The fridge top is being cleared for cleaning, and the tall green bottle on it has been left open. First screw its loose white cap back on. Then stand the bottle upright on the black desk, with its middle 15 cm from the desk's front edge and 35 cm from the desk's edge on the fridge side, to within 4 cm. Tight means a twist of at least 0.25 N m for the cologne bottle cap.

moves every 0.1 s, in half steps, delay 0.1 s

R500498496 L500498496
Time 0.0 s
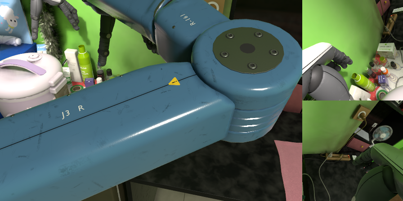C540 R479593416500600499586501551136t521485675i530648677m506649678r482650673l460647646e521545311 L401605489499600500414499448136t521515675i530352677m506351678r482350673l460353646e293617472

hold
Li501500500m501500500r500515502l500503502
Li503500500m502500500r501559491l502531509
Lm503500500r502584458l509576494
Li503499500r503572424l511587455
Lr501534433l506556432
Lr501507469l502517451
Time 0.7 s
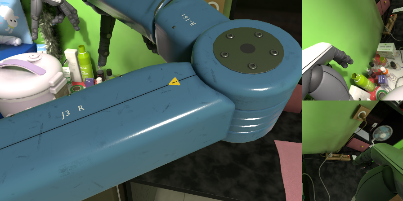C540 R479593416500600499586501551136t521485675i530648677m506649678r482650673l460647646e521545311 L401604489499600500414499448136t521516675i533351677m509351678r485442615l469442624e293617472

Lr501500496l501499481
Lr501500497l501498494
Lr501500497
Lr500500497l500499496
Re500500504 Lr500499498l500500498e500498498
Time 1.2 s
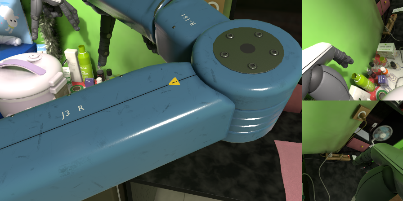C540 R479593416500600499586501551136t521485675i530648677m506649678r482650673l460647646e521545311 L401605489499600500414499448136t521516675i534352677m509351678r486444596l470444586e293617472

hold
Re500496504 Le497496492
Re500496504 Le497496490
R500498496e502492502 Le497494488
Re502494502 Le497494488
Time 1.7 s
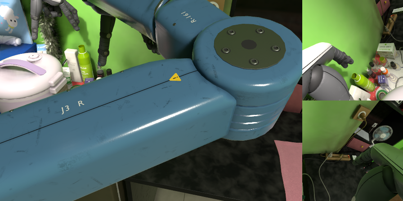C540 R479593416500600499586501551136t521485675i530648677m506649678r482650673l460647646e522544311 L401604489499600499414499448136t521516675i534352677m509351678r486443594l470445585e292617470

R500500496e502492502 Le495492486
Re500492504 L498498496e494492484
Re500490504 Le494492482
Re502488504 Le494490480
Re502486502 Le494488480
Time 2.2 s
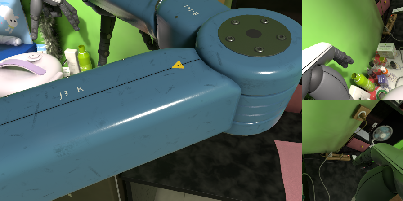C540 R479593416500600499586501551136t521485675i530648677m506649678r482650673l460647646e522541311 L401605489499600499414499448136t521516675i534352677m509351678r486443594l470445585e291615466

Re502488502 Le494486478
Re502488504 Le494484476
Re500484504 Le492482475
Re500482502 Le491482473
Re500484502 Le491480473
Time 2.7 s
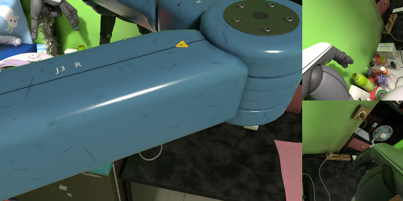C540 R479593416500600499586501551136t521485675i530648677m506649678r482650673l460647646e523536311 L401605489499600499414499448136t521516675i534352677m509351678r486443594l470445585e289611459

R500498498e500484502 Le491478471
Re500482502 Le491476471
Re500482502 Le491476471
Re500482502 Le491476471
Re500482502 Le493474471
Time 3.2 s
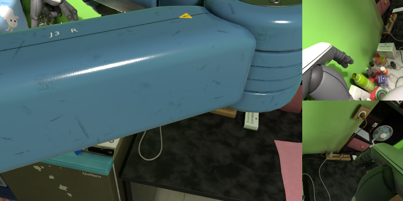C540 R479593416500600499586501551136t521484675i530648677m506649678r482650673l460647646e523531311 L401605489499600499414499448136t521516675i534352677m509351678r486443594l470445585e286605451

Re498480502 Le491472471
Re498480502 L498496496e491472471
Re498480502 L498496496e493472473
Re498482502 Le494472475
Re498482502 Le494472476
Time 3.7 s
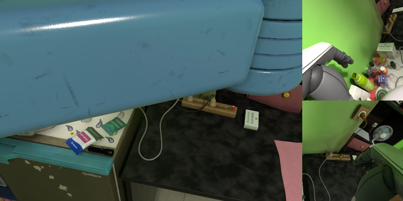C540 R479593416500600499586501551136t521484675i530648677m506649678r482650673l460647646e523526311 L401605489499600499414499448136t521516675i534352677m509351678r486443594l470445585e284598444

Re498484502 Le496472476
Re496482502 Le496470476
Re496482502 Le496468476
R500496498e496482502 Le496468476
Re496482502 Le498468476
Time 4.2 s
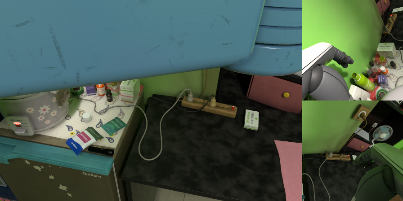C540 R479593416500600499586501551136t521484675i530648677m506649678r482650673l460647646e522521311 L401605489499600499414499448136t521516675i534352677m509351678r486443594l470445585e282590437

Re496480502 L498496496e498468476
Re496480502 Le498468478
Re496482500 Le500468480
Re496482500 Le500468480
Re494480503 Le500466480
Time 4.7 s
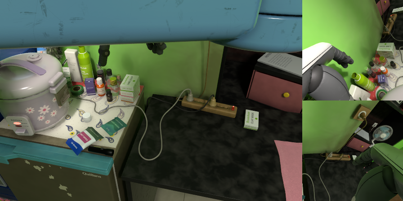C540 R479593416500600499586501551136t521484675i530648677m506649678r482650673l460647646e521516311 L401605489499600499414499448136t521516675i534352677m509351678r486443594l470445585e281582431

Re494482503 Le500466480
Re494484503 Le500470484
R500496496e496486502 Le503476488
Re496488502 Le503480490
Re496490502 L500494496e503482492
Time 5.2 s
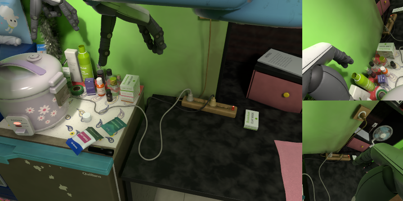C540 R479593416500600499586501551136t521484675i530648677m506649678r482650673l460647646e520511311 L401605489499600499414499448136t521516675i534352677m509351678r486443594l470445585e280574426

Re496490502 Le503482494
Re496492502 Le504484496
hold
R498496496e496494502 Le504490498
Re498494502
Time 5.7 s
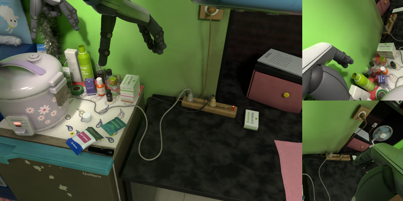C540 R479593416500600499586501551136t521484675i530648677m506649678r482650673l460647646e520510311 L401605489499600499414499448136t521516675i534352677m509351678r486443594l470445585e280571424

hold
hold
hold
hold
hold
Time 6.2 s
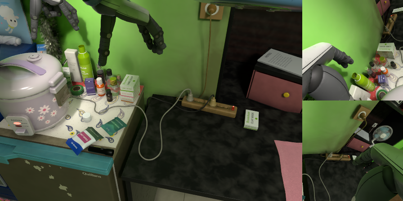C540 R479593416500600499586501551136t521484675i530648677m506649678r482650673l460647646e520509311 L401605489499600499414499448136t521516675i534352677m509351678r486443594l470445585e280570424

R508506495507500511500t500502501i500498501m500498500r500498500l500499501 L502500498504502502500t500498501i500502501m500502500
R517514492512498523500t500505501i500495501m500494500r500495500l500496502 L506504499506504503500t500495502i500506501m500506500
R531524487518496536500t500508501i500492501m500491500r500491500l500494503 L510508501511506505500t500492502i500509501m500509500
R535526487522494542500t500510501i500492500m500490500r500490500l500493504 L514510503513508507500t500490501i500510500m500510500
R537532484525492546500t500510500i500496498m500490500r500489500 L516514502515510507500t500490500i500510499m500510500
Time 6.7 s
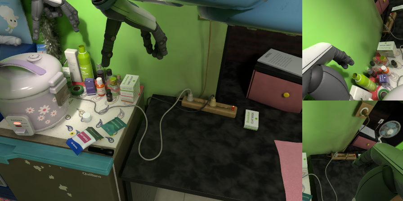C540 R482597416482598507584511554127t521491676i530637680m506642678r482643673l460642648e523513294 L402606490497600504413499451129t522509677i534360679m509358678r486443594l470445585e281570425

R535532487528490545500t500511500m500489500r500489500 L517516506517512508500t500490499i500510499m500511500
R537538488530490543500t500511500i500497499m500489500r500489500l501496502 L517520510519512508500t500491500i500510500m500511500
R537544490534492541500t500511500i500494500m500489500r500489500l501493503 L517520514519512508500t500490500i500510500m500511500
R539552490540496536500t500505500i500490500m500495500r500495500l501492503 L520522516521512506500t500490500i500511500m500511500
R539560490545502532500t500504500i500489500m500495500r500495500l500491503e477552432 L520520518521512506500t500489500i500511500m500511500
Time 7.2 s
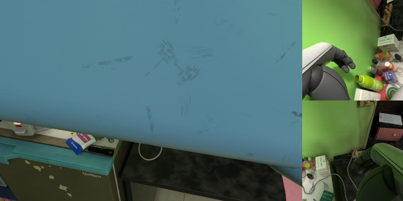C540 R488606415446581524570527566098t522508677i530630678m506625678r482625673l461634653e522522271 L407612494490598520408499460096t522493677i534377678m509375678r486443594l470445585e284570430

R539568490549508525500t500504500i500496500m500496500r500497500l500492502 L522520522521514506500t500490500i500511500m500511500
R539572490550516519500i500496500 L522518524521514506500t500490500i500511500m500511500
R533572491546520514500t500502500m500499500 L521520526518512504500t500490500i500511500m500511500
R527568491541524510500t500508500i500494500m500498500r500499500 L518518524516510502500t500490500i500505500m500505500
R524566496541526510500t500501500i500499500m500499500 L516516525516510502500t500491500i500504500m500505500
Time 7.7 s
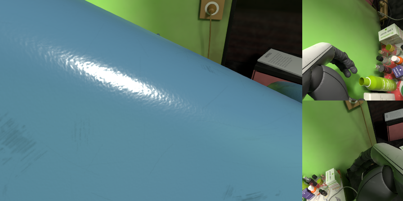C540 R496622416437554555571513569087t522513677i530621678m506621678r482622673l461624655e513539261 L412617502488592537405499470063t522478677i534394678m509393678r486443594l470445585e287570433

R525576494541530512500t500499500 L516512523516510502500t500499500r500500499
R526574496539530512500 L514512519514508503500t500491498i499508499m500508498r500500496l501500497
R520568496533528513500 L511510515510506501500t500499500i500501500m500502500r500500499l501500500
R514544499525522510500 L507506509506504499500t500495500i500501500m500502500
R506522497 L502500504504502500500t500502501i501497501m500497501r500500502l500500502
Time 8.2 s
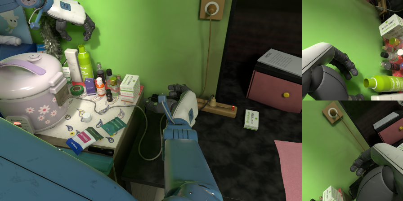C540 R503638417447527580583500555086t521513677i530620678m506620678r482621673l461624655e496562263 L416621508488587548403499477049t522469676i533399678m509399677r486443592l470445583e290570435

L500496498t500501500
Li500499500
hold
R500498496
hold
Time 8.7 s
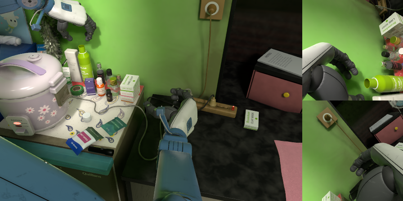C540 R503639417450524583585500552086t521513677i530620678m506620678r482621673l461624655e494564263 L416621509488587549403500477052t522470676i534397678m509397678r486443594l470445585e290570435

L500496496
R498496496
R497496494
L498496496
hold
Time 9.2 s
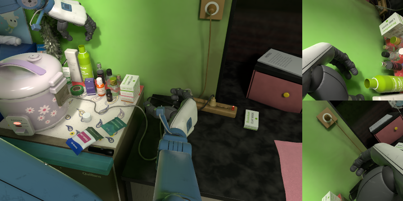C540 R503639417450524583586500552086t521513677i530620678m506620678r482621673l461624655e494564262 L416621509488587549403500477052t522470676i534397678m509397678r486443594l470445585e290570435

hold
L502520498
L502542498
L502556498
L502554498
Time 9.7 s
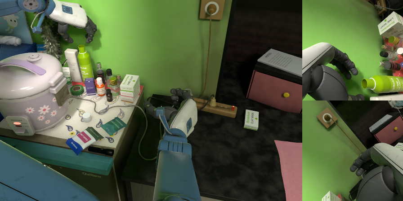C540 R503639417450524583586500552086t521513677i530620678m506620678r482621673l461624655e494564262 L417626509488587549403500477052t522470676i534397678m509397678r486443594l470445585e291572433

L500544496
L498530496
L498514496
hold
hold
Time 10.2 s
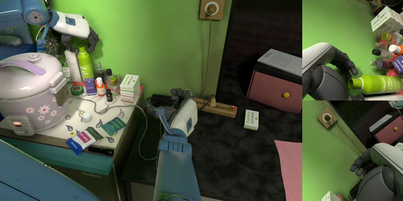C540 R503639417450524583586500552086t521513677i530620678m506620678r482621673l461624655e494564262 L417635509488587549403500477052t522470676i534397678m509397678r486443594l470445585e293574431

hold
Lt500497500i500503500m500503500
Lt500495500i500504500m500505500
Li500504500
Lt500496500i500504500m500505500
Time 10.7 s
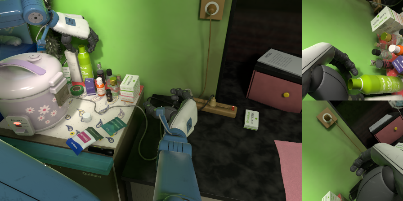C540 R503639417450524583586500552086t521513677i530620678m506620678r482621673l461624655e494564262 L417635509488587549403500477045t522467676i534400678m509400678r486443594l470445585e292574431

Lt500497500i500504500m500505500
Lt500497500i500504500
Lt500496500i500504500m500505500
Li500504500m500505500
Lt499496500i500504500
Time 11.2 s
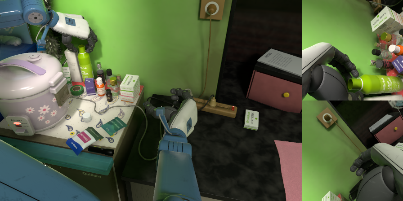C540 R503639417450524583586500552086t521513677i530620678m506620678r482621673l461624655e494564262 L417635509488587549403500477034t522462676i534406678m508407678r486443594l470445585e292574431

Lt499496500i500504500m500505500
Lt500496500i500504500m500505500
Lt500496500i500505500
Lt500496500i500505500m500505500
Lt500501500i500499500m500505500
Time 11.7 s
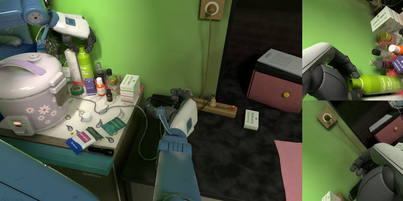C540 R503639417450524583586500552086t521513677i530620678m506620678r482621673l461624655e494564262 L417635509488587549403500477023t521457677i534412678m508414678r486443594l470445585e292574431

Li500499500
Lt501492498i499504499m500501499r500500499l500500499
Lt502480495i499510498m500505497r500500496l501499497
Lt502479494i499510497l501499496
L500488496t501480494i498511496m500508496r500500496l501499496
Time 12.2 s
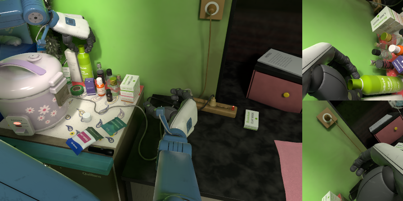C540 R503639417450524583586500552086t521513677i530620678m506620678r482621673l461624655e494564262 L417635509489587549403500477019t522455676i534413678m509416678r486443592l470444583e292574431

L498470496t501480494i498512496m500509496r500500496l501499496
L500444498t502480494m499510495r500500496
L500416498t502479494r500499496l500499497
L500396498t502477493i498513496m499510495r500499496l500499497
L500384498t503474491i497514495m500511495r500499496l500499497
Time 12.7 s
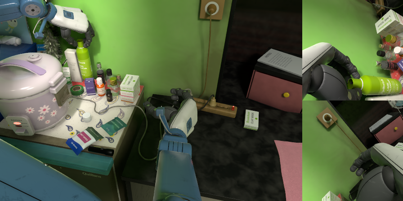C540 R503639417450524583586500552086t521513677i530620678m506620678r482621673l461624655e494564262 L417623509489586549403500477018t521454676i534413678m508417677r486442586l470442577e290570435

L509384487500504500500t503472490i497515495m500512494r499499496l500499497
L524388474500508500500r499499497l500499497
L544412454500516502500i497516495r499499497
L562448434500524502500
L575478418498530502500r500498499e545504530
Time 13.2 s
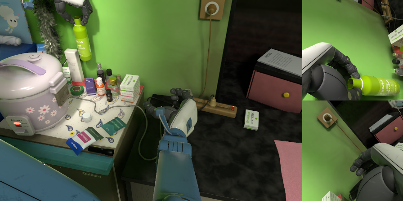C540 R503639417450524583586500552086t521513677i530620678m506620678r482621673l461624655e494564262 L423598503493586550401500485018t521454676i534413678m509417677r486441580l469441573e292564446

L580492414498532500500e548510523
L582496412498532498500e552512523
L580502412500532498500e552514521
L578506414500534498500e556516517
L578510414498534498500
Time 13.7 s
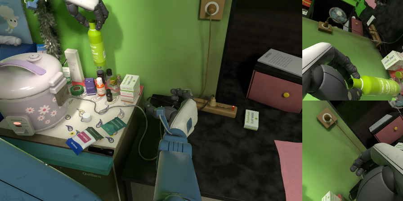C540 R503639417450524583586500552086t521513677i530620678m506620678r482621673l461624655e494564262 L444598482505586551401499512018t521454676i534413678m509417677r486440580l469441573e305567451

L578518414498534498500
L578526416498532498500
L577532418498532496500
L577532418498532496500e564524496
L575534418498532496500e568524493
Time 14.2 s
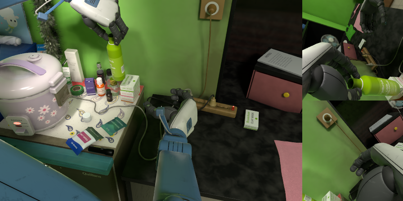C540 R503639417450524583586500552086t521513677i530620678m506620678r482621673l461624655e494564262 L464604462519586547408498539018t521454676i534413678m509417677r486440580l469441573e320572452

L574534416498532498500e572522493
L574532416498530498500
L572530413498528496500
L570526409498526496500
L563524404498526498500
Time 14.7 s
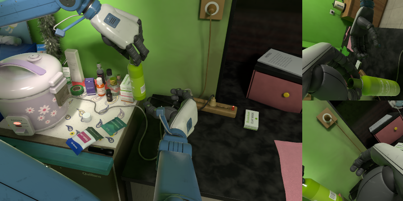C540 R503639417450524583586500552086t521513677i530620678m506620678r482621673l461624655e494564262 L483613441530586541421499561018t521454676i534413678m509417677r486440580l469441573e338578449

L559518404498522498500e572520475
L555516408498520498500e567520469
L547512421498516498500
L532508441498512498500
L518504462498508498500
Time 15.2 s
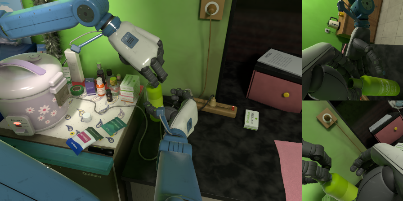C540 R503639417450524583586500552086t521513677i530620678m506620678r482621673l461624655e494564262 L498618419536587535432499574018t521454676i534413678m509417677r486440580l469441573e352582442

hold
hold
hold
hold
hold
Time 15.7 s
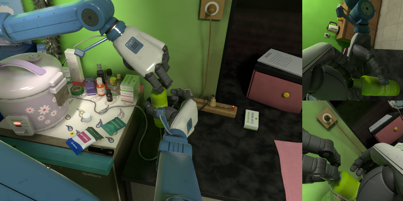C540 R503639417450524583586500552086t521513677i530620678m506620678r482621673l461624655e494564262 L499619416537587533434500575018t521454676i534413678m509417677r486440580l469441573e353582442

hold
hold
R496498500502500498500t500503500i500497500m500496500r500497500l500497500 Lt504473491i497517494m499511496r500499499
R494498501503500494500t500505500i500495500m500495500r500495500l500495500
R492500499505500491500m500495500r500495500
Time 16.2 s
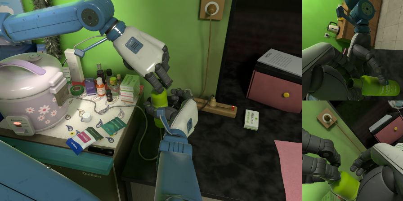C540 R503639417450524583585499552083t522514677i530619678m506618678r482620673l461622655e493565262 L500619416537587533434500575018t521454676i534413678m508417677r486439580l469441573e353582442

R494500499505502491500t500504500i500495500m500495500r500495500l500496500
R494500499505502491500t500504500i500495500m500495500r500495500l500496500
R494498499505500493500t500504500i500495500m500495500r500495500l500496500
Rt500504500i500495500m500495500r500495500l500496500
Rt500504500i500495500m500495500r500495500l500496500
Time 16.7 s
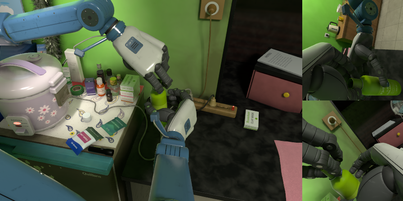C540 R502639417452524584585490551069t522521677i530611678m506610678r482611673l461615655e491567263 L499619416537587533434500575018t521454676i534413678m508417678r486439579l469441573e353582442

Rt500504500i500495500m500495500r500495500l500496500
Rt500504500i500495500m500495500r500495500l500496500
Rt500504500i500495500m500495500r500495500l500496500 L496498498
Rt500504500i500495500m500495500r500495500l500496500
R498498498t500499500i500495500m500495500r500495500l500496500
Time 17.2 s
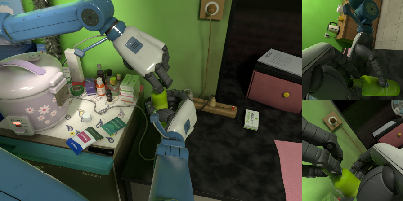C540 R502639417452524584585490552056t522525677i529603678m506602678r482604673l461609655e491567263 L499619416537587533434500575018t521454676i534413678m508417678r486439579l469441573e353582442

Ri500495500m500495500r500495500l500496500
Ri500495500m500495500r500495500l500496500
Ri500495500m500495500r500495500l500495500
Ri500495500m500495500r500495500l500495500
Ri500495500m500495500r500495500l500495500
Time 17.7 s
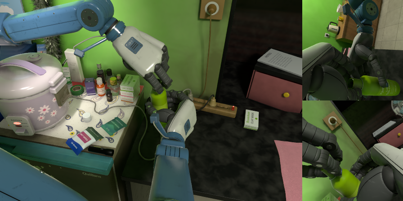C540 R502639417452524584585490551050t522523677i529595678m506595678r482596673l461602655e491567263 L499619416537587533434500575018t521454676i534413678m508417678r486439579l469441573e353582442

Ri500495500m500500499r500495500l500495500
Ri500495500r500495500l500495500
Ri500494500m500501500r500495500l500495500
R496498500t500510499i500497499m500498500r500499500l500494500
Rt501523497i500493497m500494499r500497499l500494500
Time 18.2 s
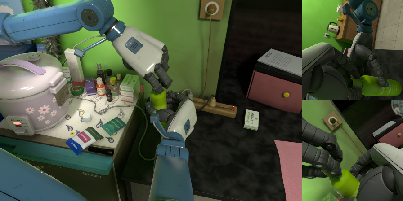C540 R502639417452524584585490551049t522522677i529589679m506594678r482590673l461594655e491567263 L499619416537587533434500575018t521454676i534413678m508417678r486439579l469441573e353582442

Rt501534493i500488495m500492497r500496499
R498496500t502534493i499485495m500492497r500494498
Rt501534492i499483495m500491497l500499500
Rr501494498l500499500
Lt502486496i498509497m500506497
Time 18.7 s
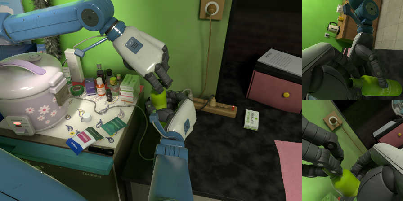C540 R502639417452524584585490551044t522525677i529590678m505592677r482590673l461589655e491567263 L499619416537587533434500575018t521454676i534413678m508417678r486439579l469441573e353582442

Lt501500500i500500501m500501500
Lt500501500i500499500m500499500
hold
Lt500500499i500499499m500499499
Lt500501500
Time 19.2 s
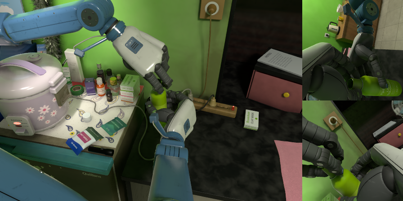C540 R502639417452524584585490551044t522526677i529590678m505592678r482590673l461588655e491567263 L499619416537587533434500575022t521456676i534412679m508415678r486439579l469441573e353582442

Lt500504500i500495500m500495500r500500501l500500501
R498498498 Lt500509501i500492500m500489500r500501502l500500504
Lt501511500i500490500m501484499r500503509l500501505
Lt501511500i499490499m501486499r500502506l501503508
Lt500508500i499492500m501492500r500504506l501503506
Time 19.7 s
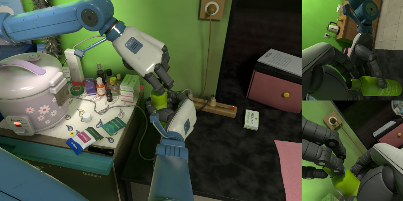C540 R502639417452524584585490551044t523526677i529590678m505592678r482590673l461588655e491567263 L499619416537587533434500575043t521466677i534402678m508401677r486441585l469442577e353582442

Lt500504500r500502505l501501503
Ll500500502
Lr500500503l501500502
Rt499533492m501491497 L498482500r500499502
L498456500r500499502l501500502
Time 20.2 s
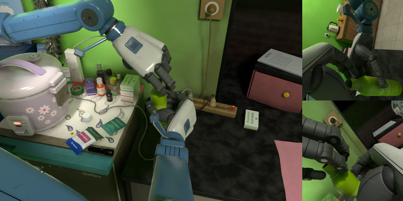C540 R502639417452524584585490551044t523526677i529590678m505592678r482590673l461588655e491567263 L499619416537587533434500575054t521471676i533396678m509396678r486444592l470444583e353582442

L477448510498510502500l500501502
L440468526493528511500e479454572
L412500543488540517500e460438588
L402526550486546521500e458436582
L402540550488546523500e468442567
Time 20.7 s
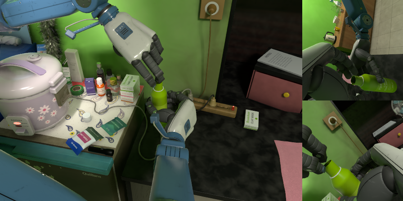C540 R502639417452524584585490551044t523526677i529590678m506592678r482590673l461588655e491567263 L487613420536591522450499587054t521471676i533396678m509396678r486443593l470445585e346571458

L404546545490546525500e481452552
L406548543492546525500e492462539
L408550541493546527500
L407548539497544526500
L405548539499544528500
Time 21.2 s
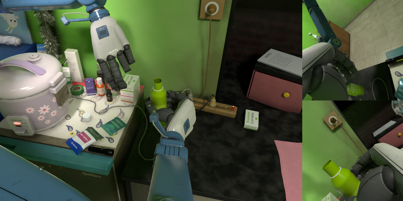C540 R502639417452524584585490551044t523526677i529590678m506592678r482590673l461588655e491567263 L463625431524597503489500599054t521471676i533396678m509396678r486443593l470445585e340561468

L405552537501546528500
L409556537502546526500
Rt498533493 L415564532504542522500
L420574528506540520500
L430586521506536516500
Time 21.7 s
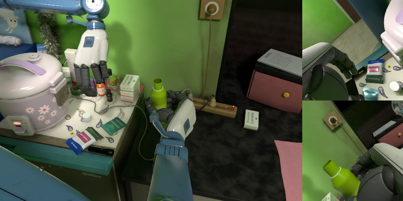C540 R502639417452524584585490551044t522526677i529590678m506592678r482590673l461588655e491567263 L439639440506600498528500596054t521471676i533396678m509396678r486443593l470445585e342558471

L443596514505532510500
L455594508503526506500
R500496498502500500500 L464580505502522502500
L476554502502514500500
R498498498 L486526501
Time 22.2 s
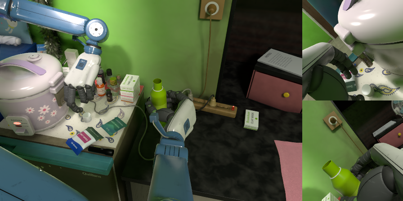C540 R502639417452524584585490551044t522526677i529590678m506592678r482591673l461588655e491567263 L427661444500600499550501586054t521471676i533396678m509396678r486443593l470445585e344562467

R498498496
hold
L500496496
hold
hold
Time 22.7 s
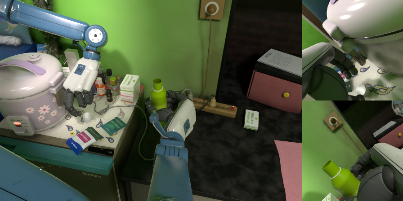C540 R502639417452523584585490551044t522526677i529590678m506592678r482591673l461588655e491567263 L426663444500600500551500586054t521471676i533396678m509396678r486443593l470445585e344562467

hold
L502498496
hold
hold
hold
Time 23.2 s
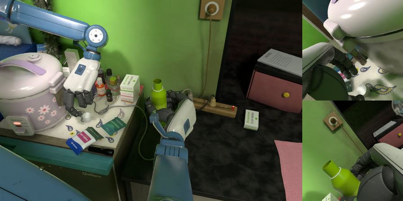C540 R502639417452523584585490551044t522526677i529590678m506592678r482591673l461588655e491567263 L427663444500600500551500586054t521471676i533396678m509396678r486443593l470445585e344562467

L503518492
L507540487
L507556487
L503554494
L500544496
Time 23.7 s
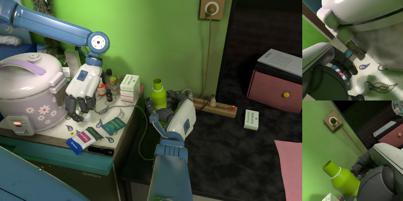C540 R502639417452523584585490551044t522526677i529590678m506592678r482591673l461588655e491567263 L428672443500600500551500586054t521471676i533396678m509396678r486443593l470445585e349566463

L498530498
L498514498
hold
hold
L498498498
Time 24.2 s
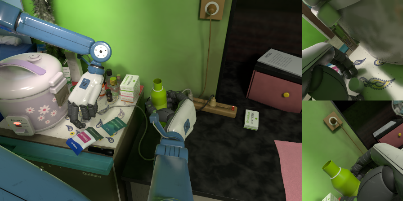C540 R502639417452523584585490551044t522526677i529590678m506592678r482591673l461588655e491567263 L428678443500600500551500586054t521471676i533396678m509396678r486443593l470445585e350568462

hold
hold
hold
hold
hold
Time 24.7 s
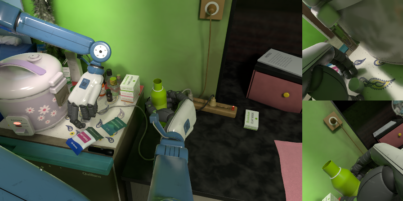C540 R502639417452523584585490551044t522526677i529590678m506592678r482591673l461588655e491567263 L428678443500600500551500586054t521471676i533396678m509396678r486443593l470445585e350568462

Lt500497500i500504500m500503500
Lt500495500i500506500m500505500
hold
Lt500496500i500506500m500505500
Lt500497500i500506500m500505500
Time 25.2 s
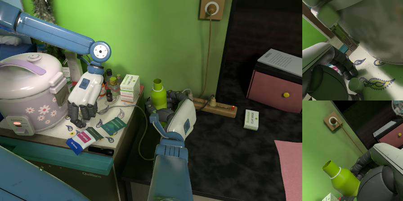C540 R502639417452523584585490551044t522526677i529590678m506592678r482591673l461588655e491567263 L428678443500600500551500586045t522467676i533401678m509400678r486443593l470445585e350568462

Lt500497500i500506500m500505500
Lt500497500i500506499m500505500
Lt500496500i500507499m500505500
Lt500496500i500506500m500505500
Lt500496500m500505500
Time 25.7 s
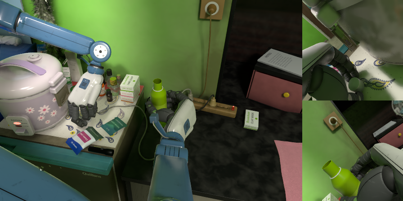C540 R502639417452523584585490551044t522526677i529590678m506592678r482591673l461588655e491567263 L428678443500600500551500586032t522462677i533410678m509408678r486443593l470445585e350568462

Lt500501500i500499500m500505500
Rt498533492r501493497 L498500500m500505500
Lt500501500m500505500
Lm500505500
Lm500505500
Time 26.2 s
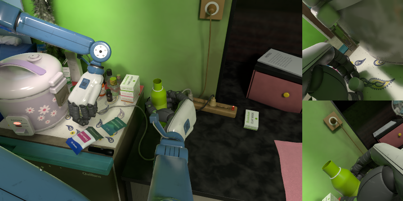C540 R502639417452523584585490551044t521526677i529590678m506592678r482591673l461588655e491567263 L428678443500600500551500586029t521463677i533410678m509416678r486443593l470445585e350568462

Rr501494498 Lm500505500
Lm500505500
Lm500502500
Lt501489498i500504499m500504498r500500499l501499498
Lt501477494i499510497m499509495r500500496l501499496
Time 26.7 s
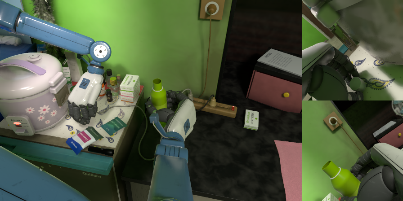C540 R502639417452523584585490551044t521526677i529590678m506592678r483591673l461588655e491567263 L428678443500600500551500586026t522463677i534410678m509421678r486443593l470445585e350568462

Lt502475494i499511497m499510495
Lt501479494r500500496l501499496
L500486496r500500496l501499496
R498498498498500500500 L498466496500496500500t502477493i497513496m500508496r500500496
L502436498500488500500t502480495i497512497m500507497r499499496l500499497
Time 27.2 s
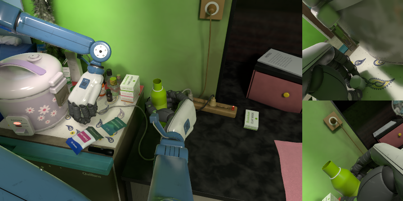C540 R502639417452523584585490551044t521526677i529590678m506592678r483591673l461588655e491567263 L428676443500600500551500586018t522457676i535410678m508425676r486443587l470443579e348567463

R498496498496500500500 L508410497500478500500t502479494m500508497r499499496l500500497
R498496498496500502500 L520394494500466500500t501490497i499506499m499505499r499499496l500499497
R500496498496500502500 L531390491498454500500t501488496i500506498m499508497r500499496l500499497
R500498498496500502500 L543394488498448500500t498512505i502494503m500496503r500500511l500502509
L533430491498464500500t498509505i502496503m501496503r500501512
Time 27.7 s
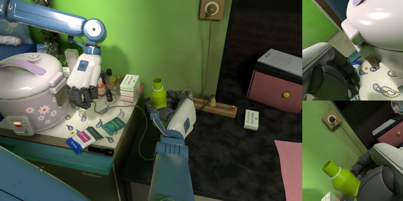C540 R502639417451526584585493552044t521526677i529590678m506592678r483591673l461588655e492566262 L432653442500600501525499597000t524439672i532423675m508431674r486442582l469442574e339561468

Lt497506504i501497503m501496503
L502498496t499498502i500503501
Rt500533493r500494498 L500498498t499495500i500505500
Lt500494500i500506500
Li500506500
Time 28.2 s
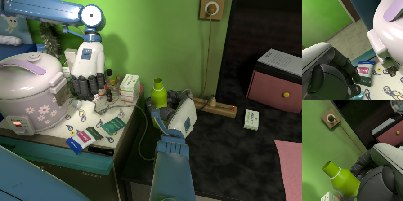C540 R502639417451526583585494552044t521526677i529590678m506592678r482591673l461588655e492566262 L436647441500600500515500599000t521444677i534422678m509427678r486443594l469444584e339560469

L504492496500486496500t500501500i501500500m500496500
L509486493499466492500t500513501i501487501m500488501
L515478492501444488500t500519500i500481500m500484499
L519472490502428484500t500522500i500479500m500479500
R498496498 L519470490504420482500i499486499m500484500
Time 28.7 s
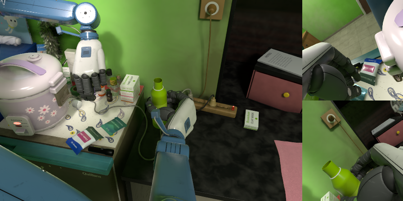C540 R502640417451526583585494552044t521526677i529590678m506592678r482591673l461588655e492566262 L439645440505600502487499599023t521456677i534411679m509413678r486443594l469444584e327560468

L519472488506420479500
L515480491508424479500m500496500
L509486491510430481500i500499500
L505492491512436483500e436534436
L503498494515440485500e445556411
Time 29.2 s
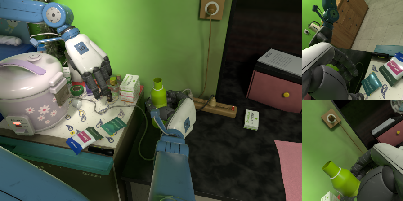C540 R502639417451526583585494552044t521526677i529590678m506592678r482591673l461588655e492566262 L443640439513598515428499570046t521467677i534400678m509400678r486443594l469444584e307561459

R500498496 L500504496515442487500
L498506498517442490500
L494510501520442494500e482580353
L492514503520442496500e498566372
L492516503522440498500e512552396
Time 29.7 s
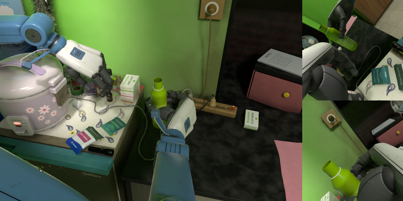C540 R502639417451526583585494552044t521526677i529590678m506592678r482591673l461588655e492566262 L442642441508594532403500525046t521467677i534400678m509400678r486443594l469444584e299578429

L492518505524438500500e528548417
L492520505524436502500e546546431
L491526509525432506500e566544453
L489530515525426508500e588546449
L482538526527422511500e603552424
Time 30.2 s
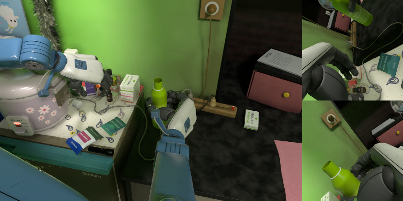C540 R502639417451526583585494552044t521526677i529590678m506592678r482591673l461588655e492566262 L439648444485587546405499469046t521467677i534400678m509400678r486443594l469444584e310589413

L475548535526422516500e614550407
L462560544524424520500e617540420
L453568551522430524500e614524469
L451564553518442522500e599512509
L460550546512456519500e580506514
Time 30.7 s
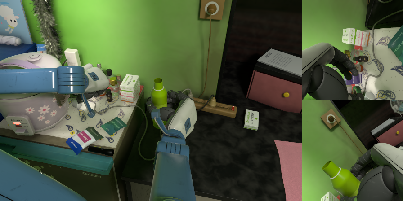C540 R502639417451526584585494552044t521526677i529590678m506592678r482591673l461588655e492566262 L428662454444573538443500418046t521467677i534400678m509400678r486443594l469444584e334597400

L476526526507476511500
hold
L498496498
L498496496500500500500
L498498498
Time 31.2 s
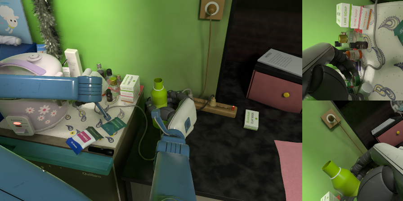C540 R502639417451526583585494552044t521526677i529590678m506592678r482591673l461588655e492566262 L423666459434568532456500410046t521467677i534400678m509400678r486443594l469444584e340597400

L492508503502500498500
L479522512508498497500
L467532515512498497500
L463534516512498497500
L469528511508500497500
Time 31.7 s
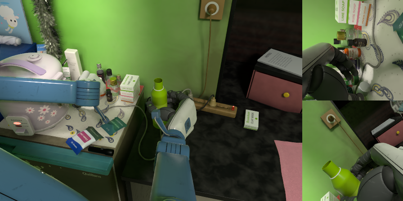C540 R502639417451526583585494552044t521526677i529590678m506592678r482591673l461588655e492566262 L419671461435567535458506410046t521467677i534400678m509400678r486443594l469444584e337597400

L475522510
L483516508
L484516506502500500500
L488512503
L492506501
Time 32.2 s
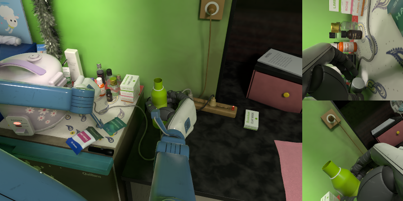C540 R502639417451526583585494552044t521526677i529590678m506592678r482591673l461588655e492566262 L414677464435566537458509410046t521467677i534400678m509400678r486443594l469444584e335597400

hold
hold
L500498498t500496500i500502500m500502500
L502500498t500493500i500505500m500505500
Li500505500
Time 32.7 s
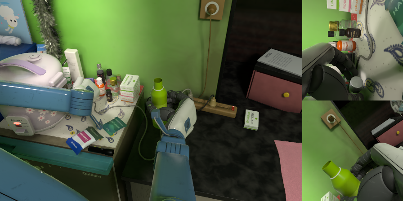C540 R502639417451526583585494552044t521526677i529590678m506592678r482591673l461588655e492566262 L414677464435567537458509410043t521465677i534401678m509401678r486443594l469444584e335597400

Rt501533493r501494498 Lt500494500i500505500m500505500
Lt500495500i500506500m500505500
Lt500495500i500506500m500505500
Lt500495500i500507500m500505500
Lt500499499i500503499m500501499
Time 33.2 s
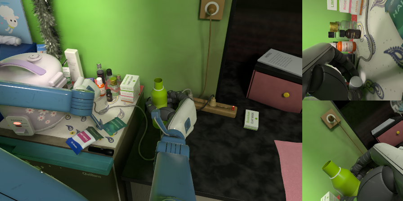C540 R502639417451526583585494552044t522526677i529590678m506592678r482591673l461588655e492566262 L414677464435567537458510410029t521458677i533407679m509408678r486443594l469444584e335597400

Lt500493498i500505499m500502499r500500499l501500499
Lt501487496i500507498m500505498r500500496l501499496
Lt501483496i499508498m499507498
Lr500500496l501499496
Li499509497m499507497r500500496l501499497
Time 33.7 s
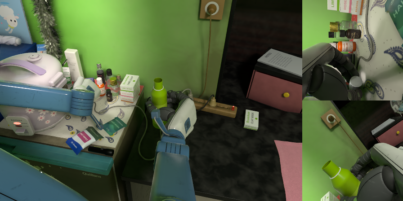C540 R502639417451526583585494552044t522526677i529590678m506592678r482591673l461588655e492566262 L414677464435567538458510410026t521456677i533408679m509409678r486443590l470443581e335597400

L498498498r500500496l501499497
L502490498r500499496l500499497
L506480495m500507498r500499496l500500497
L515468491t501489497i499506499m500504499r500499496l500499497
L525462488r500499496l500499497
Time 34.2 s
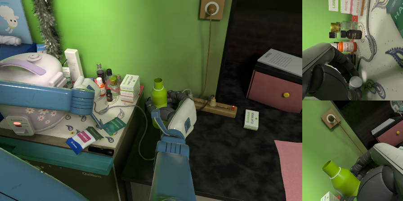C540 R502639417451526583585494552044t522526677i529590678m506592678r482591673l461588655e492566262 L415675463435567537458509410026t521456677i533409678m508409678r486442584l470442576e335597400

L529462485l500499497
L527466487m500505498r499498498l500499498
L515480491r499498498
L506490495
Lr500498499
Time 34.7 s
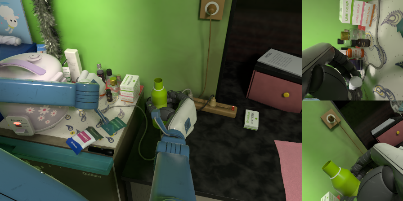C540 R502639417451526583585494552044t522526677i529590678m506592678r482591673l461588655e492566262 L421668460435567537458509410026t521456677i533408678m509409678r486440580l469441573e339597399

Lt501489497
hold
hold
L517480490495500492500e509498505
L536458482492500485500e512500501
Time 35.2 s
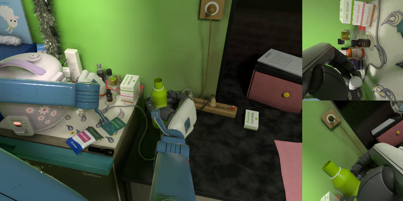C540 R502639417451526583585494552044t522526677i529590678m506592678r482591673l461588655e492566262 L421667460435567537458509410026t521456677i533408678m509409678r486439580l469440573e339597399

R498496500498500502500 L556438475490498479500t501488497e518502494
L559432470488498475500t501487496i499508498m500506498
L559422470485496471500t501485496
R498498498498500500500 L555420471485494467500m500507498
R498498498498500502500 L551416471484494463500i499509498
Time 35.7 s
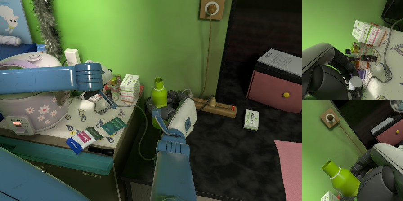C540 R502639417451526583585495552044t522526677i529590678m506592678r482591673l461588655e492566262 L437652453451583528461507408026t521456677i533408678m509409678r486439580l469440573e341598395

L546414474484494459500e505500487
R498496500498500502500 L542412474484492457500e498498516
L540414474484492457500e494494541
L540416474484492455500e490492565
L540416472483492453500e491492553
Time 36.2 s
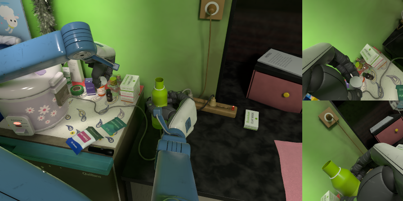C540 R503639417451526583585497552044t522526677i529590678m506592678r482591673l461588655e493565262 L451632445483598513469507405026t521456677i534409679m509409678r486439580l469440573e339597400

L541420470481490454500e494496521
R496496498500500502500 L545424466479490452500e495496515
L549432461479488448500e494500497
R498498498 L552442457481488446500e487502495
L557454450480488442500e481500488
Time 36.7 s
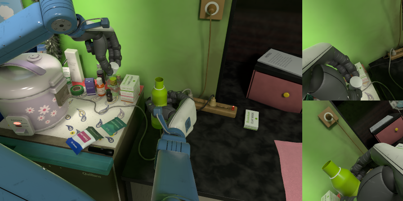C540 R502639417450526583585498552044t522526677i529590678m506592678r482591673l461588655e493565262 L465613436526597498480503402026t521456677i534409679m509409678r486439580l469440573e335597402

L561466448480488440500e476500476
L565480446482490437500e468498483
L565496446486492439500e467500473
R498498498 L560514454491496445500t502485496e472498477
L550528461494498454500e479498492
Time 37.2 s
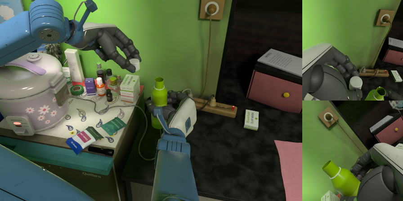C540 R502639417450526583585498552044t522526677i529590678m506592678r482591673l461588655e493565262 L484606422570571489489496401026t521456677i534409679m509409678r486439580l469440573e328596396

L528522477499500472500e489496511
R498498500 L507512491501500488500e495498509
hold
Lt502489497i499506498m500504498
hold
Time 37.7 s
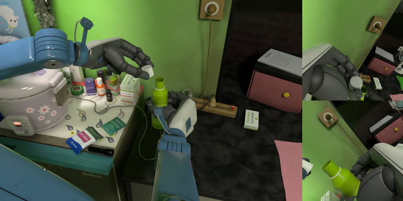C540 R503639417450526583585498552044t522526677i529590678m506592678r482591673l461588655e493565262 L490609418581558489489496401026t521456677i534409679m509410678r486439580l469440573e326596397

hold
hold
hold
L496498500
hold
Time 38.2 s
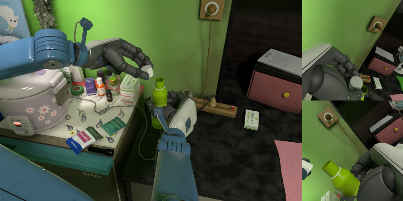C540 R502639417450526583585498552044t522526677i529590678m506592678r482591673l461588655e493565262 L490609418581558489489497401026t522456677i534408678m509409678r486439580l469440573e326596397

hold
hold
L514500497502500500500
L530502495504500500500e540506498
L539504492t501488497i499507498e548506516
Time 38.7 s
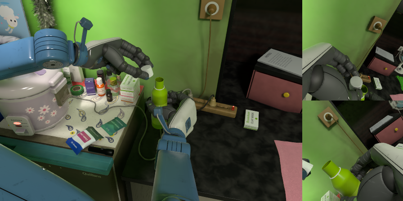C540 R502639417450526583585498552044t522526677i529590678m506592678r482591673l461588655e493565262 L492609418581558489488497401026t522456677i534408678m509409677r486439580l469440573e329596397

L537506492502498500500t501489497e545502534
L522504496502498500500i499506498e531498531
Le516498517
Lt501488497
Lt501489498
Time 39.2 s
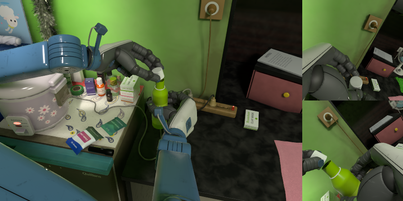C540 R503640417450526583585498552044t522526677i529590678m506592678r482591673l461588655e493565262 L499610418581558491490499401026t522457677i534409678m509409677r486439580l469440573e334596401

hold
hold
L498504500
L498506500
L496508500500500498500
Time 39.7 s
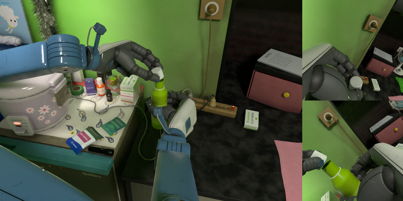C540 R503639417450526583585498552044t522526677i529590678m506592678r482591673l461588655e493565262 L498611417581558491490499401026t522457677i533409678m509409677r486439580l469440573e334596401

L496506500
L500504498
L504498498
L508498497
L506498497
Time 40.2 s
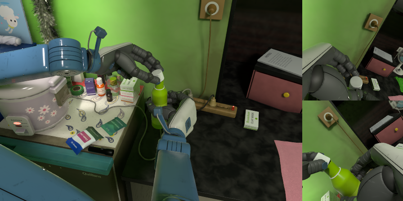C540 R502639417450526583585498552044t522526677i529590678m506592678r482591672l461588655e493565262 L499612417581558491490499401026t522457677i533409678m509409677r486439580l469440573e335597400

L504498498502500504500
L502498498503502510500
L502496498504502516500t500488497
L504498500504500520500t500486496i499507499m500505499e540500518
L506498497506500524500t501485495i499508498m500506498e552496537
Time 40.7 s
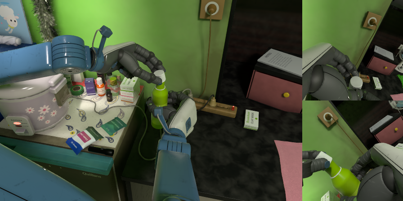C540 R502639417450526583585498552044t522526677i529590678m506592678r482591672l461588655e493565262 L500613417576564492489500401026t522457677i533409678m509410677r486439580l469440573e340597402

L506498497506502525500t501484495e557492553
Rt499533493m500490497r501496499 L502500500506502522500
L500502502504502516500
R496496498500500498500 L496502500t501487497i499507498m499505498
R496496498 Lt501489497i499506498
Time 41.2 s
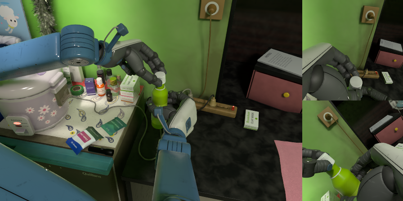C540 R503639417450526583585498552044t522526677i529590678m505592678r483591673l461588655e493565262 L501614417564576495488503401026t521456676i534409678m509409678r486439580l469440573e348596408

L496500498500500502500m500504499
Li499506499
L498498500
hold
hold
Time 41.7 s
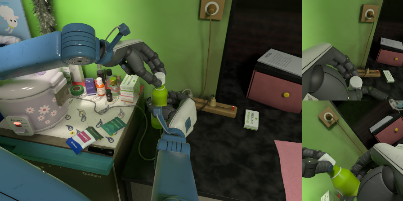C540 R502639417450526583585498552044t522526677i529590678m505592678r483591673l461588655e493565262 L500614417564577495488503401026t521456676i534408678m509409678r486439580l469440573e348596408

hold
hold
hold
L496504500e503496510
L496512502
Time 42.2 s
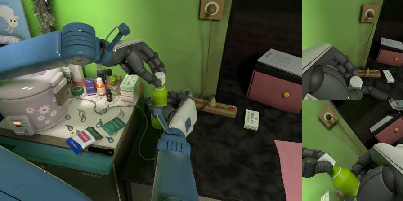C540 R502639417450526583585498552044t522526677i529590678m505592678r483591673l461588655e493565262 L500614417564577495488503401026t521456676i534408678m509409678r486439580l469440573e348596409

L496516502
L496514502
L498506500
L498502500
hold
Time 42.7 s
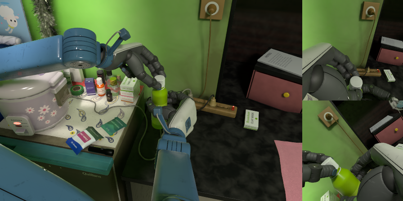C540 R502640417450527583585498552044t522526677i529590678m505592678r483591673l461588655e493565262 L500617417564577494488503401026t521456676i534408678m509409678r486439580l469440573e347595409

Lt502488497i499507498m499505498
Lt502487497i499508498m499506498
Lt502485496
Lt502484496i498509498m500506498
Lt501492498i499504499m500503499
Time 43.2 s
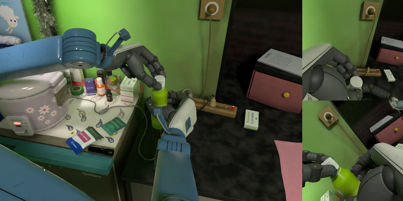C540 R502640417450526583585498552044t522526677i529590678m505592678r483591673l461588655e493565262 L500617417564577494488503401026t522456676i534409678m509410678r486439580l469440573e347595409

Lt500501500i500499500m500499500
hold
Li500499500m500499500
Rt498532493m501489496r500496499 Lt500501500i500499500m500499500
Li500499500m500498500
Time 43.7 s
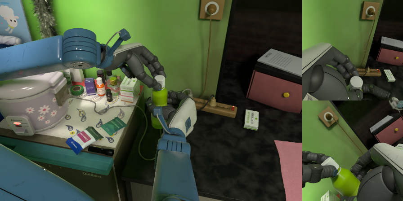C540 R502639417450526583585498552044t522526677i529590678m505592678r483591673l461588655e493565262 L500617417564577495488503401030t522458677i534407679m509408678r486439580l469440573e347595409

Lt500505500i500495500m500495500r500500501l500500501
Lt500509500i500493500m500492500r500500504l500500504
Lt500510499r500502505l501503507
Lt500505500r500503509l500502504
Lt500501500r500502506l501503507
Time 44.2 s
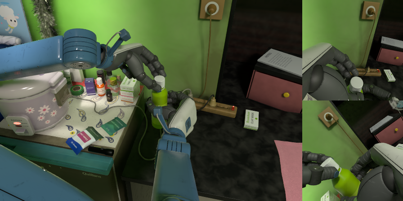C540 R502639417450526583585498552044t521526677i529590678m506592678r483591673l461588655e493565262 L500618417564577495488503401047t522468676i534400679m509400678r486440584l469442578e347595409

Lt500498500r499499505
L498496498500500504500r500500503l501502504
L500494498502500516500r500501504l501500502
L504492498505500530500r500502503e568492522
Rt500533493r500495498 L510490499506498542500l500500501e601482543
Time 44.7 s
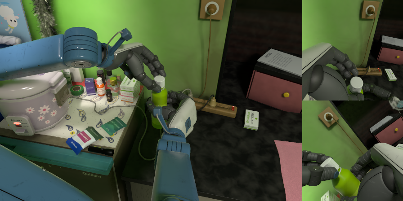C540 R502639417450526583585498552044t521526677i529590678m506592678r483591673l461588655e493565262 L500617417558581495488503401046t522467676i534400679m509400678r486442592l470445584e353595410

L512490499507498550500l500500501e620478533
L512490499505498554500e626476510
L512490497505500554500
L512490497505500550500
L508492495504500544500
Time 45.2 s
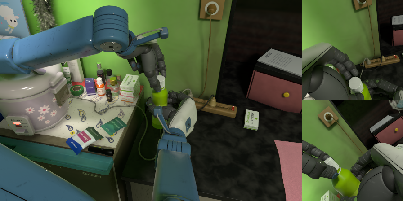C540 R503639417450526583585498552044t521526677i529590678m506592678r482591672l461588655e493565262 L501616418521598501488504401046t522467676i534400679m509400678r486443594l470444585e380590413

L504494498503500534500
L502494498502500524500
hold
hold
hold
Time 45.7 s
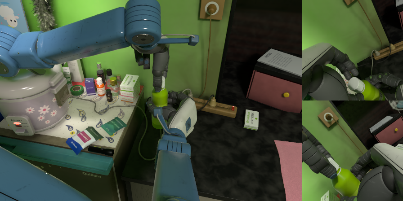C540 R503639417450526583585498552044t521526677i529590678m506592678r482591672l461588655e493565262 L501616417499600503488503401046t522467676i534400679m509400678r486443594l470444585e390586411

hold
Lt500498500i500505499m500503500
Lt500496500i500507499m500505500
hold
Lt500497500i500504500m500505500
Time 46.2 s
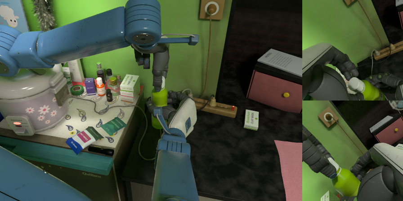C540 R503639417450526583585498552044t521526677i529590678m506592678r482591672l461588655e493565262 L501616417499600503488503401039t522465676i534405678m509403678r486443594l470444585e390586411

Lt500497500i500504500m500505500
hold
Lt499497500i500504500m500505500
Lt499497500i500504500m500505500
Lt500497500i500504500
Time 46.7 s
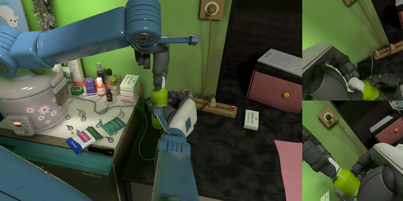C540 R502639417450526583585498552044t521526677i529590678m506592678r482591672l461588655e493565262 L501616417499600503488503401029t521461676i534410678m509410678r486443594l470444585e390586411

Lt500501500i500499500m500505500
Lt500495499i499502499m500502499
Lt501483496i499507498m500506497r500499497l501500497
Rt501533493r500496499 Lt502473492i498512496m499510495r500500496l501499496
Lt502480494i499510497m499509496r500500496
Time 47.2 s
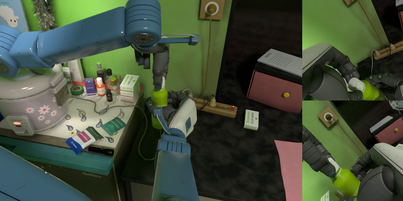C540 R503639417450526583585498552044t521526677i529590678m506592678r482591672l461588655e493565262 L501616417499600503488503401025t521459676i534412678m509413678r486443592l470444583e390586411

Lt502480495i498511497m499510496r500500496l501499496
L496500502m500510496r500500496
L496502502500508500500t502480494r500499496l501499497
R498498500500498500500 L494502503500522500500t502479494i498511497m500510496r500499496l500499497
R498496502500496500500 L494500503500542500500t502477493i498512496m500511496r500499496l500499497e469496551
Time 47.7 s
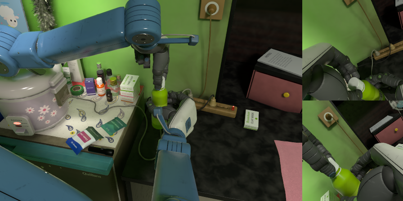C540 R503640417450526583585498552044t521526677i529590678m506592678r482591673l461588655e493565262 L501616417499600503484503401024t522458676i534412678m509414677r486442586l470443578e389586413

R498494502500494500500 L494498503500560500500t502474492i498514496m500512495r500499496l500499497
R496496502500494500500 L494498505500570500500t502472491i498515495m499513494r500499496l500499497
R498496500500494500500 L494500503498572500500l500499497
R498496500500492500500 L496500502498572498500r499498498e448476587
R500496500500492500500 L498498502498574498500
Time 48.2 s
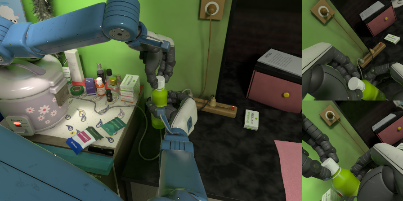C540 R502640417447526580583498556044t521526677i529590678m506592678r482591673l461588655e497561265 L501616417499600504436502423023t522458676i534413678m508414677r486441580l469441573e377583432

R498496500500492498500 L496498502496574498500
R498496500500494498500 L496498502496574498500
R498496500500494500500 L496498502496572498500
R498498500498492500500 L496498500496572498500
R498496500498492500500 L498498500496572498500
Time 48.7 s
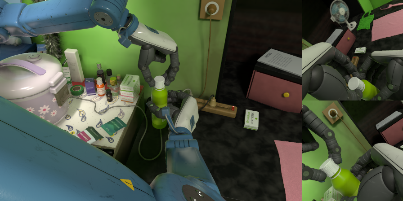C540 R502640417442526577579497561044t521526677i529590678m506592678r482591673l461588655e500558269 L501616418500600504403500477023t522458676i534413678m508414677r486440580l469441572e368573453

R500496498500494500500 L500498500496574498500
R498498498500494500500 L500498502496572500500
R498496500500492500500 L500498502496572500500
R498496500500492500500 L500498502496572500500
R498496498500494500500 L500500500496572500500
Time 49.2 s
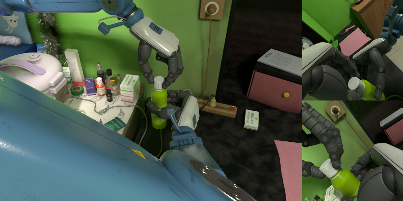C540 R502640417437526573576498565044t521526677i529590678m506592678r482591673l461588655e503554273 L502617418500600503408498540023t522457676i534413678m508414677r486440580l469441572e372558467

R498496498500494498500 L498500500496572500500
R498494500500492500500 L500498500496572500500
R498496500500492500500t502533493m500489495r501496499 L500500500496572502500
R498496498500494500500 L502502498496572502500
R500496498500494498500 L502502498498572502500
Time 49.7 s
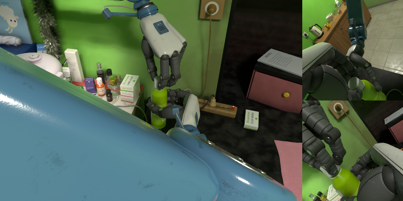C540 R502640418433526570572498570044t521526677i529590678m505592678r482591673l461588655e505552277 L502616418500600501450499587023t522457676i535412678m508414677r486440580l469441572e386550469

R498496498500492500500 L500502496498572502500t501473491i497516495m500512495r500499499
R498494500500492500500 L500502496498572504500
R498496500500494500500 L498502496500574504500
R498494500500494498500 L500500496500574504500
R498494500500492500500 L498502496500574504500
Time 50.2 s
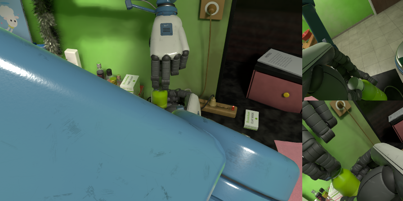C540 R502640418430526566568498573044t521526677i529590678m505592678r482591673l461588655e506550280 L502616418500600500512500599023t521457676i535413678m508414677r486439579l469441572e405545461

R498494500500492500500 L498502496502572504500
R498496500500494500500 L498502496502572502500
R496496500500494498500 L496502496502574504500e585462448
R498494500500494498500 L496504496502574504500e584448454
R498494500500492500500 L498502496502574504500e580436456
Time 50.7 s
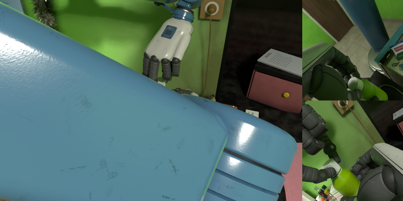C540 R502640417426527562563497577044t521526677i529590678m505592678r482591673l461588655e507548284 L502617417498600500569501572023t521457676i535413678m508414677r486439579l469441572e422537452

R498494500500492500500 L496502498502574502500e570442459
R498494500500494500500 L494502499502570502500
R498494500500494500500 L494502501502564502500e551462463
R496494500500494500500 L494502499500558504500m500510496e545460466
R498494502500494498500 L494502503502550502500
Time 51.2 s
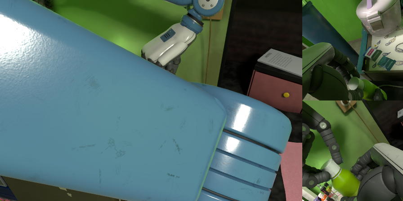C540 R502640417423526558559497580043t521526677i529590678m505591677r482591672l461588655e507547288 L502617416498600502598501522023t526458676i534412678m508416677r486439579l469441572e434525447

L494504501500540502500
R498496498498496500500 L494504501500532502500t493472491i497517494m500507497
L496502500500522502500
R498494498500496500500 Lt490472491
hold
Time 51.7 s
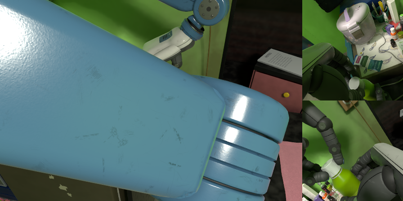C540 R502640418422527557558497581043t521526677i529590678m505591677r482590672l461588655e508547289 L502617417498600502600503495022t529458676i533411678m508417676r486439579l469441572e436523445

hold
Lt489472490m501506497
hold
Lt488472490
Lt492479494i498513496m500505498
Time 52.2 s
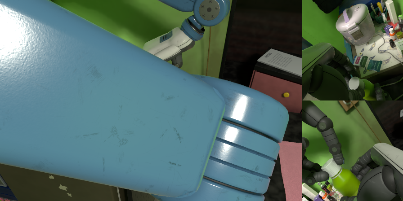C540 R502640418422527557558497581043t521526677i529590678m505591677r482590672l461588655e508547289 L502617417497600502600503495023t528458676i533411678m509417677r486439579l469441572e436523445

Lt497493499i499505499m500502500
Lt501500500i500499500m499500500
Lt500501500m500499500
Li500499500
Lt499500500i500499500m500498500
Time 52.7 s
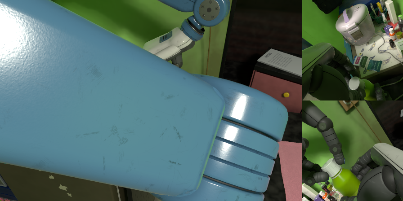C540 R502640417422527556558497582043t521526677i529590678m505591677r482591672l461588655e508547289 L502617417497600502600503494027t529461677i533410678m508416677r486439579l469441572e436523445

Lt499502500i500497500m500497500
Lt497506499i500493499m500489500r500501502l501502503
Lt494510500i500491500m500485501r500501505l500502505
Lt493511500i500491500m500486501r500505507l501504506
R496498500 Lt496505500r500502509l501502507
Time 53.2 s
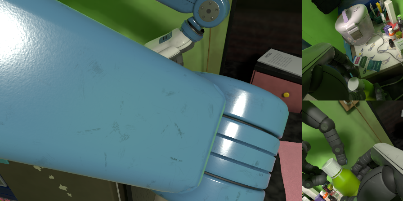C540 R502639417421527556557497582043t522526677i529590678m505591677r483591672l461588655e508546289 L502617417497600502600503494045t525468676i533402678m508403677r486441583l469443576e436523445

Lt498500500r500500506l501500505
L496494500t499497500r500499505l501500505
Rt502533492m501491497 L496474500r500500503e516468498
L494448501r500500503l500500502e513450511
L486424505r500501502l500500501e506446524
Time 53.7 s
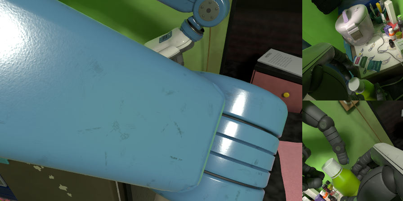C540 R502640418421527556557497582043t522526677i529590678m505591677r483591672l461588655e508546290 L502614417498600503600503494051t521470677i533398678m508398678r486442592l470445583e437517447

R500498496500502500500 L475416508l500500501e495442535
R517504488500514500500 L462414518e490432543
R540512480500528500500 L452420521e484428546
R563520468498544500500 L450434521e484430540
R577524462500554500500 L457446514e489440527
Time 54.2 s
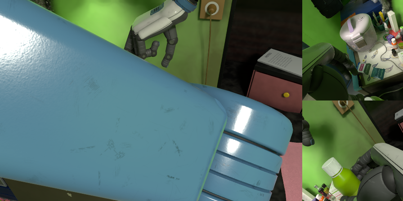C540 R508641416429527565566497575043t522527677i529590678m506592677r483591673l461588655e506550281 L494595420499600503600501493050t521469677i533398678m508398678r486443594l470445584e432499460

R584528456500558500500 L473468509e497464510
R584528458500558500500 L488486503
R585528460498560500500
R581530462500560500500
R581532464500560502500
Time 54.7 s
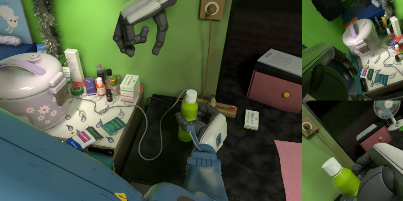C540 R532649407467528590593497536043t522527677i529590678m506592677r483591673l461588655e491567262 L490589421498600502600502494050t521469677i533398678m508398678r486443594l470445584e431494462

R581536466500560502500
R579546466500560500500
R573558467500558500500
R560564472500550500500
R544558482498538502500
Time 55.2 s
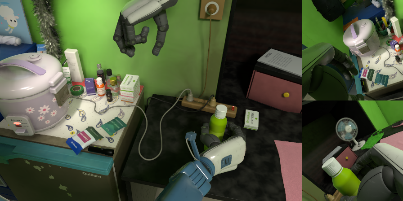C540 R554660399511528595599498490043t522527677i529590678m506592677r483591673l461588655e471582270 L490589421498600502600503494050t521469677i533398678m508398678r486443594l470445584e431494462

R521536492498522500500
hold
R498498498
R498496498
hold
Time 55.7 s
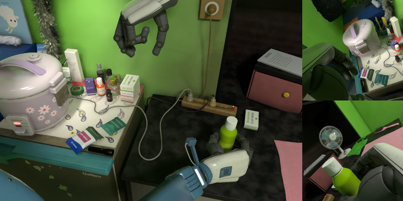C540 R559667397523529593597498477043t522527677i529590678m506592677r483591673l461588655e468584277 L490590421497600502600503494050t521469677i533398678m508398678r486443594l470445584e431494462

R498496500
hold
R496498500
R496506500498500498500
R498516500
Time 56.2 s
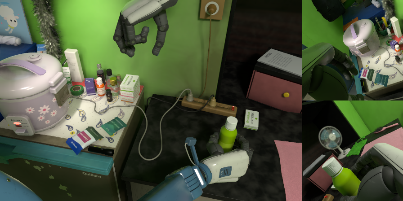C540 R560667397523529593597497477043t522527677i529590678m506592677r483591673l461588655e468584278 L490590421497600502600503494050t521469677i533398678m508398678r486443594l470445584e431494462

R498516500498500498500
R498512500
R498508500t500532493i500482494r500497499
R498504498
hold
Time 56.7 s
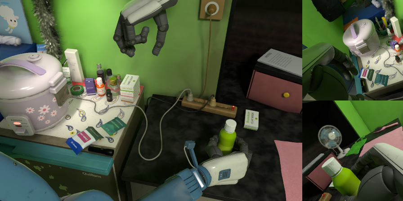C540 R560671398523530593597496477043t523527677i530590678m506592677r483591672l461588655e468583282 L490590421497600502600503494050t521469677i533398678m508398678r486443594l470445584e431494462

hold
R496504498
hold
hold
Rt499516497i499491497m500495498r500499500
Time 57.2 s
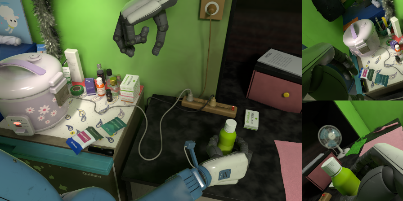C540 R560671398523530593597496477043t523527677i530590678m506592677r482591672l461588655e468583283 L490590421497600502600503494050t521469677i533398678m508398678r486443594l470445584e431494462

Rt499500500i500499500m500499500r500500501
Rt500499500i500501500m500501500r500501500l500501500
hold
Rt499500500i500501500m500502500r500501499l500502500
Ri500501500r500502500l500502500
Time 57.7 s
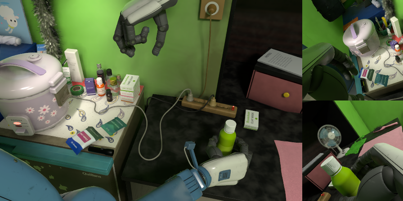C540 R560672397523530593597496477047t524525677i530592678m506593677r482592673l461589655e468583283 L490590421497600502600503494050t521469677i533398678m508398678r486443594l470445584e431494462

Rt499496500i500506500m500505500r500505500l500506500
Rt499495499i500511499m500511500r500512500l500512500
R496494498t499494499i500516499m500514500r500513500l501514500
Rt499493500i499515500m500514500r500514500l501517500
Rt499492500i499513500m500512500r500514500l500519500
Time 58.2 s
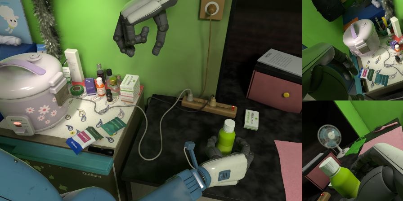C540 R560672397523530593597496477066t522519676i531606678m506606678r482605672l461603655e468584282 L490590421498600502600503494050t521469677i533398678m508398678r486443594l470445584e431494462

Rt499491500i500511500m500511500r500514500l500516500
Rt499492500i500509500m500509500r500511500l500512500
Rt500496500m500506500
Rt500499500
Rt500502500
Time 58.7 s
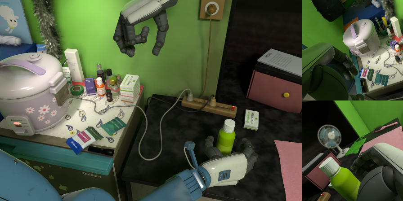C540 R560672397523530593597496477091t521508676i530620678m506620678r482621673l461624655e468583283 L490590421497600502600503494050t521469677i533398678m508398678r486443594l470445584e431494462

R495494492t500503500
R492490483t500503500
R489484465
R485474447
R481468429
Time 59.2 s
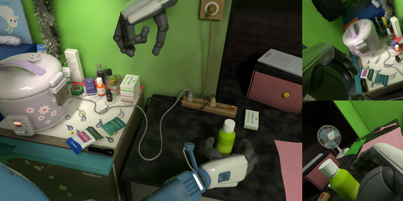C540 R559670393523531592597496477088t521511676i530621678m506621678r482622673l461624656e466585272 L490590422497600502600503494050t521469677i533398678m508398678r486443594l470445584e431494462

R478462418
R478464420
R479468430
R485476453
R492488479502498498500
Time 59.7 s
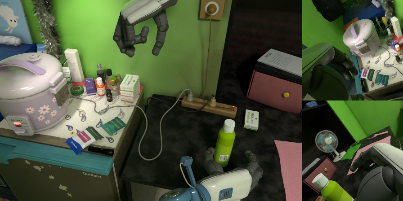C540 R554662374523531592597496476088t521511676i530621678m506621678r482622673l461624656e462584248 L490589421497600502600503494050t521469677i533398678m508398678r486443594l470445584e431494462

hold
hold
hold
hold
hold
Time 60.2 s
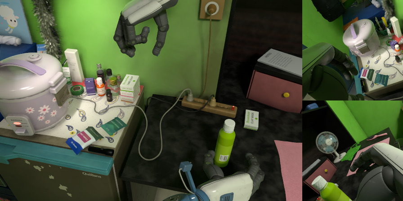C540 R554662373523530592597496477088t521511676i530621678m506621678r482622673l461624656e462584248 L490590421497600502600503494050t521469677i533398678m508398678r486443594l470445584e431494462

hold
R496496500
R496496500
hold
hold
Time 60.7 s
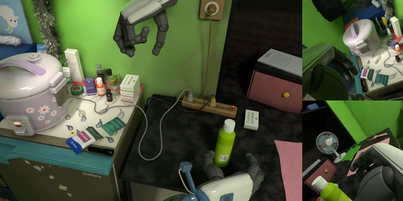C540 R553661373523530593597496477088t521511676i530621678m506621678r482622673l461624656e462584248 L490590421497600502600503494050t521469677i533398678m508398678r486443594l470445584e431494462

hold
hold
hold
hold
hold
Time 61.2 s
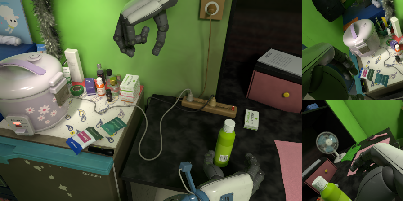C540 R553661373523530593597496477088t521511676i530621678m506621678r482622673l461624656e462584248 L490590421497600502600503494050t521469677i533398678m508398678r486443594l470445584e431494462

hold
hold
hold
hold
hold
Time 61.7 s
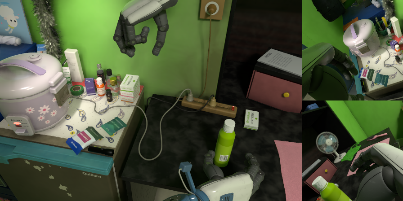C540 R553662373523530593597496477088t521511676i530621678m506621678r482622673l461624656e462584248 L490590421497600502600503494050t521469677i533398678m508398678r486443594l470445584e431494462

hold
hold
hold
hold
hold
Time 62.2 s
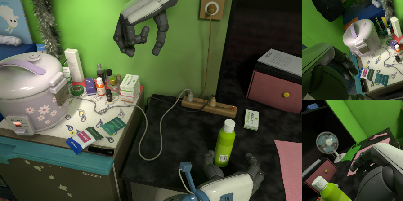C540 R553662373523530593597496477088t521511676i530621678m506621678r482622673l461624656e462584248 L490590421497600502600503494050t521469677i533398678m508398678r486443594l470445584e431494462

done
